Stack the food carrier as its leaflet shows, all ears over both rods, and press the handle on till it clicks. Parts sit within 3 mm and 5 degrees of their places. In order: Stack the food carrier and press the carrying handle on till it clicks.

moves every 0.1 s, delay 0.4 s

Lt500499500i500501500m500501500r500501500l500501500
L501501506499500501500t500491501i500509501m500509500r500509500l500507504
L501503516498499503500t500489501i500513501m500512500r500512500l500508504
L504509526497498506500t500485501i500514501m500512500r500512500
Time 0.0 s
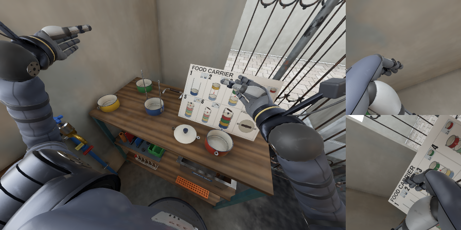C546 R549547333439491578574527561096t515488623i521606624m504606625r487607622l472604602e604604249 L425520362553493585583482447096t515512623i521394624m504394625r487393622l472396602e391593296 E525547

L510516534495497508500t500487500i500512500m500512500r500512500l501507503
L516524535492496510500t500488500i500511500m500512500r500512500l501508503e488478501
L521530531491495512500t500487500i500511500m500512500r500512500l500516502e486472502
L522535525491495513500t500488500i500512500m500512500r500512500l500515501e487468503
L522536519490495514500t500490500i500512500m500512500r500512500l500511500e487463505
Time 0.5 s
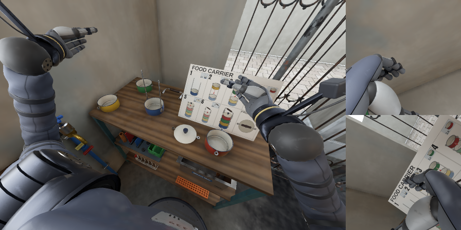C546 R549547333439491578574527561096t515488623i521606624m504606625r487607622l472604602e604604249 L427523371551500586585486449075t515498624i521409626m504407625r488406622l472404606e390591297 E525547

L517533512490495513500t500491500i500511500m500512500r500512500l500510500e490459506
L511528507491496511500t500492500i500506500m500505500r500505500l500505500e492460504
L507525505491496510500t500497500i500503500m500505500r500505500l500505500e499472508
L503525504490495511500t500497500e508493514
L500526504489495512500t500496499i500504499m500503499r500502500l500502500
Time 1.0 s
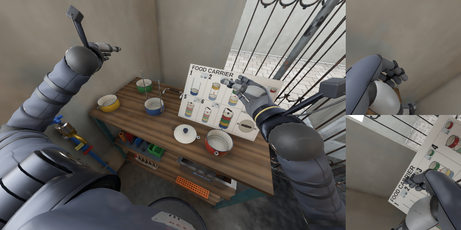C546 R549547333439491578574527561096t515488623i521606624m504606625r487607622l472604602e604604249 L437542385540526588591499459039t515481624i521428626m504426625r488426622l473423609e383575298 E525547

L497528503487495512500t500498500i500501500m500501500
L495527501487495512500
L492526500487495512500i500498500
L490526501487495512500i500499500
L488529503487495511500
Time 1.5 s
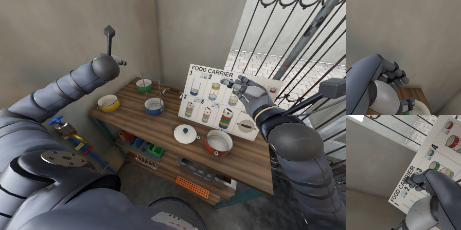C546 R549547333439491578574527561096t515488623i521606624m504606625r487607622l472604602e604604249 L439556388525547585593511466026t515474624i521433625m504433625r488432622l472429609e384565304 E525547

L487532506487495511500
L485533508487495511500
L483533510487495511500
L479530510487495510500
L475526508486494510500
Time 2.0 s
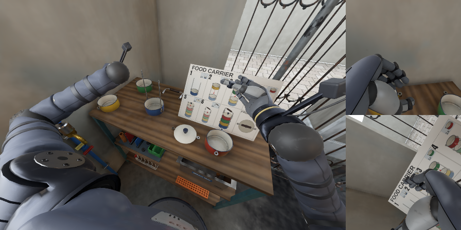C546 R549547333439491578574527561096t515488623i521606624m504606625r487607622l472604602e604604249 L432574388502572570592525471026t515473624i521433625m504433625r488432622l472430609e389571308 E525547

L472524505487495510500e500497501
L473525503489496508500
L481523501493497505500
L491520500496498502500
L497513500
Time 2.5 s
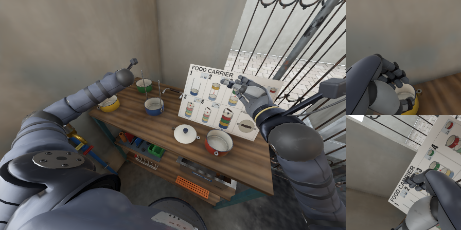C546 R549547333439491578574527561096t515488623i521606624m504606625r487607622l472604602e604604249 L420591393480586548589536472026t515473624i521433625m504433625r488432622l472430609e392575310 E525547

L500506500
L500501500
hold
hold
hold
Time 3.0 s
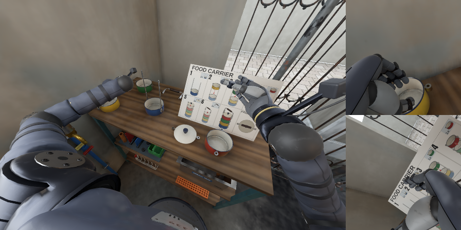C546 R549548333439491578574527561096t515488623i521606624m504606625r487607622l472604602e604604249 L412602393473588538588539472026t515473624i521433625m504433625r488432622l472430609e391576309 E525547

L495507499
L490516498500500501500
L491526499
L496534500t500495500i500505500m500504500r500504500l500504500
L499533500m500505500r500505500l500505500
L500526500t500498500i500506500m500505500r500505500l500505500
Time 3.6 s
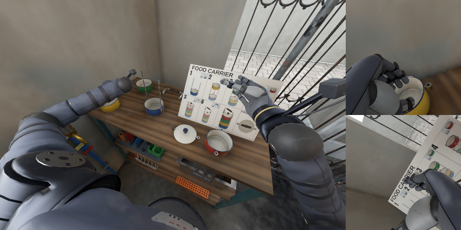C546 R549548333439491578574527561096t515488623i521606624m504606625r487607622l472604602e604604249 L411604393473588538588539472026t515473624i521433625m504433625r488432622l472430609e391576309 E525547

L500520499t500502500i500506500m500505500r500505500l500505500
L500514499i500506500m500505500r500505500l500505500
L500507500i500506500m500505500r500505500l500505500
Li500506500m500506500r500505500l500505500
Li500506500m500506500r500505500l500501500
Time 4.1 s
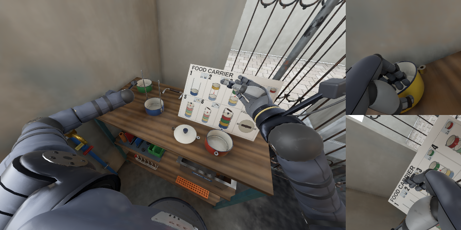C546 R549548333439491578574527561096t515488623i521606624m504606625r487607622l472604602e604604249 L409620392472588538587540472017t515470625i521438626m504438625r488437622l472435609e391580306 E525547

Li500505500m500506500r500505500
Lt500491498i500504498m500502499r500505500l500501500
Lt502475493i499512495m500504497r500507500
Lt504463484i498519490m501507495l501502499
Lt504460480i498518489m501508495l501503499
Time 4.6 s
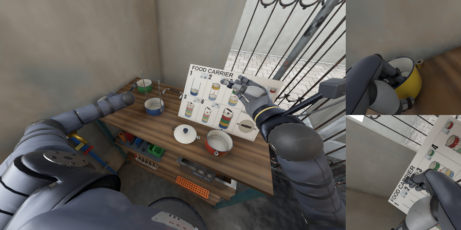C546 R549548333439491578574527561096t515488623i521606624m504606625r487607622l472604602e604604249 L409623392472588538587540472011t515472625i521447626m504447626r488445622l472441609e392582306 E525547

Lt504462479i498520488m500506496
Li497527485m500506497
Lt502466481
Lt501466482i497529485m501507497l500502500
L500495499e498494501
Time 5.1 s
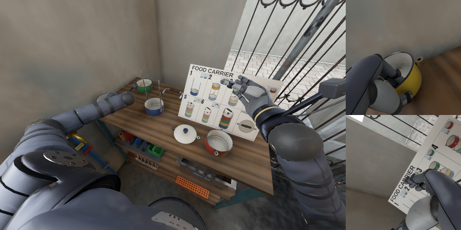C546 R549548333439491578574527561096t515488623i521606624m504606625r487607622l472604602e604604249 L409623392473588538587539472000t518462623i521448626m505453622r487452622l473442609e392582306 E525547

L500486499
L500472500501500500500t501463479i497528484l500502499
L502460500t502459475i497530482m498507495l500502499
L503452499500502500500
L503448498500503500500i497530482
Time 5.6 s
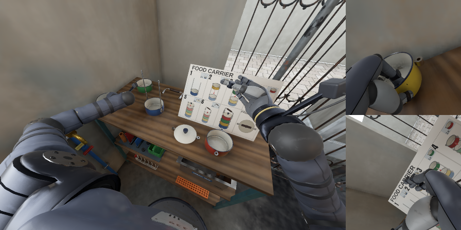C546 R549548333439491578574527561096t515488623i521606624m504606625r487607622l472604602e604604249 L409622392473588538587539472000t518463623i521449626m507454622r488453622l473444609e391581306 E525547

L505447498500505501500t501460476
L507447498500507501500
L509448497500509500500
L513449497500512500500e495481500
L515453496500514501500
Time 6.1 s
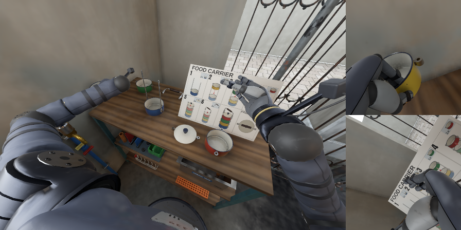C546 R549548333439491578574527561096t515488623i521606624m504606625r487607622l472604602e604604249 L410601392474588539587539470000t518462623i521449626m505455622r488453622l473445608e389573307 E525547

L517459495500516501500
L518467495500518500500
L517473495500518500500t500460476m500508495l499500500
L516478495500518500500
L516481495500518500500
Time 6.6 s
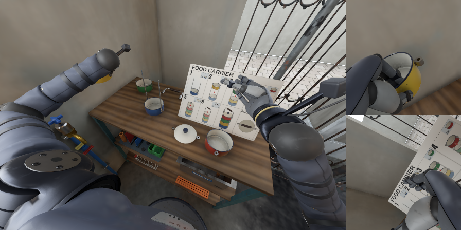C546 R549547333438491578574527561096t515488623i521606624m504606625r487607622l472604602e604604249 L416572391482588543579540453000t518462623i521449626m505455622r488453622l473445608e386563307 E525547

L516484495501518500500
L516488495501518500500
L516490494500518500500
L516491494500518499500
L516493494500518499500t499460476m500509494
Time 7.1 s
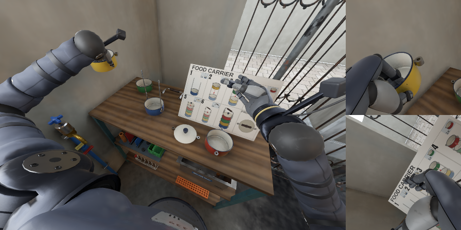C546 R549547333438491578574527561096t515488623i521606624m504606625r487607622l472604602e604604249 L426558388497588547558539429000t518462623i521449626m505455622r488453622l473445608e382555302 E525547

L517494494500519500500
L518495493500519500500
L517496493500518500500
L518497493501518500500
L518497492501518500500t498461477i497530482
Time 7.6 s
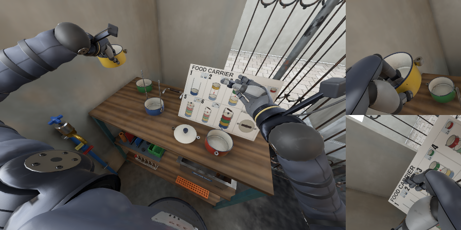C546 R549547333438491578574527561096t515488623i521606624m504606625r487607622l472604602e604604249 L436553385514588545531539413000t518462623i521449626m505455622r488453622l473445608e377543292 E525547

L518497491500518500500
L518498491500518500500
L518499491500518499500
L518500490500518499500
L517500489500518500500
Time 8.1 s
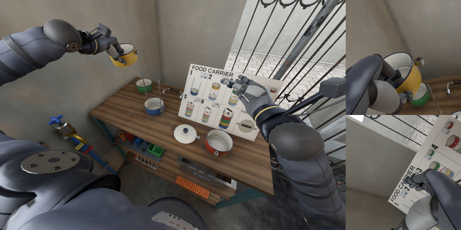C546 R549547333439491578574527561096t515488623i521606624m504606625r487607622l472604602e604604249 L448551380530588536495539408000t517463623i521449626m505455622r488453622l473445608e375538286 E525547

L516500489501518500500
L516502488501517500500
L515504488500517500500
L512506491500514500500
L509509494501510500500t497461477m501510493
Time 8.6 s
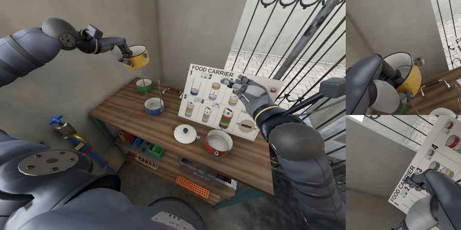C546 R549547333439491578574527561096t515488623i521606624m504606625r487607622l472604602e604604249 L458551375541588523465539415000t517463623i521449626m505455622r488453622l473445608e375539287 E525547

L505508496501506500500
L502504497
L500501498500501500500
L500500499
hold
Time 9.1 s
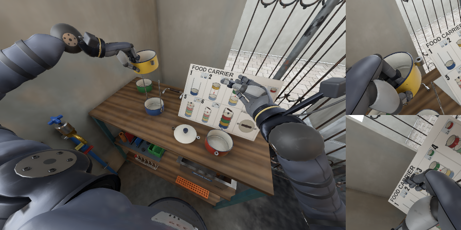C546 R549547333439491578574527561096t515488623i521606624m504606625r487607622l472604602e604604249 L465555369545588513444539427000t517463623i521449626m504455622r488453622l473445608e376543290 E525547

hold
hold
L503499500499499502500t496461477m501511492l498501501
L505499502498498504500
L506499503498497506500
L506500503498497506500m501510493l500504499
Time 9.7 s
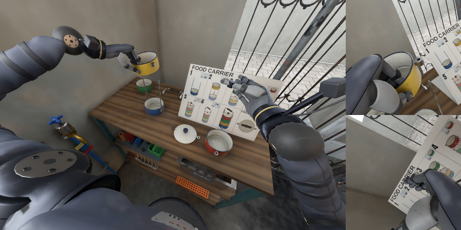C546 R549547333439491578574527561096t515488623i521606624m504606625r487607622l472604602e604604249 L465556369545588512443539428000t517463623i521449626m504455622r488453622l473445608e376543290 E525547

L506501503498497506500
L505503502498497506500
L503510501499498504500
L501517500
L500521500500499500500m501511492
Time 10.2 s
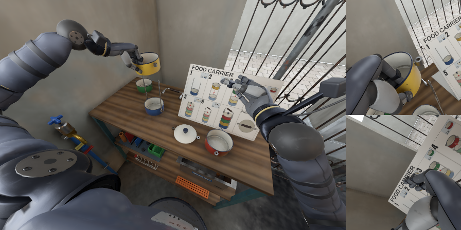C546 R549547333439491578574527561096t515488623i521606624m504606625r487607622l472604602e604604249 L467556370538592510443532424000t517463623i521449626m505455622r488453622l472445609e379549297 E525547

L500521499
L500520499
L500518500
L500514500
L500509499
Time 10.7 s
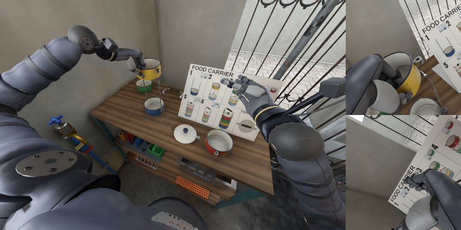C546 R549547333438491578574527561096t515488623i521606624m504606625r487607622l472604602e604604249 L468562371532594509444527422000t517463623i521449626m504455622r488453622l472447609e380552300 E525547

L500506499
L500505500
L500503500
hold
hold
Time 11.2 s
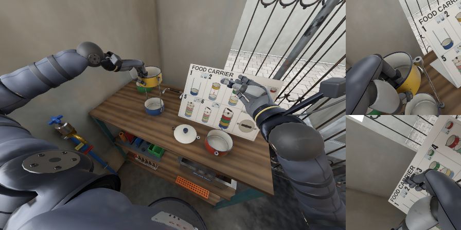C546 R549547333438491578574527561096t515488623i521606624m504606625r487607622l472604602e604604249 L468572371532594509444527421000t517463623i521449626m505455622r488453622l472447609e379549297 E525547

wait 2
L500500500500501502500
L500502500499501503500l501502500
L501507500
L501514500
L500525499
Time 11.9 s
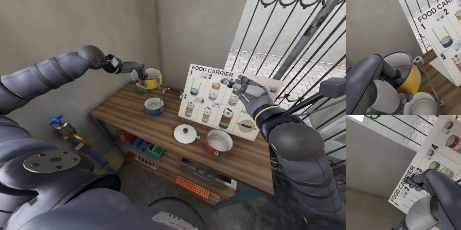C546 R549547333439491578574527561096t515488623i521606624m504606625r487607622l472604602e604604249 L468574371532594509444527421000t517463623i521449626m505455622r488453622l472447609e378549296 E525547

L500533499
L500536500
L500537500
L500537499l498501500
L500535499
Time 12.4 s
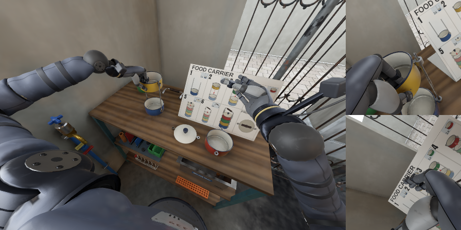C546 R549547333439491578574527561096t515488623i521606624m504606625r487607622l472604602e604604249 L468581371530595508443524422000t517463623i521449626m505455622r488453622l474447609e379549297 E525547

L500528500
L500521500
L500513500
L500508499t498470486i498523488m500508495l499502500
L500504499t498489496i499508497m500503498l500501500
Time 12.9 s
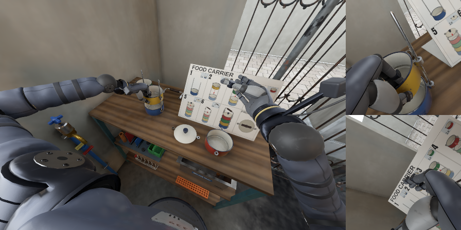C546 R549547333439491578574527561096t515488623i521606624m504606625r487607622l472604602e604604249 L468602371530595508443524422000t517463623i521449626m505455621r488453622l473447609e379551297 E525547

L500502500t500501500i500499500m500499500r500499500l500499500
Lt500502500i500498500m500498500r500497500l499498500
Lt499502500i500497500m500496500r500496500l500497500
Lt499503500i500496500m500496500r500495500l500495500
Lt498511500i500484499m500484502r500480501l500487500
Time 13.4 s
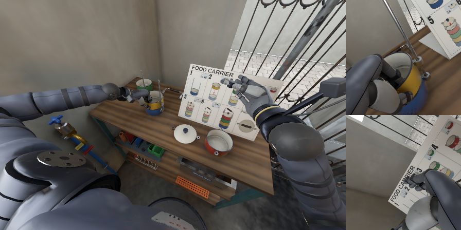C546 R549547333439491578574527561096t515488623i521606624m504606625r487607622l472604602e604604249 L468609371530595508443524422000t517464623i520449626m505455622r488453622l473448609e379553298 E525547

Lm500483503r500482501l500489500
Lt498505501i500490500m499486503r500488499
Lr500497499l500495500
L500493499t499498500m499497500
L500482500i501501500m500498500
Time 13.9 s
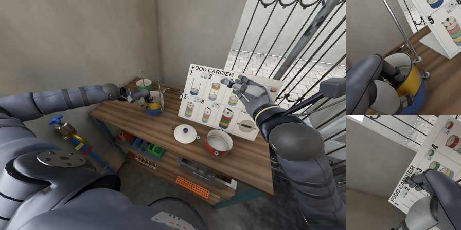C546 R549547333439491578574527561096t515488623i521606624m504606625r487607622l472604602e604604249 L468609371530595508443524422010t517469624i520442626m505448622r487444622l473441609e379553298 E525547

L500470501t500499500m500499500
L500460501
L499453503
L498450505
L497450509
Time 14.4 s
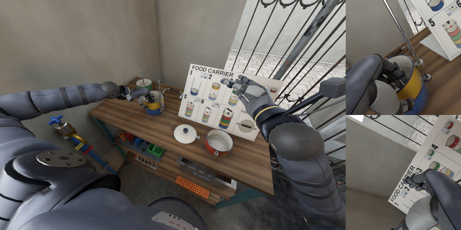C546 R549547333439491578574527561096t515488623i521606624m504606625r487607622l472604602e604604249 L468607371530595508443524422027t515474624i520432626m504433625r487432622l473431609e379552298 E525547

L496451513500499499500
L495455520
L492461528501498498500
L489469535501497498500
L486476541501497498500
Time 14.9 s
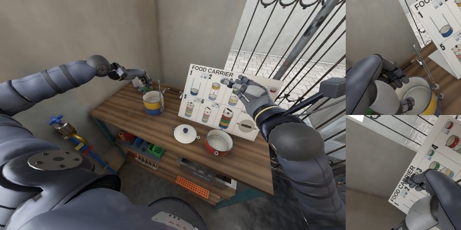C546 R549547333439491578574527561096t515488623i521606624m504606625r487607622l472604602e604604249 L467580373530595508443525422026t515474624i521433626m504433625r487432622l473431609e379551298 E525547

L485483545502497497500
L485489546503496497500
L484500544503495497500
L484512542503495496500
L485526536503496497500
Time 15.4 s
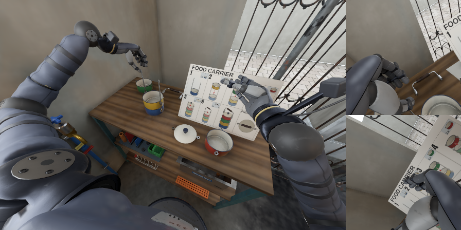C546 R549547333439491578574527561096t515488623i521606624m504606625r487607622l472604602e604604249 L462560390533594510447527420026t515474624i521433626m504433625r487432622l473431609e390562312 E525547

L487538528502496497500e503511500
L489545522502497498500e500513496
L488547518502497499500
L489547516502498499500
L490547515501498499500
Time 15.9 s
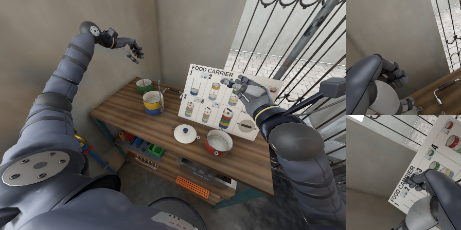C546 R549547333439491578574527561096t515488623i521606624m504606625r487607622l472604602e604604249 L454563414538591517455534417026t515474624i521433626m504433625r487432622l473431609e400566321 E525547

L491547513501498499500
L492545511501499499500
L494537507
L497525504
L499515502500499500500
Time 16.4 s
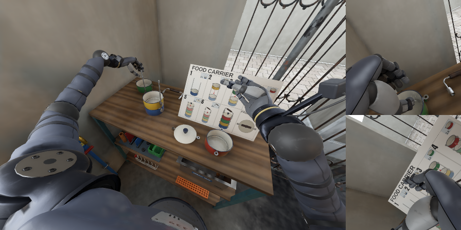C546 R549548333439491578574527561096t515488623i521606624m504606625r487607622l472604602e604604249 L448589424540589520460537416026t515474624i521433626m504433625r487432622l473431609e402575320 E525547

L500506500
hold
hold
L500500500
hold
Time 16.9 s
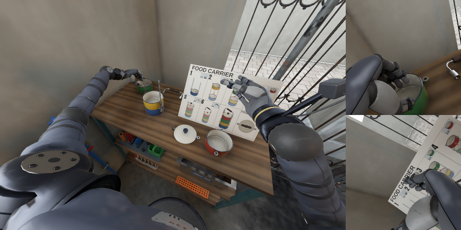C546 R549548333439491578574527561096t515488623i521606624m504606625r487607622l472604602e604604249 L445607428541589522461538416026t515474624i521433626m504433625r487432622l473431609e406582320 E525547

hold
L500507500501500500500
L501517500t500498500i500503500m500501500r500502500l499501500
L501525500t500495500i500506500m500504500r500505500l499505500
L500527500t500495500i500506500m500504500r500505500l500505500
L500524500t500495500i500506500m500504500r500505500l500506500
L500518500t500496500i500506500m500504500r500505500l500506500
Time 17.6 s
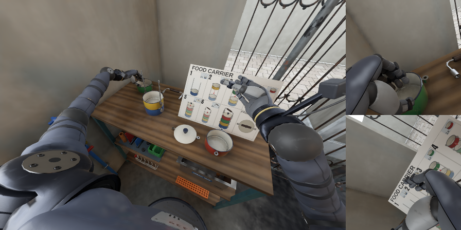C546 R549548333439491578574527561096t515488623i521606624m504606625r487607622l472604602e604604249 L445609428541588522461539416026t515474624i521433626m504433625r487432622l473431609e406583320 E525547

L500510500t500496500i500507499m500504500r500505500l500506500
Lt500496500i500502499m500505500r500505500l500506500
Lt500499500m500505500r500505500
Lt500500499m500505500r500505500l500500499
Lt500501500m500505500r500505500
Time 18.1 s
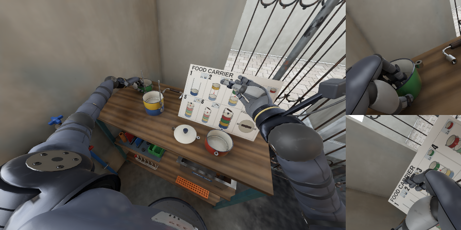C546 R549548333439491578574527561096t515488623i521606624m504606625r487607622l472604602e604604249 L445621428541588523462539416013t515467624i521440626m504438625r487439622l472438609e410588319 E525547

L500500500500500499500m500505500r500504500l500498500
Lt500497500m500500499r500502500
Lt502479492i499510496m500503497
Lt503471488i499514495m500505497l500501500
Lt502478491i499513495m500504498l500502499
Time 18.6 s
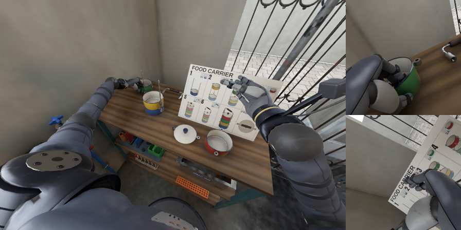C546 R549548333439491578574527561096t515488623i521606624m504606625r487607622l472604602e604604249 L445622428541588522461539416008t516466624i521442625m504445625r487447622l473442609e410588319 E525547

Lt501478490i499517493m501503499l500503499
Lt500475487i499520491m501505498
Lt500474486m501505497
L500498500t499472485i496522490m500506497r500501500
Lt497470485i493518492
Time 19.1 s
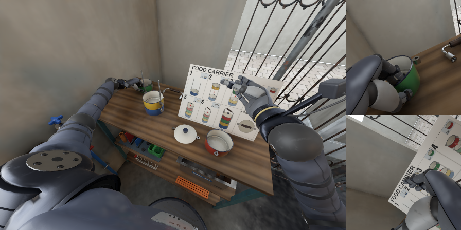C546 R549548333439491578574527561096t515488623i521606624m504606625r487607622l472604602e604604249 L445623428542588522462539416000t518460623i521442625m504450623r487449622l473441609e410589319 E525547

Lt497468484m500504499
Lt498465481i493519491m500504498
Lt498464480m500505497l499502500
L500496499501500500500
L500487499i494522489m501506497l500502500e492494499
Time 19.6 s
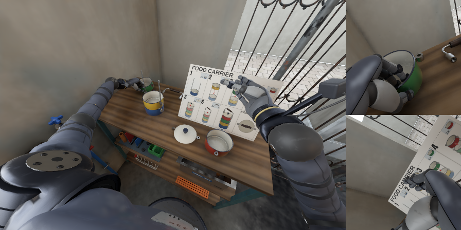C546 R549548333439491578574527561096t515488623i521606624m504606625r487607622l472604602e604604249 L445622428542588522462539416000t520462623i526445624m504452622r487449622l474442609e411588319 E525547

L499476499t500461476i495525487m501507496
L500463498t500459474i495527485m501508495l501502499
L501454497m501509494l501502499
L501449496t499463476m502510494
L501448494501501500500t498464477
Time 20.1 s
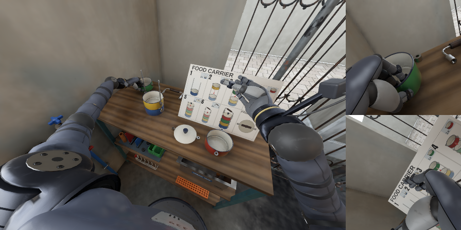C546 R549548333438491578574527561096t515488623i521606624m504606625r487607622l472604602e604604249 L445620428541588523462539416000t519460623i524444625m504452623r487450622l473443609e409587319 E525547

L502448491l499500500
L503448489500502500500
L504449484500502500500e489480498
L505452479501503500500e486481494
L506456472501504500500t496464477m501511493
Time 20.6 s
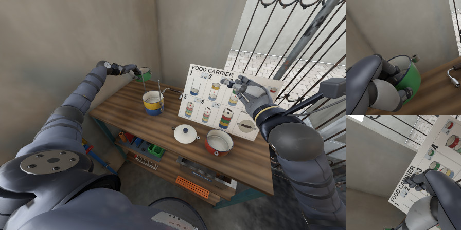C546 R549547333439491578574527561096t515488623i521606624m504606625r487607622l472604602e604604249 L445596426541588523461540417000t520457622i520444625m504451623r487450622l475444608e403578319 E525547

L507460467500505500500
L508465463500506500500
L509469459500507499500
L510474456500508499500t495464477m502512492
L512478455500510500500
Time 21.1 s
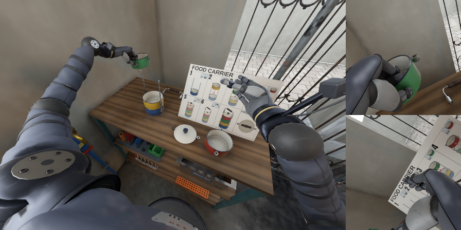C546 R549547333438491578574527561096t515488623i521606624m504606625r487607622l472604602e604604249 L448569416542588521457540419000t520458622i520444625m504451623r487450622l474444608e396568317 E525547

L517484454500511500500
L521491455500510499500t494465478
L523496457500509499500
L522501463500508500500
L515508475500505500500
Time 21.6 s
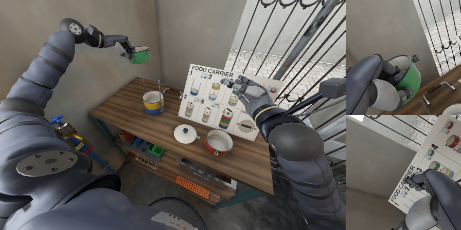C546 R549547333438491578574527561096t515488623i521606624m504606625r487607622l472604602e604604249 L453553393544588515446540426000t520458622i520444625m504451623r487450622l474444608e386560308 E525547

L508511487500503499500
L503508495
hold
hold
hold
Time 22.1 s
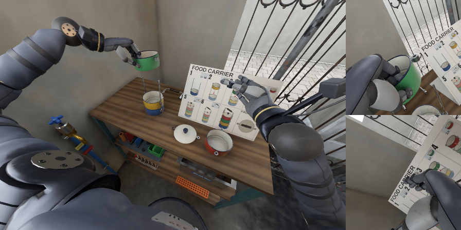C546 R549547333439491578574527561096t515488623i521606624m504606625r487607622l472604602e604604249 L464552372546589508436539434000t520458622i520444625m505451623r487450622l474444608e378546295 E525547

L500500500502502501500
L500502501504503503500
L499503501505504504500
L499505501505504505500
L499508500504503504500
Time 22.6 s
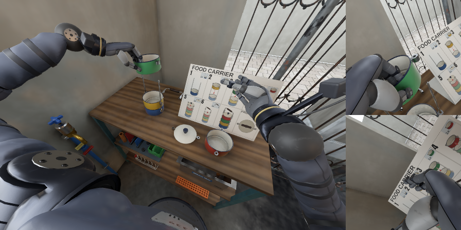C546 R549547333439491578574527561096t515488623i521606624m504606625r487607622l472604602e604604249 L465555370547588507435540435000t520458622i520444625m505451623r487450622l474444608e377543293 E525547

L499513500503503503500
L499518500
L500522500
L501523500
L500521499m501513491
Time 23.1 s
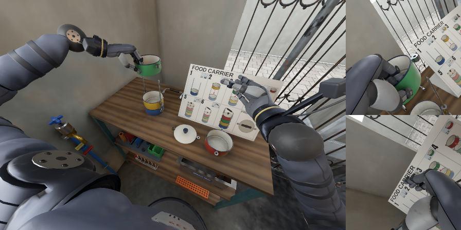C546 R549547333439491578574527561096t515488623i521606624m504606625r487607622l472604602e604604249 L464558371541591511428539442000t520458622i520444625m505451623r487450622l474444608e378545294 E525547

L500515499
L500510500
L500508500
L500506499m502514490l498500500
hold
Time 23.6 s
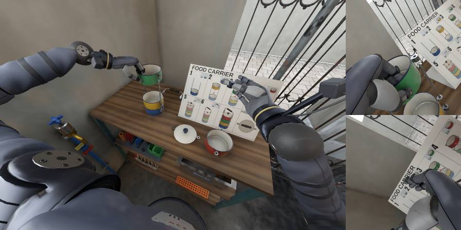C546 R549547333439491578574527561096t515488623i521606624m504606625r487607622l472604602e604604249 L464568371540591512427539444000t520458622i520444625m505451623r487450622l474444608e377542292 E525547

L501500500
L501499500
hold
hold
L500503500
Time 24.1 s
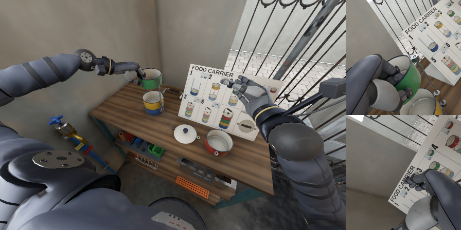C546 R549547333439491578574527561096t515488623i521606624m504606625r487607622l472604602e604604249 L464574371540591512427539444000t520458622i520444625m504452623r487450622l473444608e377541292 E525547

L499510500t494464477m501513491
L499519500
L500527500
L501532500
L500532500
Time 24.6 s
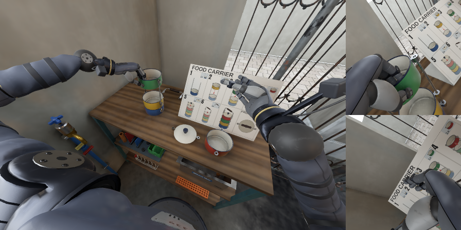C546 R549547333439491578574527561096t515488623i521606624m504606625r487607622l472604602e604604249 L464575371540591512427539444000t520458622i520444625m504452623r487450622l473443608e377542292 E525547

L500526499
L500518499
L500511499
L500508500t498473485i499521489m500510493l500501500
L501505500t497490496i500507497m500504498l500501500
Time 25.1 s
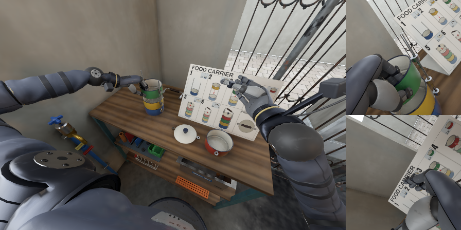C546 R549547333439491578574527561096t515488623i521606624m504606625r487607622l472604602e604604249 L464590371540591512427539444000t520458622i520444625m505451623r487450622l473443608e377544293 E525547

Lt500501500i500499500m500499500r500499500l500499500
L500500500t499502500i500498500m500498500r500497500l499497500
Lt499503500i500497500m500497500r500496500l500497500
Lt499503500i500496500m500496500r500495500l499495500
Lt496512501i500489500m499486501r500485500l500491501
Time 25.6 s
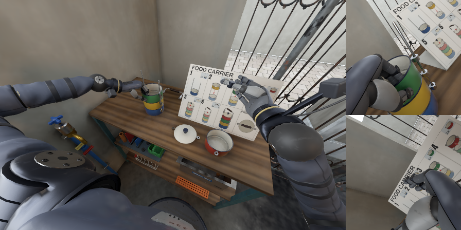C546 R549547333439491578574527561096t515488623i521606624m504606625r487607622l472604602e604604249 L464597371540591512427539444000t521459623i521443625m505451623r487450622l473444608e377546294 E525547

L500500499t495512501i500491500m499486502r500487500l500490501
Lt496509501i500495500m499489502r500490500
hold
R503494502499500499500 L500493500i500501500
R509485505498500497500 L500483500m500499500
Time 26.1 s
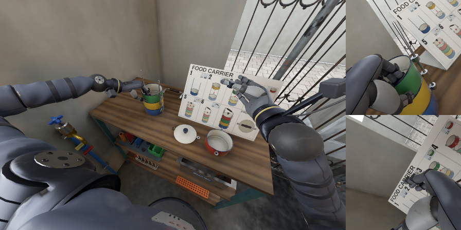C546 R549547333439491578574527561096t515488623i521606624m504606625r487607622l472604602e604604249 L464597371540591512427539444015t519467623i521435625m505441624r487439622l472435609e377546294 E525547

R516475509496501495500 L502470499t499500500
R521465513494501493500e516458522 L505458498499499500500
R524459515494501492500e517452521 L509452497497498500500
R525459515494501491500 L514450496496497499500
R522465513494501492500 L521453493495496498500
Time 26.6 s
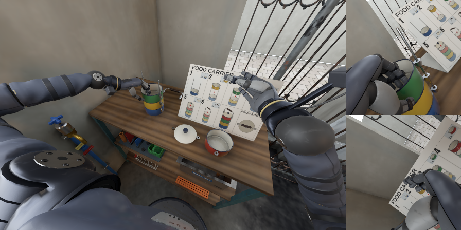C546 R552543334438495579575526561096t515488623i521606624m504606625r487607622l472604602e606601251 L464592371540591512427539444026t516474624i521433625m504433625r487432622l473430609e377545293 E525547

R516473509495501495500 L528458490493494497500
R509484506497501497500 L535466489491492495500e524548538
L541474489490490495500
L546482486489490495500
L549491485489490494500
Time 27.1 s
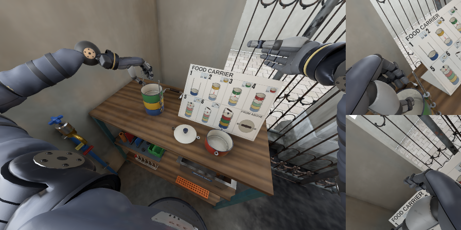C546 R563525341440512579579522557096t515488623i521606624m504606625r487607622l472604602e613577262 L471568369540591509430537439026t515474624i521433625m504433625r487432622l473430609e378547296 E525547

R501500499 L550500485489489493500
L549507485489489492500
L548512484490489492500
L547516483490489492500
L545521483490490491500
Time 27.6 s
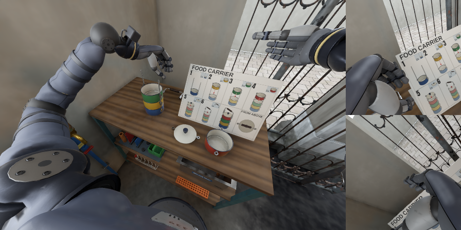C546 R565521343441515579580521556096t515488623i521606624m504606625r487607622l472604602e613572263 L497555361549587499447528420026t515474624i521433625m504433625r487432622l473430609e396566317 E525547

L543524483491491492500
L540528482493491493500
L538531481494492493500
L536534481495494494500
L534536481496495495500
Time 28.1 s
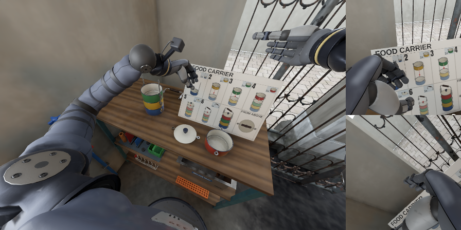C546 R565521343441515579581521555096t515488623i521606624m504606625r487607622l472604602e613573263 L521562352562579494467519408026t515474624i521433625m504433625r487432622l473430609e416575329 E525547

L531538482497496496500
L528541483498497497500e520528486
L524543485498497497500e514526483
L519544489e508526481
L512538492499499499500e503521483
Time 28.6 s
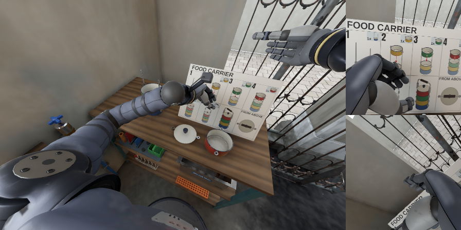C546 R565521343441515579581521555096t515488623i521606624m504606625r487607622l472604602e613573263 L543579342571570494481511402026t515474624i521433625m504433625r487432622l473430609e435592328 E525547

L505529496e498513488
L501517499e497507493
L500508500e498503497
L500502500e500501499
L500500500500499500500
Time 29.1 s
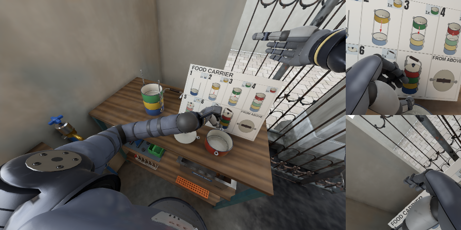C546 R565521343441515579580521556096t515488623i521606624m504606625r487607622l472604602e613573263 L555604334575566495486508401026t515474624i521433625m504433625r487432622l473430609e442606319 E525547

hold
L500500500
hold
hold
hold
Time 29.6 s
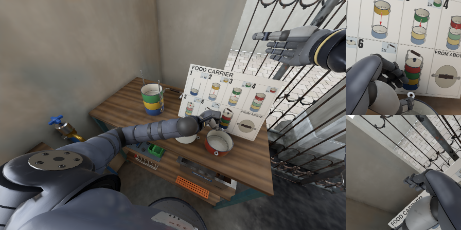C546 R565521343441515579580521556096t515488623i521606624m504606625r487607622l472604602e613573263 L555607334575566496487509401026t515474624i521433625m504433625r487432622l473430609e441608317 E525547

hold
L500501500
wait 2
L499501500
L499509500
L500518500t500497500i500503500m500504500r500505500l500504500
L500524500t500496500i500504500m500505500r500506500l500505500e493506492
L500525500m500505500r500506500l500505500e493506492
L500521500t500497500i500504500m500505500r500506500l500505500e495506493
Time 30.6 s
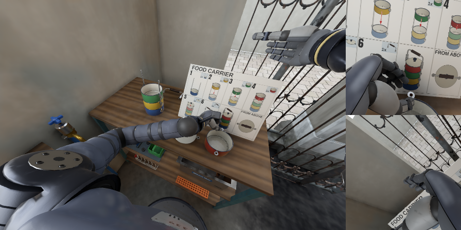C546 R565521343441515579580521556096t515488623i521606624m504606625r487607622l472604602e613573263 L555608334575566496487509401026t515474624i521433625m504433625r487432622l473430609e441609317 E525547

L500515499t500497500i500504500m500505500r500506500l500505500e497505494
L500508500i500504500m500505500r500506500l500505500e498502497
Lt500497500i500504500m500505500r500506500l500505500
Lt500497500i500504500m500505500r500506500l500505500
Lt500496500i500504500m500505500l500505500
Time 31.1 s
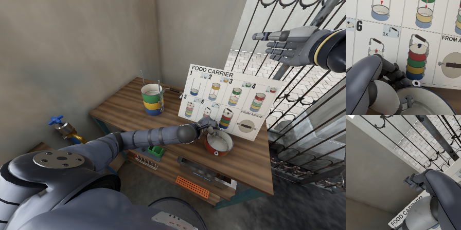C546 R565521343441515579580521556096t515488623i521606624m504606625r487607622l472604602e613573263 L555619334575566496487508401017t515470624i521437625m504439625r487439622l473436609e438612313 E525547

Lt500496500i500504500m500505500l500505500
Lt500496500i500504500l500503500
Lt500496500i500505500m500500499
Lt499500500i500502500m500501499r500502500l500502500
Lt502482493i500508496m500506497r500504500l500504500
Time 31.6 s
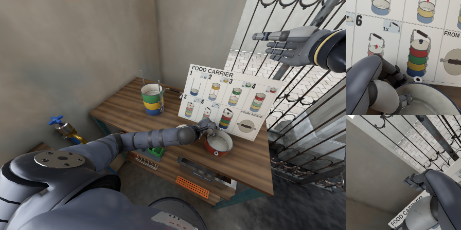C546 R565521343441515579580521556096t515488623i521606624m504606625r487607622l472604602e613573263 L555622335575566496487509401005t515465624i521443625m504446625r487448622l473444609e437612312 E525547

Lt505466482i499517491m501511495
L500498500t507456470i498524486m501514492
L500490500t507458472
L500479500501500500500m501516491r502507496
L499466500501499500500r502509495
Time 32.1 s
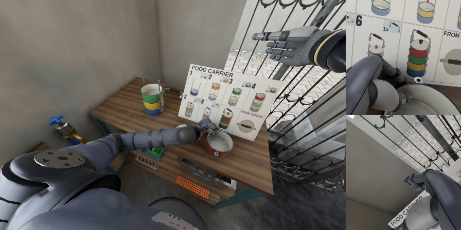C546 R565521343441515579580521556096t515488623i521606624m504606625r487607622l472604602e613573263 L555622335575566496487509401000t515462624i521448625m504449625r487451622l473449610e437612312 E525547

L498455501e509486517
L496450502499499500500r501505497e510481521
L493448504e510479520
L490448505500498500500e510478519
L486449507500496500500e508477519
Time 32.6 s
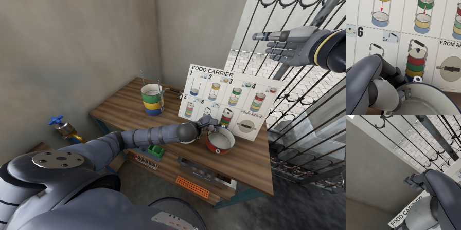C546 R565521343441515579580521556096t515488623i521606624m504606625r487607622l472604602e613573263 L555613335575567497487510401000t516459623i521448625m504449625r487454621l473451609e439611314 E525547

L481452510500495500500i498525486m502514492r501503499e504477517
L476456513500494500500e499477515
L470461516499492500500e493478513
L466466519499490500500e488480510
L462472521500489500500e484482506
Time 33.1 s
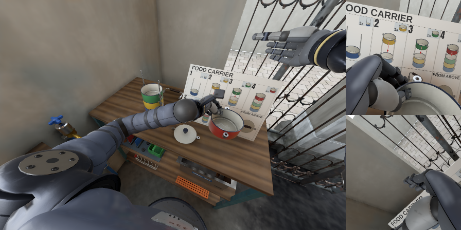C546 R565521343441515579580521556096t515488623i521606624m504606625r487607622l472604602e613573263 L550585337575566500491510401000t516459623i521448625m503450625r487455620l473451609e445599325 E525547

L460476522500487500500e481486504
L459480523500486500500e478486503
L458483524500485500500t505459473m501515491e477487501
L457486524499485500500e477489499
L456488524499484500500e476490497
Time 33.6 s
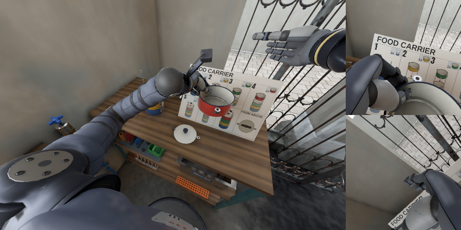C546 R565521343441515579580521556096t515488623i521606624m504606625r487607622l472604602e613573263 L533564347574566512508509401000t516459623i521448625m505450625r487455621l473451609e440588332 E525547

L456489524500484500500e476491496
L456490524500484500500e477491495
L456491523500483500500e478491494
L456491523500483500500
L456494523500483500500
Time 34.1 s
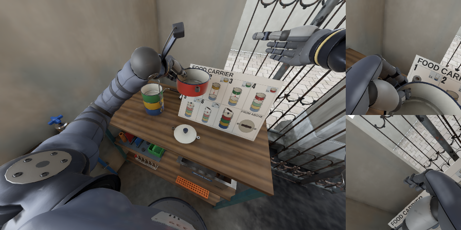C546 R565521343441515579580521556096t515488623i521606624m504606625r487607622l472604602e613573263 L509556361567566532536509407000t516459623i521448625m503450625r487455621l473451609e427581331 E525547

L457496522500482500500
L459497521500481500500
L461499520500482500500m503516490r501503498e487493495
L464502518500483500500e489494495
L467504516500484500500e493496496
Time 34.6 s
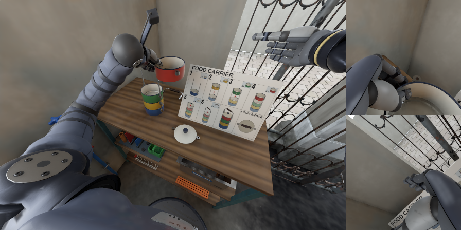C546 R565521343441515579580521556096t515488623i521606624m504606625r487607622l472604602e613573263 L484551375554566552563509423000t516459623i521448625m503450625r487455621l473451609e415577328 E525547

L476508512500487500500e494500496
L485510507500492500500
L493506503500496500500
L498502501500498500500
L500500500
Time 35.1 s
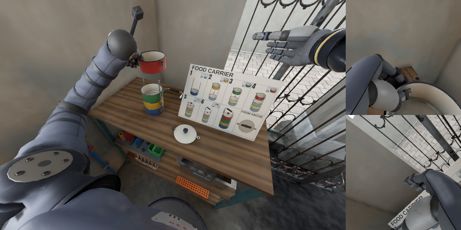C546 R565521343441515579580521556096t515488623i521606624m504606625r487607622l472604602e613573263 L464551386536566566583509445000t516459623i521448625m503450625r487455621l473451609e408574325 E525547

hold
Lr501502499
hold
hold
L500501499499503500500
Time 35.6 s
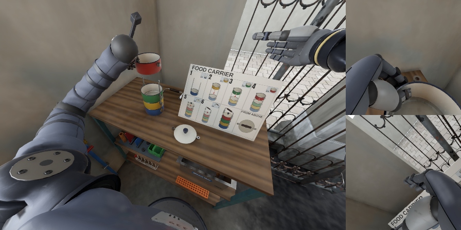C546 R565521343441515579580521556096t515488623i521606624m504606625r487607622l472604602e613573263 L457555389528566569589510455000t516459623i521448625m503450625r487455621l473451609e407574323 E525547

L499504499499505500500
L499510499499505500500
L499516499499503500500
L500520500t505460474
L500521500500501500500
L500521499
L500519499e492503492
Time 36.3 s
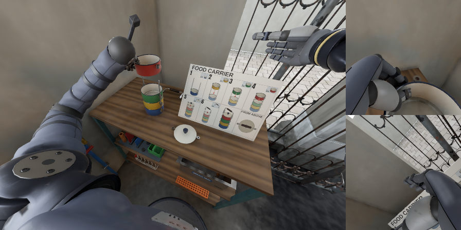C546 R565521343441515579580521556096t515488623i521606624m504606625r487607622l472604602e613573263 L457556389531567567587510451000t516459623i521448625m503450625r488455621l473451609e404575321 E525547

L500515499
L499510500m502517489r500502499
L500507500
L500506499
hold
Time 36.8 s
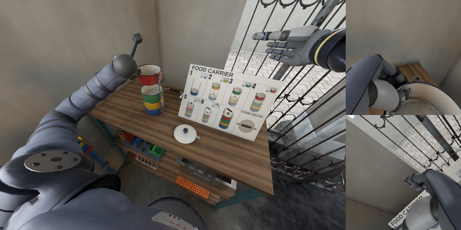C546 R565521343441515579580521556096t515488623i521606624m504606625r487607622l472604602e613573263 L458569389532568566585510449000t516459623i521448625m503450625r488455621l473451609e399578316 E525547

hold
hold
L500502500
L501506500499499500500
L500511499
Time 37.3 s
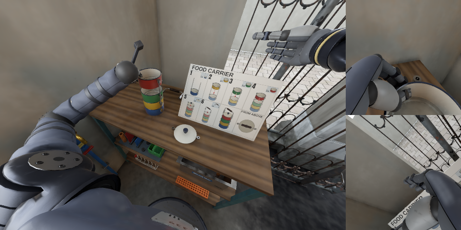C546 R565521343441515579580521556096t515488623i521606624m504606625r487607622l472604602e613573263 L457573389532568566585510449000t516459623i521448625m504450625r487455621l473451609e398579314 E525547

L500515499
L500514499
L500511499
L500507500
L500505500t502468483i499519490m501513492r501501500
L500503500t500488495i500507497m500505497r500501500
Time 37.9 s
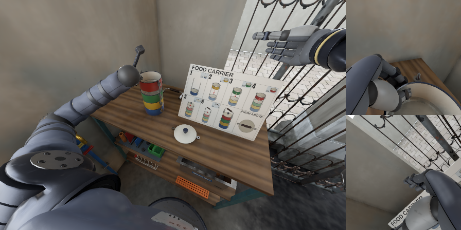C546 R565521343441515579580521556096t515488623i521606624m504606625r487607622l472604602e613573263 L457577389531569566586510449000t516459623i521448625m504450625r487455621l473451609e397581313 E525547

L500502499t500501500i500499500m500499500r500499500l500499500
Lt500502500i500498500m500498500r500498500l500497500
Lt500502500i500497500m500497500r499495500l500496500
Lt500503500i500496500m500496500r500495500l500495500
L500500500t500512500i500488500m500485500r499482500l499485500
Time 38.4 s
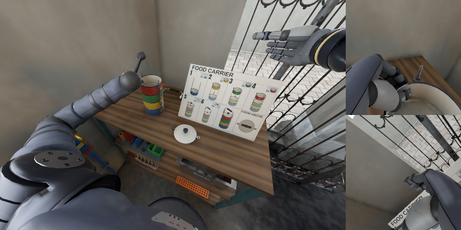C546 R565521343441515579580521556096t515488623i521606624m504606625r487607622l472604602e613573263 L457582389531568566586510449000t516460623i520448625m504450625r488454621l473451609e397582312 E525547

Lr500483501
Lt500508500r501488500l500491500
Lt500503501r501494500l500493500
L501495500
L501486500500501500500
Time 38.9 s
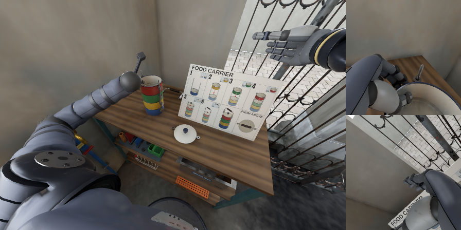C546 R565521343441515579580521556096t515488623i521606624m504606625r487607622l472604602e613573263 L457582389531568566586509449009t516466624i521441625m504443625r487446621l473443609e397582312 E525547

L501476500500502500500e503490507
L502469500499503500500e503488509
L502470501498504501500
L503477502498506501500
L503486501
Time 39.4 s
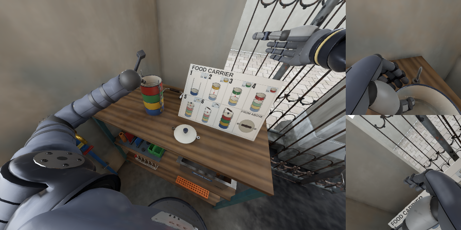C546 R565521343441515579580521556096t515488623i521606624m504606625r487607622l472604602e613573263 L458580389532568566585509449026t516474624i521433625m504433625r488432622l472430610e397581313 E525547

L501494500
L500499500500501500500
L500500500
hold
Lt499501500i500497501m500501500
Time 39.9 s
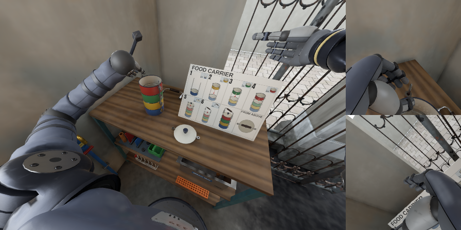C546 R565521343441515579580521556096t515488623i521606624m504606625r487607622l472604602e613573263 L459567389536570561581509442026t516474625i521433625m504433625r488432622l472430609e399577317 E525547

Lt499510502i499487503m500510494r500506497l501502499
Lt499524502i497473502m501519477r501522483l504515494
Lt500533499i495468498m502523458r502526465l507530477
Lt501528497i496475496m502513462r502519452l506528459
Lm501504477r501507466l503515462
Lt500507498m500501491r500500482l500501474
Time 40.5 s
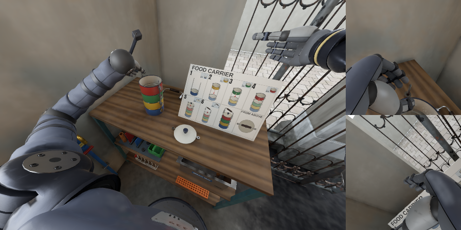C546 R565521343441515579580521556096t515488623i521606624m504606625r487607622l472604602e613573263 L459566389536570561581509442029t515476625i520429626m504435624r488434621l473430609e399577317 E525547

Lm500500495
Lt500499500r500499497
L501496500499501500500t500486501i499508501m500499498
L504490501498504500500t500484501i499511501r500500499
L507486501497509500500t500486501i500514501
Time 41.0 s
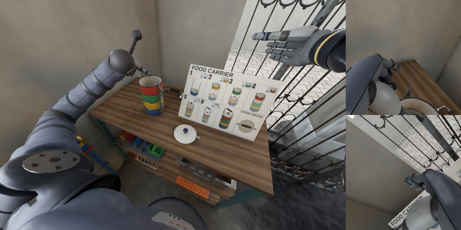C546 R565521343441515579580521556096t515488623i521606624m504606625r487607622l472604602e613573263 L459566389536570561581509442071t515511623i516395624m506457578r490460569l479462564e399577317 E525547

L511484501496513501500t500487500i500513500
L515484500496515501500t500486500i500513500
L518486498495516502500i500513500
L525487494495516502500t500496500i500506500
L534486489496516502500t500498500i500505500
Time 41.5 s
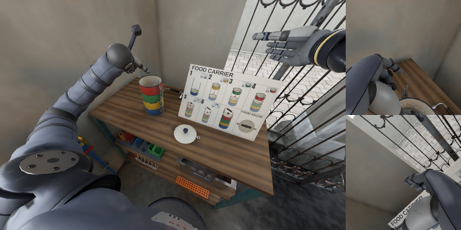C546 R565521343441515579580521556096t515488623i521606624m504606625r487607622l472604602e613573263 L461563389540572556576507436051t515497624i515406625m506457575r490460567l479461560e400576318 E525547

L541487485497514502500t500498500i500504500r500500499
L544489483497510502500t501484497i502517497m500500497r500500497l500500498e530494520
L546493482498508502500t500496500i500505500m500500499r500500499l500500499e528488518
L547497482498506501500t500503500i500497500m500500501r500500501e526485516
L546503482498505500500m500500502l501500501e523485513
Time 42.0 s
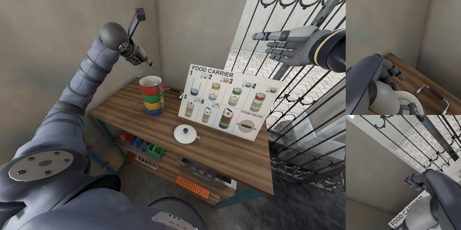C546 R565521343441515579581521555096t515488623i521606624m504606625r487607622l472604602e613573263 L474555386552578536554503416030t515484624i515422625m506457575r490460566l479461560e408573325 E525547

L545508481499504500500r500500501e519486510
L540515478500504501500e520493508
L535523474499504501500e517502505
L527529471e509503503
L518533469500502500500e503507500
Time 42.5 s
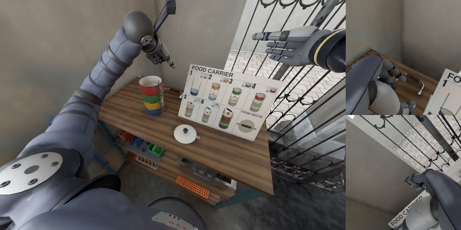C546 R565521343441515579581521555096t515488623i521606624m504606625r487607622l472604602e613573263 L500553376554581524541500409025t515481624i516426625m506457574r490460566l478461559e423567334 E525547

L510537468e502516497
L505539468499501500500e501521495
L501540470e497522494
L499541471e496522493
L498542473e494522492
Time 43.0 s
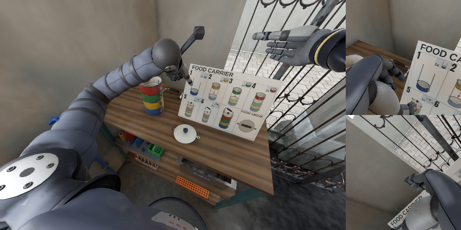C546 R565521343441515579580521555096t515488623i521606624m504606625r487607622l472604602e613573263 L517566361554582521536501407027t515483624i516424625m506457574r490460566l479461559e430566337 E525547

L497543475500501500500
L496543478
L496543482
L497537488
L499527494e494509493
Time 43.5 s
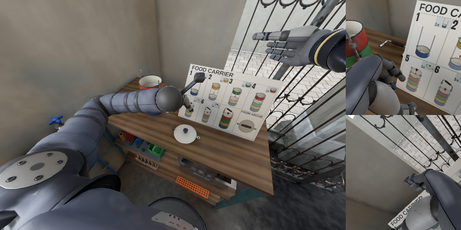C546 R565521343441515579580521556096t515488623i521606624m504606625r487607622l472604602e613573263 L518589344554582520535500406027t515483624i516424625m506457574r490460566l479461559e429578333 E525547

L500516498
L500507500
L499502500
hold
hold
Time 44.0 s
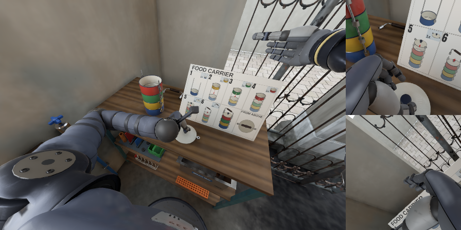C546 R565521343441515579580521556096t515488623i521606624m504606625r487607622l472604602e613573263 L516609336554582520534500406027t515483624i516424625m506457574r490460566l479461559e425589327 E525547

L500501500
L501506500
L501511500
L500514500499501501500
L500515500t500496500i500503500
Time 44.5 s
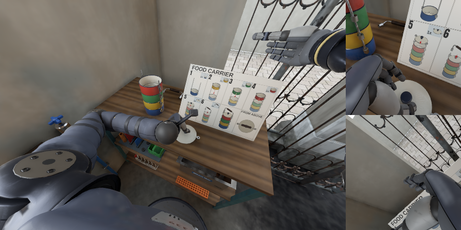C546 R565521343441515579580521556096t515488623i521606624m504606625r487607622l472604602e613573263 L516612336554582520534500406027t515483624i516424625m506457574r490460566l479461559e424589326 E525547

L500513500500500500500t500495500
L500510500i500504500
L500505500t500496500
Lt500497500i500503500
Lt499497500
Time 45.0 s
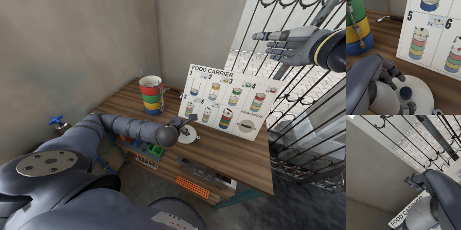C546 R565521343441515579580521556096t515488623i521606624m504606625r487607622l472604602e613573263 L516619336554582519534499406025t515481624i516426625m506457574r490460566l479461559e423591325 E525547

Lt499497500i499503500
Lt500497500
Lt500497500i499503500
Lt500497500i500503500
Lt500497500i500504500
Lt500497500
Lt500496500i500504500
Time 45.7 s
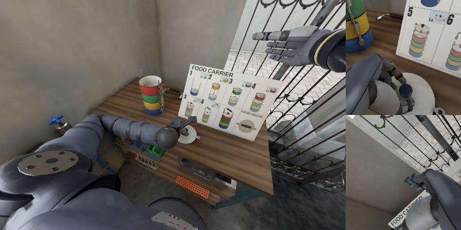C546 R565521343441515579580521556096t515488623i521606624m504606625r487607622l472604602e613573263 L516620336554582519534500406016t515475624i515430625m506457574r490460566l479461559e422592324 E525547

L500499500t500498500i500502500
L500491501t501493498i501507498m500500498r500499498l500500498
L500481502t501488496i502513496m500500497r500500497e502491507
L502469504501501500500t501488496m500500497r500500497l501500497e505485511
L504460507501502500500t500491498i501508498m500500497r500500497e507482513
L506455511500503500500t500495499m500500497r500500497l501499497e508480513
L506452513499503500500t499506504i499494504m500500504r500500503l500500503e508477514
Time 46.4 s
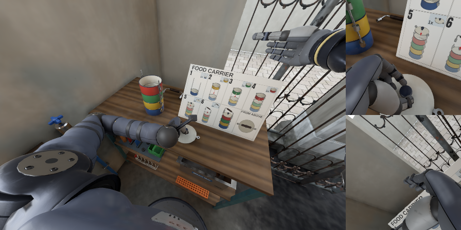C546 R565521343441515579580521556096t515488623i521606624m504606625r487607622l472604602e613573263 L516618336554582519534500406007t515468624i516437624m506457573r490460565l479461559e423592324 E525547

L505451515500504500500t499505503i499495503e505475513
L503451516500505500500t499502502i499498502e503476510
L499452516500505500500t500497501i500503501e497475508
L494452516500505500500t500496500i500504500e492474506
L489453516500506500500t500496500i500505500e488476502
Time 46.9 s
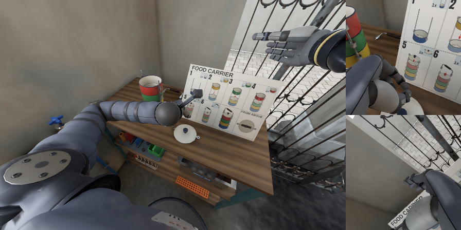C546 R565521343441515579581521556096t515488623i521606624m504606625r487607622l472604602e613573263 L519594342555582517529500404000t515461623i516443624m506457572r490460564l479461557e427582331 E525547

L485455517500506500500t500498499i500505499e484477499
L478459518500506499500t501493498i501508498m500500498r500500499l500500499
L472463519500507499500t501488496i502513495m500500497r500500497l500500497
L466471522500506500500i502511496m500500497l501500497
L461478525501505500500t501497499i501503499m500500497r500500497
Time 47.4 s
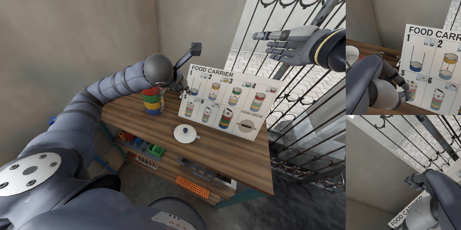C546 R565521343441515579580521556096t515488623i521606624m504606625r487607622l472604602e613573263 L516568351556582511519500402000t515459624i516445626m506457575r490460566l479461559e425568335 E525547

L459487527501505500500t501497499m500500497r500500497l501500498
L458494528500505500500m500500497
L458499529500504500500t500497499i500503499m500500497r500499498l500499499
L460502530500503500500
L462505530
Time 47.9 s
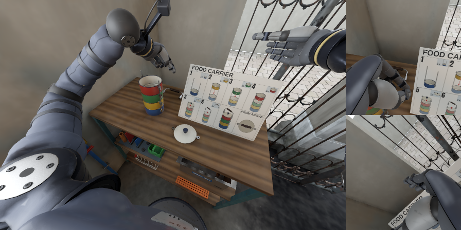C546 R565521343441515579580521556096t515488623i521606624m504606625r487607622l472604602e613573263 L498551363557582505507500400000t515458624i517447626m506457571r490460563l479461556e409560329 E525547

L467506528500501500500
L476509521m500500501
L486510513
L494507506501500500500
L498503502
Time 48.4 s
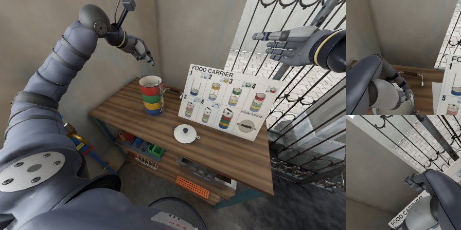C546 R565521343441515579580521556096t515488623i521606624m504606625r487607622l472604602e613573263 L476551379558582500501500400000t515459624i516447626m506457567r490459560l479460555e394559317 E525547

L500501500500500500500
hold
hold
L510498502500498500500t500500499i500500499r500500501
L521496501500497500500t500510500i499490501m500500503r500500502l500500502
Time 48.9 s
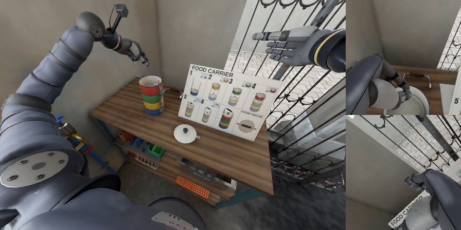C546 R565521343441515579580521556096t515488623i521606624m504606625r487607622l472604602e613573263 L470555384558582500500500400000t515459624i516447626m506457568r490459560l479460555e391559314 E525547

L533492494500496500500t500521501i499480501m500500505r500502503l500501504e521501520
L540487485500495500500t500523500i499477500m500500505r500502503l500501504
L542485478500494501500t500516500m500500502r500500502
L543488474500494500500m500500501r500500502
L542494471500494500500m500500501r500499501
L540503470500493500500i499500500r500499501
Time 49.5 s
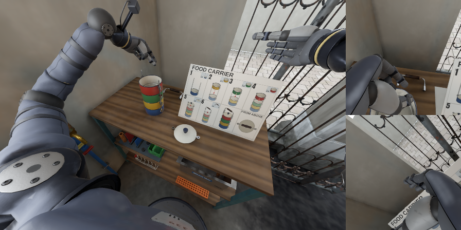C546 R565521343441515579581521555096t515488623i521606624m504606625r487607622l472604602e613573263 L479553383558582502504500400005t515467624i516438626m506457571r490460562l479460557e397560319 E525547

L536516469500493500500i500501500
L530527470500493500500
L522536472499494500500t500499500i500501500e516512505
L516541473499495500500i500501500e510516502
L511544474500496500500e507519499
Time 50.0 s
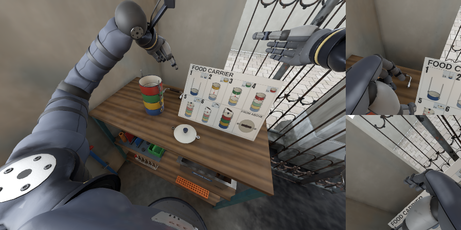C546 R565521343441515579581521555096t515488623i521606624m504606625r487607622l472604602e613573263 L502549369557582510517500401029t515483624i515422625m506457574r491460565l479461559e415559332 E525547

L508545475500497500500
L506546476499498500500
L505547477499498500500
L503547479500497500500
L502547480e501523491
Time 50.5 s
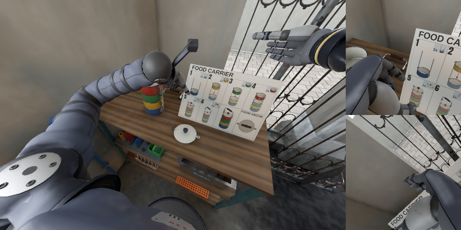C546 R565521343441515579580521556096t515488623i521606624m504606625r487607622l472604602e613573263 L514571353555582517528500404028t515483624i515424625m506457574r491460566l479461559e423567334 E525547

L502546481500499501500e499521491
L501543483500499500500e499521490
L500534489500499500500e498517491
L500523495e498511494
L500512498e498504497
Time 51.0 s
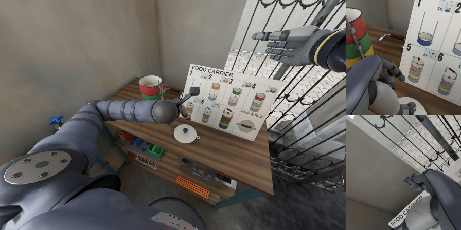C546 R565521343441515579580521556096t515488623i521606624m504606625r487607622l472604602e613573263 L516598341554582519532500405028t515483624i515424625m506457574r491460566l479461559e425581330 E525547

L500505499
hold
hold
hold
L500506500499499500500
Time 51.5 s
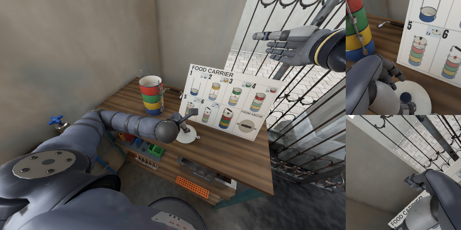C546 R565521343441515579580521556096t515488623i521606624m504606625r487607622l472604602e613573263 L516611336554582519533500406028t515483624i515424625m506457574r491460566l479461559e424589327 E525547

L500513500
L500515500
L499515500t500496500i500504500
L499513500t500495500i500505500
L500511499i500505500
Lt500496500i500505500
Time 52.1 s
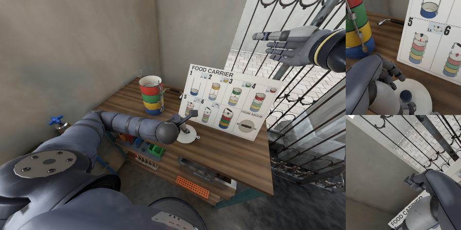C546 R565521343441515579580521556096t515488623i521606624m504606625r487607622l472604602e613573263 L516614336554582519534499406028t515483624i515424625m506457574r491460566l479461559e423590326 E525547

Lt500496500i500505500
L500500500t500496500i500505500
Lt500496500i500505500
Lt500496500i500505500
Lt500496500i500503500
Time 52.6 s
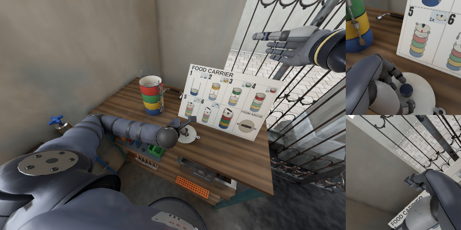C546 R565521343441515579580521556096t515488623i521606624m504606625r487607622l472604602e613573263 L516621336554582519534499406020t515478624i515429625m506457574r491460566l479461559e422592324 E525547

Lt501500500i500501500
Lt501495498i501506498m500500499
Lt501490497i502512496m500500497r499500497l500500498
Lt501486496i502515495l501500497
Li502513496m500500497r500500497
Lm500500497r500500497l501499497
L500498500m500500497
L501489501501501500500m500500497r500500497l500500498
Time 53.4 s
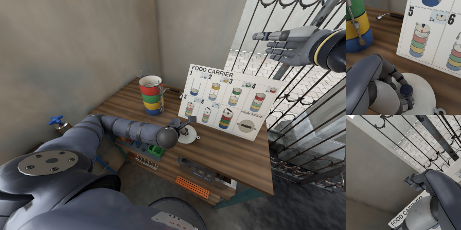C546 R565521343441515579580521556096t515488623i521606624m504606625r487607622l472604602e613573263 L516621336554582519534499406011t515473624i516436625m506457573r490460565l479461559e422592324 E525547

L502478502m500500497r500499497l500500498e504491507
L506466506500502500500e508485512
L510457511500503500500m500500497r500499498l500499498e511481515
L513453515500504500500e513478516
L515452519500505500500m500500497r500499498l500499498e513475516
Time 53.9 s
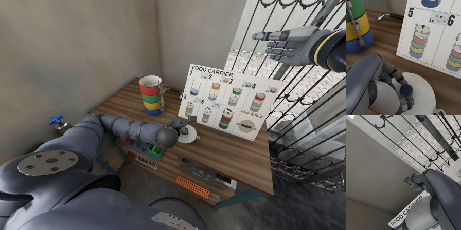C546 R565521343441515579580521556096t515488623i521606624m504606625r487607622l472604602e613573263 L516619337554582519534500406011t515472624i516437625m507456568r490460560l479460555e422592324 E525547

L515452522500506500500
L514452524500506499500
L511453526501506499500m500498499r499499499
L508454528501507500500
L503454530500507500500e500475506
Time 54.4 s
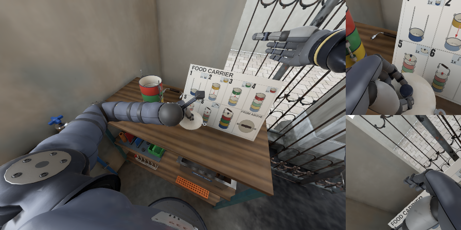C546 R565521343441515579581521555096t515488623i521606624m504606625r487607622l472604602e613573263 L521599342555582516529500404011t515472624i516437625m507456565r490459557l478459552e429581332 E525547

L497455531500507500500e496476504
L488458531500506499500e490479501
L480462531500505499500
L470467529501504500500
L462472526501503500500
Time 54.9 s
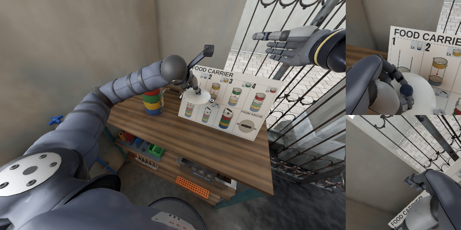C546 R565521343441515579580521555096t515488623i521606624m504606625r487607622l472604602e613573263 L527570358557582508515500401011t515472624i516437625m507455562r490457556l478459551e432568337 E525547

L456478522500502500500
L453483519
L450487516500501500500
L448490512e464496481
L447493509501502500500e462496477
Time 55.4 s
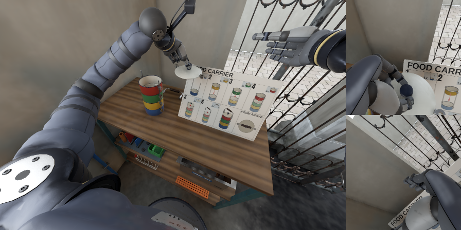C546 R565521343441515579580521556096t515488623i521606624m504606625r487607622l472604602e613573263 L514551374557582503506500400012t515472624i516437625m507455562r490457556l478459551e423559335 E525547

L448498507
L455511504500502500500t502486497
L465522503
L479524502
L492521500
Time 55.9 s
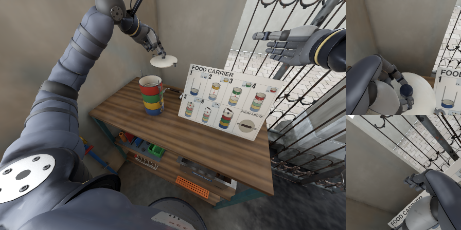C546 R565521343441515579580521556096t515488623i521606624m504606625r487607622l472604602e613573263 L487544383558582502503500400012t515472624i516437625m507455562r490457556l478459551e405556326 E525547

L499513499
L500506499
hold
L500500500
hold
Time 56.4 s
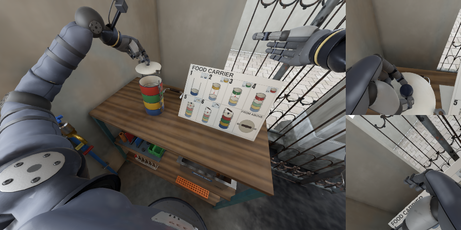C546 R565521343441515579580521556096t515488623i521606624m504606625r487607622l472604602e613573263 L471552384558582501501500400011t515472624i516437625m507455562r490457556l478459551e391558314 E525547

hold
L500505500498500501500
L500510500497500501500
L501512500
L500511500499499500500
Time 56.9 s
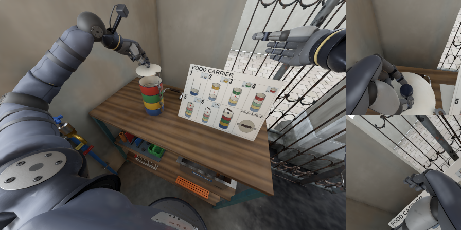C546 R565521343441515579580521556096t515488623i521606624m504606625r487607622l472604602e613573263 L470555384558582501501500400011t515472624i516437625m507455562r490457556l478459551e390558313 E525547

L500510499
L500509499
L500507500
L500506500
hold
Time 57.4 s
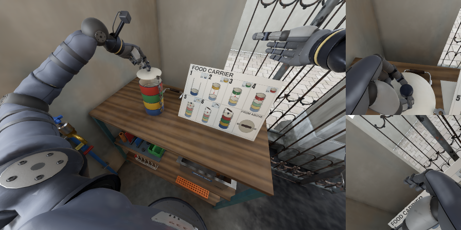C546 R565521343441515579580521556096t515488623i521606624m504606625r487607622l472604602e613573263 L471559384557582498501497400011t515472624i516437625m507455562r490457556l478459551e390558312 E525547

Lt503486496i501512496
L500499500
hold
L500500500
L500501500501501500500
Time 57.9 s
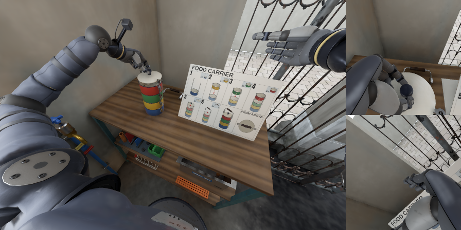C546 R565521343441515579580521556096t515488623i521606624m504606625r487607622l472604602e613573263 L471564384557582498502497400011t515472624i516437625m507455562r490457556l478459551e389559311 E525547

L499504500
L499507499
L500509499
L501508500
L500506500t501490497i501510497
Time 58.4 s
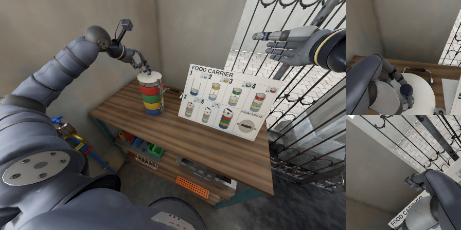C546 R565521343441515579580521556096t515488623i521606624m504606625r487607622l472604602e613573263 L471564384557582499501498400011t516471624i515436625m507455562r490457556l478459551e388559311 E525547

L500504500t500497499i500503499
L500502500t500501500i500499500
Lt500502500i500498500
L500500499t500503500i500497500
Lt500504500i500496500
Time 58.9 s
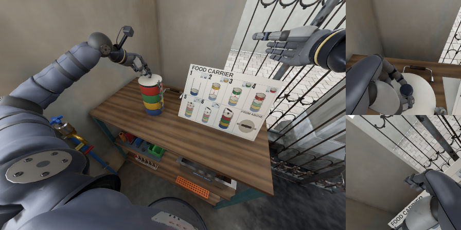C546 R565521343441515579580521556096t515488623i521606624m504606625r487607622l472604602e613573263 L470568384557582499501498400011t516471624i515436625m507455562r490457556l478459551e387559309 E525547

Lt500509500i500491500m500501505r500500503l500500503
Lm500501506r500501504l500501503
Li500494500m500500506r500502507l501502506
Lt499502500m500500506r500501504
R500498499 L500499500m500501505r500500504l500500503
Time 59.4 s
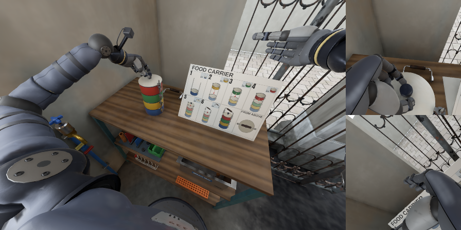C546 R565521343441515579580521556096t515488623i521606624m504606625r487607622l472604602e613573263 L470569384557582499501498400017t516475624i515432625m507454562r490457556l478459551e387559309 E525547

R500495499e501495499 L500495500m500501504r500500502l500500502e500494500
R500491500e501490499 L500490500r500500502e500489500
R500486500e501486499 L500486500r500500502e500485500
R500482500e500483499 L500483499l501500501e500482500
R500479500e500479500 L500479500r500501501e500478500
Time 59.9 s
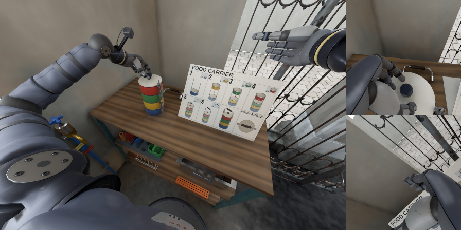C546 R565521343441515579580521556096t515488623i521606624m504606625r487607622l472604602e613573263 L470569384557582499501498400028t515483624i515424625m507456572r490459563l478461557e387559309 E525547

R500476499e500477501 L500476500r500501501e501478501
R500474499e500475502 L500473500e501479502
R500476500e500478501 L500476499e501481501
R500479500e500480500 L500479499e500480500
R500480500e500481499 L500481500e500479500
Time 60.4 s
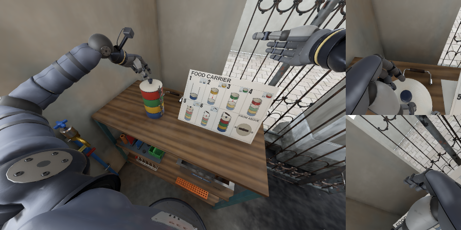C546 R565521343441515579580521556096t515488623i521606624m504606625r487607622l472604602e613572263 L470569384557582499501498400028t515483624i515424625m507456574r490459566l479461559e387558309 E525547

R500478500e500479500 L500478500e500478500
R500477500e500478500 L500478500e500478500
R500478500e500478500 L500478500e500478500
R500479499e501479499 L500478500e500478500
R500480499e501480499 L500479500e500478500
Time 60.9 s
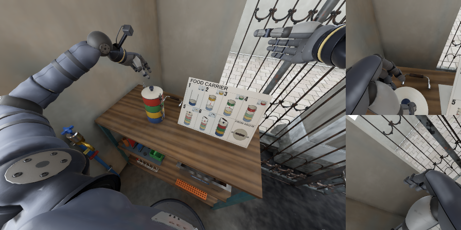C546 R565519343441515579580521556096t515488623i521606624m504606625r487607622l472604602e613571264 L470568384557582499501498400028t515483624i515424625m507456574r490460566l479461559e387558309 E525547

R500479500e500480500 L500480499e500479500
R500478500e500479500 L500479499e500479500
R500478500e500479500 L500478500e500478500
R500479500e500480499 L500478500e500478500
R500478500e500479500 L500478500e500478500
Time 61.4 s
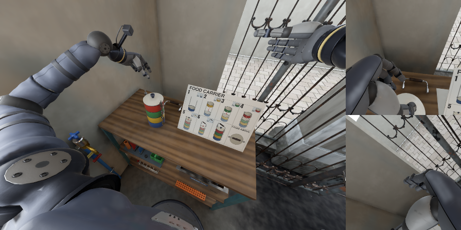C546 R565519343441515579580521556096t515488623i521606624m504606625r487607622l472604602e613570264 L470567384557582499501498400028t515483624i515424625m507456574r490460566l479461559e387557310 E525547

R500479500e501479499 L501479500e500478500
R500479499e501479499 L501479500e500478500
R501478499e500479500 L500478499e500479500
R501479500e500480500 L500479499e500479500
R500479500e500480500 L500480500e500479500
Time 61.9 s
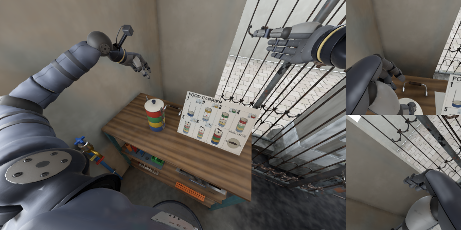C546 R565519343441515579580521556096t515488623i521606624m504606625r487607622l472604602e613571264 L470568384557582499501498400028t515483624i515424625m507456574r490460566l479461559e387558309 E525547

R500479500e500479499 L500479500e500479500
R500481500e501481498 L500481500e499478499
R500486500e501484497 L500485500e498479498
R500490499e501489498 L500490500e499486499
R500494499 L500495500e500494500
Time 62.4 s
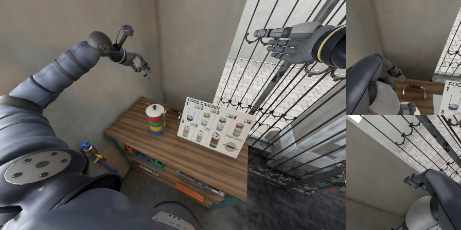C546 R565519343441515579580521556096t515488623i521606624m504606625r487607622l472604602e613571264 L470568384557582499501498400028t515483624i515424625m507456574r490460566l479461559e387558310 E525547

L500498500
R500499501
hold
hold
hold
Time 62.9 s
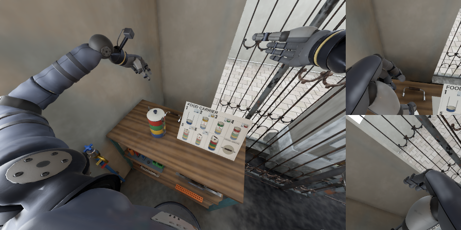C546 R565521343441515579581521556096t515488623i521606624m504606625r487607622l472604602e614573263 L470570384557582499501498400028t515483624i515424625m507456574r490460566l479461559e387558309 E525547

R508499493 L495495493
R516498486 L490491485
R525497477 L485487476
R533496471 L481483469
R537495467 L477480465
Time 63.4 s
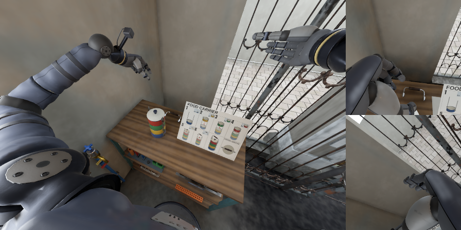C546 R566521343441515579580521556096t515488623i521606624m504606625r487607622l472604602e614572263 L470569384557582499501498400028t515483624i515424625m507456574r490460566l479461559e387558309 E525547

R538495466e521503462 L476479463
R538496467e519502460 L476480464
R538496468e515503461 L475481465
R538496468e512504460 L475480465e492483451
R538496468 L475480465e494492454
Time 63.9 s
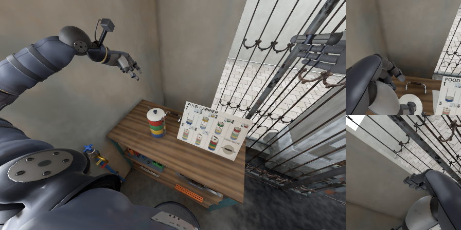C546 R582519329441515579580521556096t515488623i521606624m504606625r487607622l472604602e622575250 L460561369557582499501498400028t515483624i515424625m507456574r490460566l479461559e377547294 E525547

R538496468 L477481466
R538496468 L479483469
R536497470 L483487477
R533497473 L489491484
R526497479500500500500 L494496493
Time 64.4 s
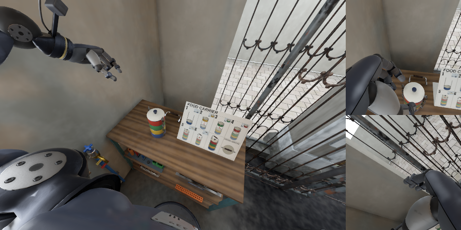C546 R603517311441515579580521556096t515488623i521606624m504606625r487607622l472604602e630576228 L446550349557582499501498400028t515483624i515424625m507456574r490460566l479461559e371535267 E525547

R519498486 L498499499
R510499494
hold
R499500500
hold
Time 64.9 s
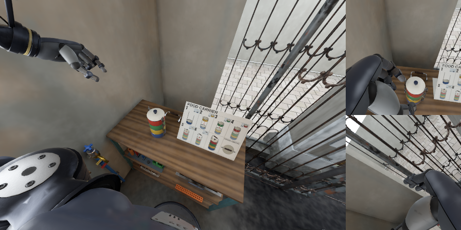C546 R621515296441515579580521556096t515488623i521606624m504606625r487607622l472604602e631578214 L439544340557582499501498400028t515483624i515424625m507456574r490460566l479461559e371535253 E525547

hold
hold
B500500502
B500500507
B500500514
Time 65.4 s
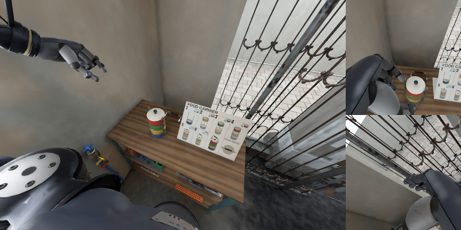C546 R622515294441515579580521556096t515488623i521606624m504606625r487607622l472604602e632578212 L439545340557582499501498400028t515483624i515424625m507456574r490460566l479461559e371535253 E525547

B500500522
B500500529
R499500501 L499500500 B500500536
L499500500 B500500543
L499500500 B500500549
B500500554
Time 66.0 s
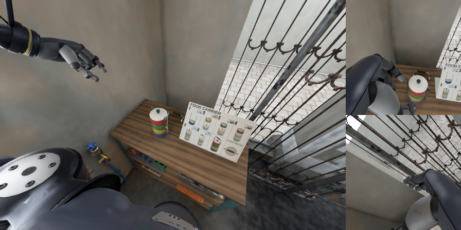C546 R622515294441515579580521556096t515488623i521606624m504606625r487607622l472604602e631578212 L439544340557582499501498400028t515483624i515424625m507456574r490460566l479461559e371535253 E525547

R499499500 L499500499 B500500559
B500500564
B500500569
L499500500 B500500573
B500500576
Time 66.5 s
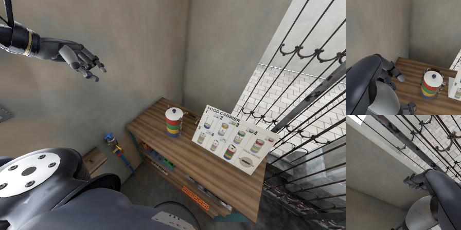C546 R622515295441515579580521556096t515488623i521606624m504606625r487607622l472604602e631578212 L439545340557582499501498400028t515483624i515424625m507456574r490460566l479461559e371535253 E525547

R499500500 B500500578
B500500580
R500500500 B500500582
B500500582
B500500582
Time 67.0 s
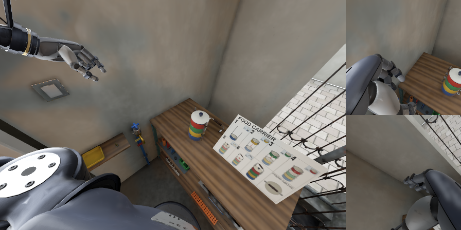C546 R622515295441515579580521556096t515488623i521606624m504606625r487607622l472604602e631578212 L439545339557582499501498400028t515483624i515424625m507456574r490460566l479461559e371535252 E525547

B500500581
B500500580
B500500578
B500500575
B500500571
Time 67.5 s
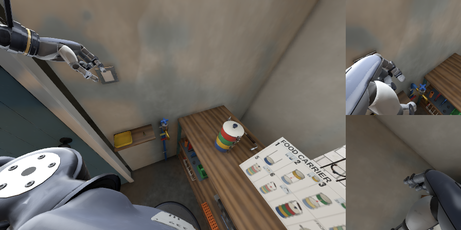C546 R622515295441515579580521556096t515488623i521606624m504606625r487607622l472604602e631578212 L439545339557582499501498400028t515483624i515424625m507456574r490460566l479461559e371535252 E525547

B500500567
B500500563
B500500558
B500500552
B500500546
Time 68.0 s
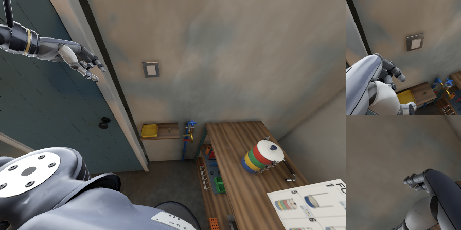C546 R622515295441515579580521556096t515488623i521606624m504606625r487607622l472604602e632578216 L439545339557582499501498400028t515483624i515424625m507456574r490460566l479461559e370535249 E525547

R501500499 L501500500 B500500539
B500500533
R501500499 B500500526
B500500519
L501500500 B500500511
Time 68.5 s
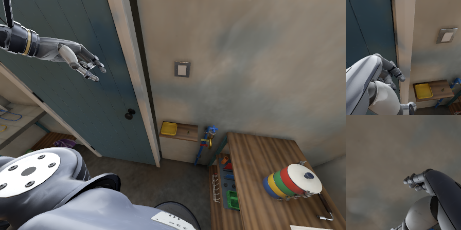C546 R622515295441515579580521556096t515488623i521606624m504606625r487607622l472604602e632578212 L439545339557582499501498400028t515483624i515424625m507456574r490460566l479461559e371535252 E525547

R501500499 B501500505
L501499500 B508500501
B522500499
B536500499
B547500499
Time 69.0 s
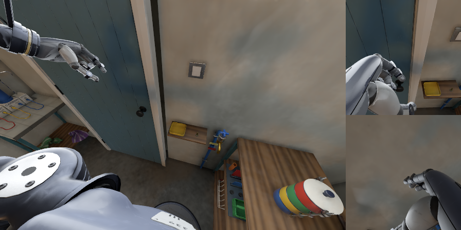C546 R622515295441515579580521556096t515488623i521606624m504606625r487607622l472604602e632578212 L439545340557582499501498400028t515483624i515424625m507456574r490460566l479461559e371535252 E525547

B555500499
R502502505 B557500500
B553500500
B546500500
L498499494501500500500 B535500500
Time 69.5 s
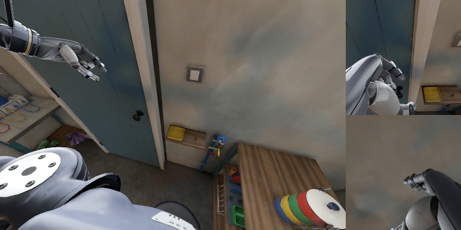C546 R623515295441515580581520556096t515488623i521606624m504606625r487607622l472604602e634579217 L440544340557582499501499400028t515483624i515424625m507456574r490460566l479461559e373535258 E525547

L498499496 B520500500
hold
L497498494
hold
hold
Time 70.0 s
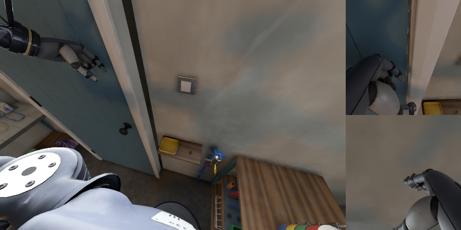C546 R622516294441515579580521556096t515488623i521606624m504606625r487607622l472604602e631578211 L439545339557582499501498400028t515483624i515424625m507456574r490460566l479461559e370535252 E525547

hold
hold
hold
hold
hold
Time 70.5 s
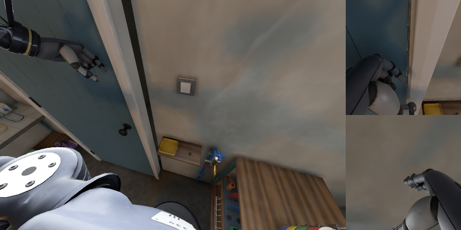C546 R622515294441515579580520556096t515488623i521606624m504606625r487607622l472604602e632579213 L440544340557582499501499400028t515483624i515424625m507456574r490460566l479461559e371535254 E525547

E496500
E481500
E456501
E426501
E397502
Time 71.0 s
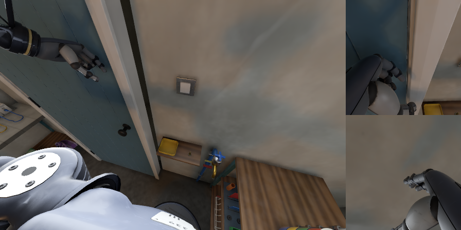C546 R622515294441515579580521556096t515488623i521606624m504606625r487607622l472604602e632578212 L439545340557582499501498400028t515483624i515424625m507456574r490460566l479461559e371535253 E525547

E372502
E354502
E342502
E338502
E341502
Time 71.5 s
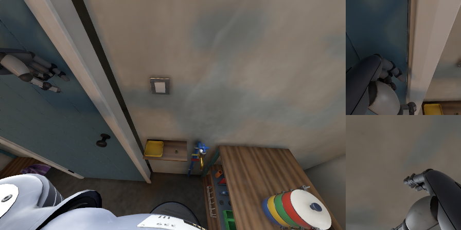C546 R600515325422515560562521575096t515488623i521606624m504606625r487607622l472604602e631578248 L412545319555582515528498404028t515483624i515424625m507456574r490460566l479461559e369535216 E509547

E353502
E372502
E397502
E427501
E458500
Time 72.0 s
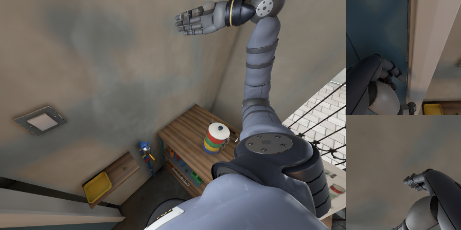C547 R495515368403515481485521597096t515488623i521606624m504606625r487607622l472604602e573578340 L375544223525582551590498457028t515483624i515424625m507456574r490460566l479461559e424535123 E461548

hold
hold
hold
hold
hold
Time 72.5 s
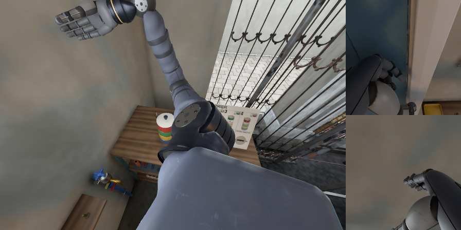C547 R425515345426515434437521575096t515488623i521606624m504606625r487607622l472604602e506578362 L397544159496582557599498510028t515483624i515424625m507456574r490460566l479461559e490535099 E430548

hold
R506508501501501499500t500505501i500496501m500495500r500495500l500497502
R514517503502501498500t500512501i500488501m500488500r500488500l500491505
R522526505502502497500t500511501i500487501m500488500r500488500
R527534507502502496500t500513500i500489500m500488500r500488500l501491504
R529539510502501496500t500512500i500489500m500488500r500488500l501490503
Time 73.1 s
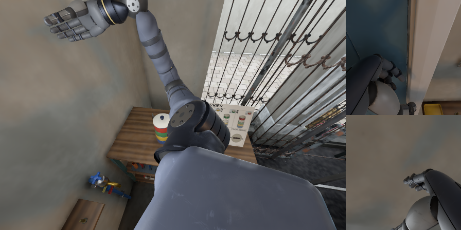C547 R422515344428515432435521574096t515488623i521606624m504606625r487607622l472604602e503578362 L398544157494582556599498512028t515483624i515424625m507456574r490460566l479461559e493535099 E429548

R529540512502501496500t500512500i500489500m500488500r500488500l500490502
R528541513502501496500t500513500i500489500m500488500r500488500l500488501
R528541514502501497500t500511500i500489500m500488500r500488500l500488500
R527542516502501497500t500509500i500495500m500495500r500495500l500495500
R526542517502502496500t500502500i500494500m500495500r500495500l500495500e524525475
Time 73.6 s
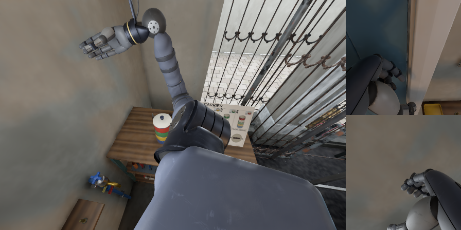C547 R435533348427522436439522576064t515507624i521586626m504587625r488587622l473589609e511592357 L398544157494582556599498512028t515483624i515424625m507456574r490460566l479461559e492535099 E429548

R525541518502502496500t500502500m500497500e528520476
R525541519503502495500t500503499i500496499e521518476
R523541519503502494500t501513497i500492498m500496499e518515478
R521541519503503493500t500502500i500498500m500499500e530509480
R521542520504504493500t500498501i500502501e531506481
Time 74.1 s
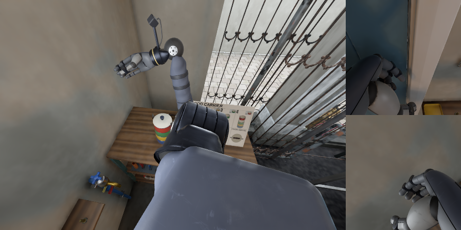C547 R451556357426529439444523579039t515520624i521574626m504574625r488574622l472577609e520610343 L398544157494582556599498512028t515483624i515424625m507456574r490460566l479461559e493535099 E429548

R522541521504504492500e521506482
R521540522504504491500m500501500
R519540522504505491500
R518541523504505490500t500499500
R519540524504505490500
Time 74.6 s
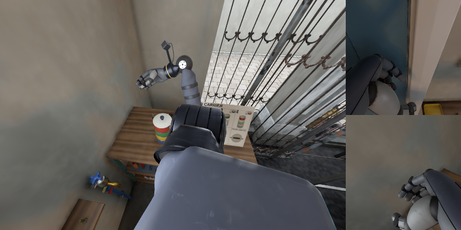C547 R463580368427541446451524584032t515524624i521570625m504571625r488573622l472575609e534617330 L398544157494582556599498512028t515483624i515424625m507456574r490460566l479461559e493535099 E429548

R519540524504505490500
R519539525504505490500
R518539526504505490500
R518538526504505490500
R518538527503505489500
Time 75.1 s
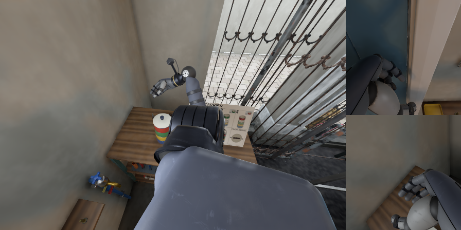C547 R474603381431557455463525589035t515522624i521572626m504572625r488573622l472575609e542619323 L398544157494582556599498512028t515483624i515424625m507456574r490460566l479461559e493535099 E429548

R518538528503505489500
R517538527503506489500
R517539527503506488500
R516539526503506487500
R515539525503507486500
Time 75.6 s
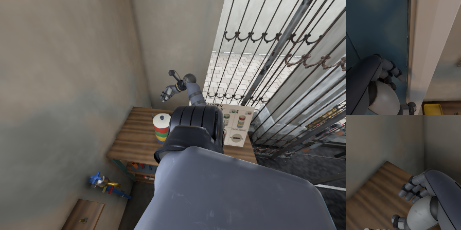C547 R485625397441573465476526594035t515522624i521572626m504572625r488573622l472575609e546618322 L398544157494582556599498512028t515483624i515424625m507456574r490460566l479461559e493535099 E429548

R514540524503507485500
R512540522503507484500
R509540519503508484500
R508541516502508484500
R505542512501507485500
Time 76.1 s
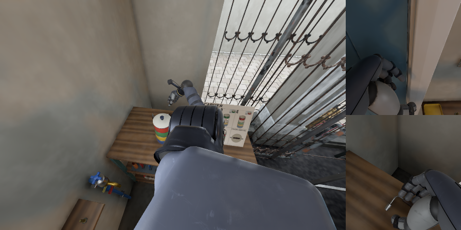C547 R495648411457587475493525597035t515522624i521572626m504572625r488573622l472575609e545616325 L398544157494582556599498512028t515483624i515424625m507456574r490460566l479461559e493535099 E429548

R503542509501506487500
R502534505501504492500
R501523502501502496500
R500513501
R499505500
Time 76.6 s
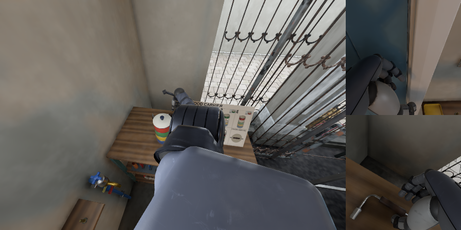C547 R501672421481596481513521597035t515522624i521572626m504572625r488573622l472575609e539615331 L398544157494582556599498512028t515483624i515424625m507456574r490460566l479461559e493535099 E429548

hold
hold
R500507499500501500500
R500515498
R500518499
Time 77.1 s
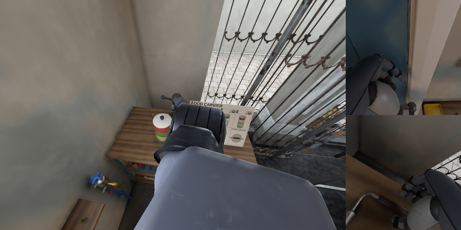C547 R501681422486598483516519597035t515522624i521572626m504572625r488573622l472575609e533616333 L398544157494582556599498512028t515483624i515424625m507456574r490460566l479461559e493535099 E429548

R500517500
R500515500
R500511500
R500505500
Ri500501500
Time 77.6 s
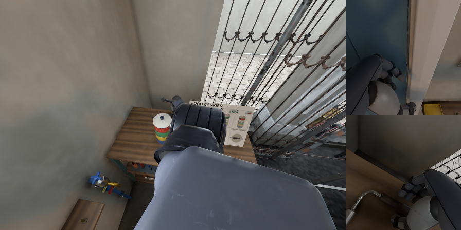C547 R501687422486598483517519597035t515522624i521572626m504572625r488573622l472575609e532616332 L398544157494582556599498512028t515483624i515424625m507456574r490460566l479461559e493535099 E429548

R500504499m500502501
Rt500504500i500496500m500498501r500495500l500496500
Rt500505500i500495500m500497501r500495500l500495500
Rt500505500i500495500m500497501r500495500l500495500
Rt500505500i500495500m500497501r500495500l500495500
Rt500504500i500495500m500497501r500495500l500495500
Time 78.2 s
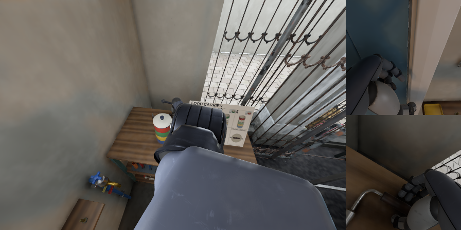C547 R501690422486598484517519597034t515522624i521571625m504571624r488573622l472575609e529616333 L398544157494582557599498512028t515483624i515424625m507456574r490460566l479461559e493535099 E429548

Rt500504500i500495500m500497501r500495500l500495500
Rt500504500i500495500m500496501r500495500l500495500
Rt500504500i500494500m500496501r500495500l500495500
Rt500499500i500500499m500496501r500495500l500495500
Rt500503499i500498499m500501500r500499500l500494500
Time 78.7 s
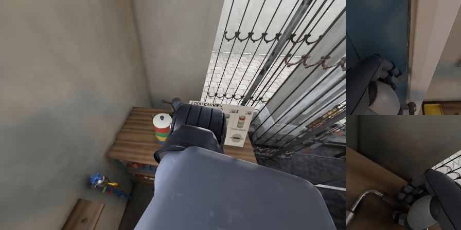C547 R501690422486598484517519597021t515529624i521564625m504565624r488565622l472567609e529616333 L398544157494582556599498512028t515483624i515424625m507456574r490460566l479461559e493535099 E429548

Rt501512496i500494498m500500499r500498499
Rt501521494i500490498m500499499r500498499
Rt502524492i499488496m500496499r500497499
hold
Ri499487495
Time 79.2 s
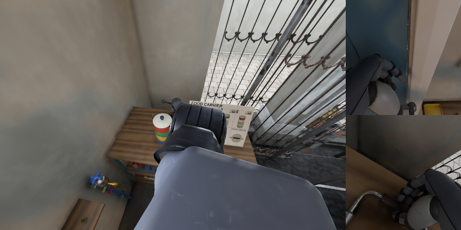C547 R501690422486598484517519597016t515528625i521560625m504560625r487559622l472560609e529616333 L398544157494582556599498512028t515483624i515424625m507456574r490460566l479461559e493535099 E429548

Rr501496499
hold
R501500499
R501492499
R500481500
R500467500
R500456499501500500500
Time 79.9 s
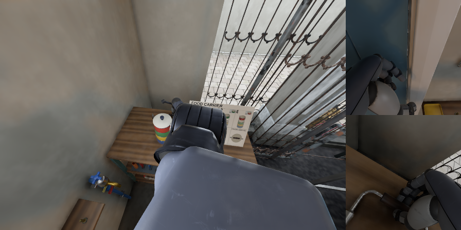C547 R501691422486598483517519597013t516531624i521559626m504560625r488559622l472557609e529616333 L398544157494582556599498512028t515483624i515424625m507456574r490460566l479461559e493535099 E429548

R499450497502501500500
R498448496502501500500
R497449495503500499500
R496449493505500499500t500522492
R495449489507501499500
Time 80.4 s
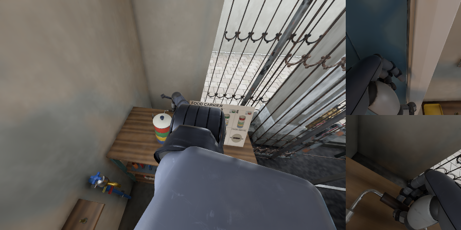C547 R501677421486598484517518597013t516531624i521560626m504560625r488559622l472557609e535616331 L398544157494582556599498512028t515483624i515424625m507456574r490460566l479461559e493535098 E429548

R494450486509502498500
R492455481512503497500e510501491
R490461477515503496500
R489470476516503496500
R489478476517503496500
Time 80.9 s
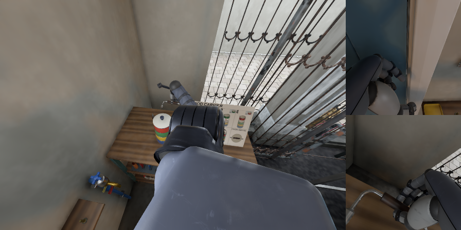C547 R499646417488599495520507598013t516531624i521560626m504560625r488559622l472557609e542615329 L398544157494582556599498512028t515483624i515424625m507456574r490460566l479461559e493535098 E429548

R489483476517503495500
R488486476516503494500
R488487476516503494500e502505488
R489488477516503495500e502505489
R490490476516503495500e500506488
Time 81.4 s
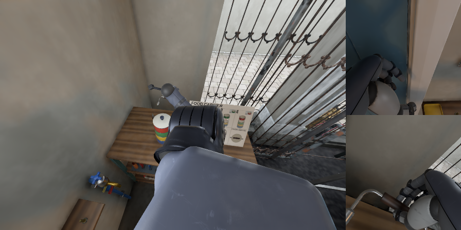C547 R494628406496596526525476594013t516531624i521560626m504560625r488559622l472557609e546618321 L398544157494582556599498512028t515483624i515424625m507456574r490460566l479461559e493535099 E429548

R490490475517503494500e498505489
R489490474517503494500e497505490
R490490473516504494500e496505491
R491489472516503494500e496504492
R492489471516503493500e497504492
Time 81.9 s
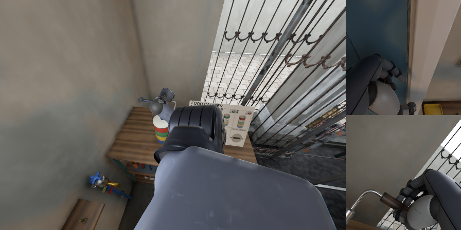C547 R488621393508583555526445579013t516531624i521560626m504560625r488559622l472557609e547621313 L398544157494582556599498512028t515483624i515424625m507456574r490460566l479461559e493535099 E429548

R494490471516504493500e496504493
R495490472517504493500e495506486
R496492474516503492500e494508479
R497494477516503492500e496506483
R498496481515503492500e497505485
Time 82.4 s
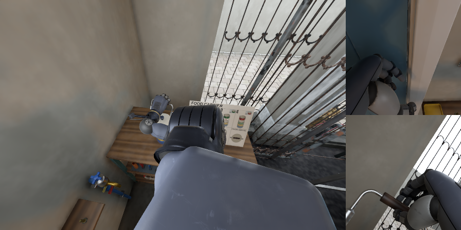C547 R484615380520563575523423559013t516531624i521560626m504560625r488559622l472557609e545624308 L398544157494582556599498512028t515483624i515424625m507456574r490460566l479461559e493535099 E429548

R499499484514503493500e497504483
R499504489511502495500e498502488
R500507493507501497500
R500506497503501498500
R500503499501501499500
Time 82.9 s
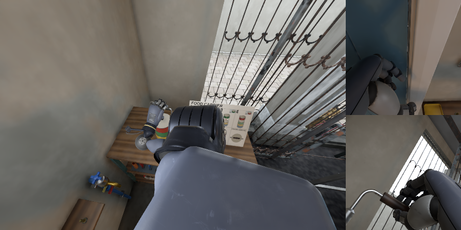C547 R482609365533531589512405529013t516531624i521560626m504560625r488559622l472557609e543627300 L398544157494582556599498512028t515483624i515424625m507456574r490460566l479461559e493535099 E429548

hold
hold
Rt500521493i499486495
hold
hold
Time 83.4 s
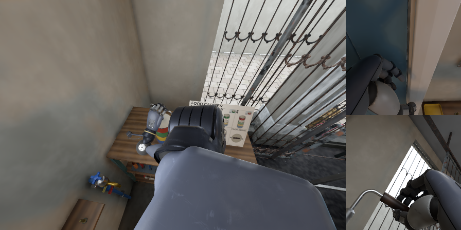C547 R482611363536521591508402519013t516531624i521560626m504560625r488559622l472557609e542628296 L398544157494582556599498512028t515483624i515424625m507456574r490460566l479461559e493535099 E429548

R501503501499499499500
R502507502498499497500
R502509501
R501509500
R500510500
R500510500
R500509500
R500508500
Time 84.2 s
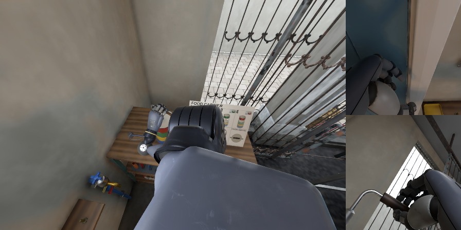C547 R483614363536521591506402521013t515531625i521559626m504560625r488558622l472557609e543627296 L398544157494582556599498512028t515483624i515424625m507456574r490460566l479461559e493535099 E429548

R500507500
R500506500
hold
hold
hold
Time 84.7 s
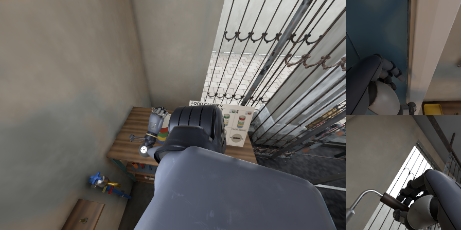C547 R483619363536521591506402521013t516531625i521559626m504560625r488558622l472557609e543628295 L398544157494582556599498512028t515483624i515424625m507456574r490460566l479461559e493535099 E429548

R501508500
R501514500
R500518500t499518494i499483494m501494498r500494498
R501522501t502518493i499484495m500493497r500493498
R501526502
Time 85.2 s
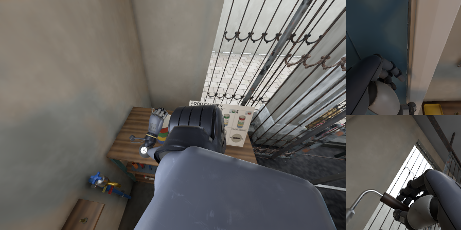C547 R483620363536521591506402521013t515532624i521560626m504560625r488559622l472557609e543628295 L398544157494582556599498512028t515483624i515424625m507456574r490460566l479461559e493535099 E429548

R502528503t502511495m500487495r501489496
R502525504t501505498
Rt500501500i500478495m501485496r501488498
R503518506t500498501i500491499m500493499r500494499
R503514506t500497501i500498500m500498500r500498500l500501500
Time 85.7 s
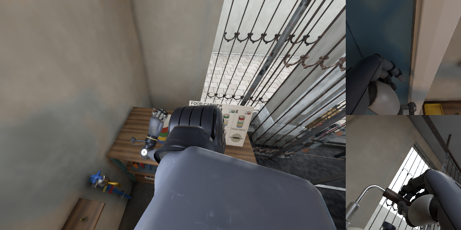C547 R482625364536518592505402517010t517549619i521574628m503574628r486573625l472557609e541628297 L398545157494582557599498512028t515483624i515424625m507456574r490460566l479461559e493535101 E429548

R502508506t500496501i500498500m500498500r500498500l500503500
R502500506t500495501i500496500m500497499r500497499l500504500
R503494505
R502491504i500495499m500496499r500496499
R501488503m500497500
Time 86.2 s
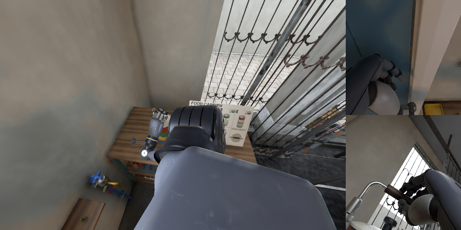C547 R483626363536519591504402518017t517550618i521583628m503582629r486581626l472557609e542628296 L398545157494582557599498512028t515483624i515424625m507456574r490460566l479461559e493535100 E429548

R501487503t498484505i500514497m501488497r502488497l500508500
R501489503i500507498m501488497
R502492502i500495498r501492498
R502493502i500491499
R501495502i500488500
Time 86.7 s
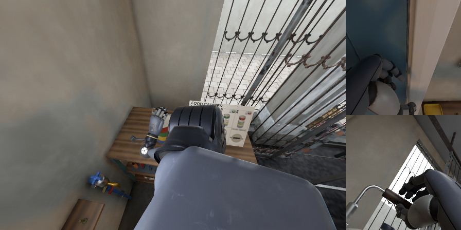C547 R483622363536522591505402521022t516540621i521577627m503577628r486576624l472561609e543628294 L398544157494582556599498512028t515483624i515424625m507456574r490460566l479461559e493535098 E429548

R500497501i500488500
Rt501504499i500494500
Rt501511497i500501499m500498499
hold
Rt501512498i500501500m500497500r500498500l501498500
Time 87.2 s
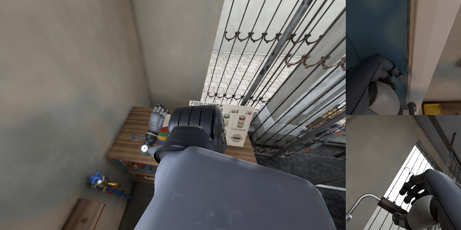C547 R484618364536522591506402521030t515526625i521576625m504566625r487566622l472568609e544627295 L398544157494582556599498512028t515483624i515424625m507456574r490460566l479461559e493535099 E429548

Rt500505499m500499500r500500499l501500500
Rt500505499i500499500m500498500r500498500l500498500
Rt499494501i500501501m500502501r500501500l500501500
R501501500t499493501i500494500
R501503500t499492501
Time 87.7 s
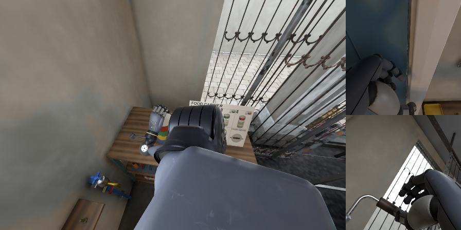C547 R484618364536522591506402521019t516534623i521572625m504563625r487565622l472567609e544627296 L398544157494582556599498512028t515483624i515424625m507456574r490460566l479461559e493535099 E429548

R500505501t500494501m500501500
R500505501
R500505501
R501505501t500501500
R501503500t500503500
Rt500503500
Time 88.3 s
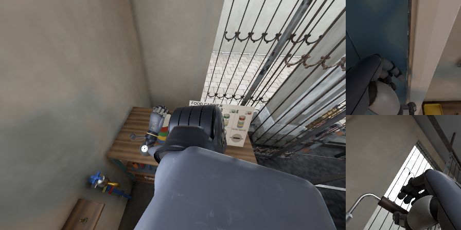C547 R484619364536522591506402521024t515526624i521565625m504565626r487566622l473568609e543627296 L398544157494582556599498512028t515483624i515424625m507456574r490460566l479461559e493535099 E429548

hold
Rt500502500
hold
hold
R500498500
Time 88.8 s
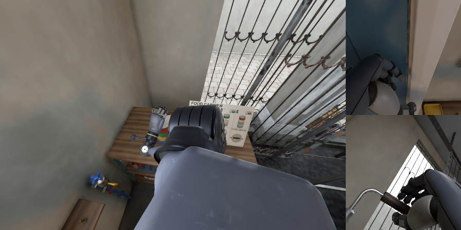C547 R484621364536521591506402521024t515527625i521565625m504565625r487566622l473568609e543627295 L398544157494582556599498512028t515483624i515424625m507456574r490460566l479461559e493535099 E429548

R500497500
R500497500t500501499
hold
Rt500503499
R500499500t500504499
Rt500505499
Rt500503499i500502500m500502500r500502500l500502500
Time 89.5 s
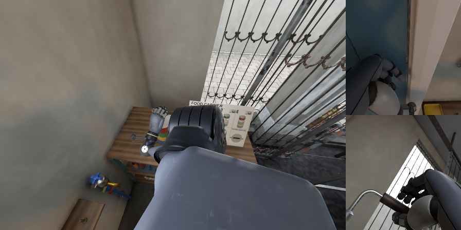C547 R484620364536522591506402521024t515526625i521565625m504565625r487566622l473568609e543627295 L398544157494582556599498512028t515483624i515424625m507456574r490460566l479461559e493535099 E429548

R499500498t500500499i500505500m500505500r500505500l500505500
R498502497r500504500
R498503496t500500499
R499502497t500499500
R496501491
R492501483t500497501i500502501m500502500r500502500l500502500
R489497476t500489501i500510501m500510500r500511500l500510500
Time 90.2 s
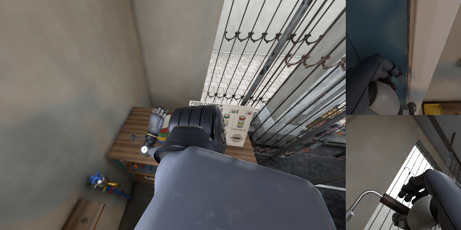C547 R483620364536521591506402521029t515525624i521570625m504570625r487570622l472572609e543628295 L398544157494582556599498512028t515483624i515424625m507456574r490460566l479461559e493535099 E429548

R488490473t500481500i500518500m500518500r500519500l501515500e492504491
R488480473t500475500i500524500m500523500r500520501l501518498
R489472475t500474498i500526498m500526499r500526500l500518495
R491472480t500481498m500519499r500518499l500513495
R493477485r500512499l499510495
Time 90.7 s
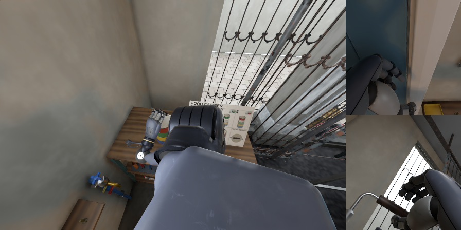C547 R479619355536522591506402521043t515518625i521576626m504576626r487577622l472579610e541629291 L398544157494582556599498512028t515483624i515424625m507456574r490460566l479461559e493535099 E429548

R496486491l499506497
R498494497
hold
hold
hold
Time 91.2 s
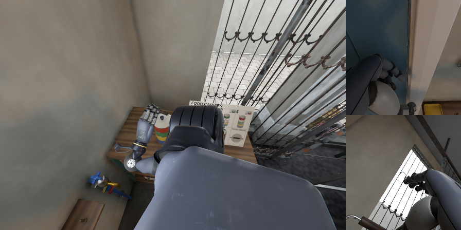C547 R474606344536522591506402521096t515488623i521605624m504606625r487606622l472602604e536631286 L398544157494582556599498512028t515483624i515424625m507456574r490460566l479461559e493535099 E429548

hold
hold
hold
hold
hold
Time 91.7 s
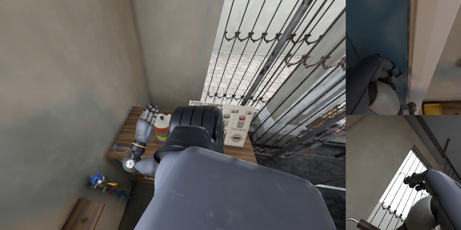C547 R474605343536522591506402521096t515487623i521605624m504606625r487607622l472604602e535631286 L398544157494582556599498512028t515483624i515424625m507456574r490460566l479461559e493535099 E429548

hold
hold
hold
hold
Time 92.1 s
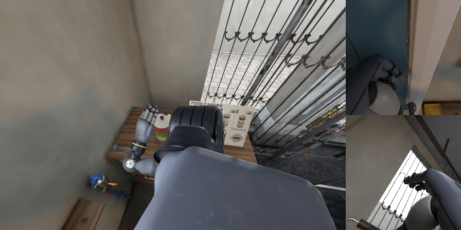C547 R474605343536522591506402521096t515487623i521605624m504606625r487607622l472604602e535631286 L398544157494582556599498512028t515483624i515424625m507456574r490460566l479461559e493535099 E429548

hold
hold
hold
hold
hold
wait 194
done
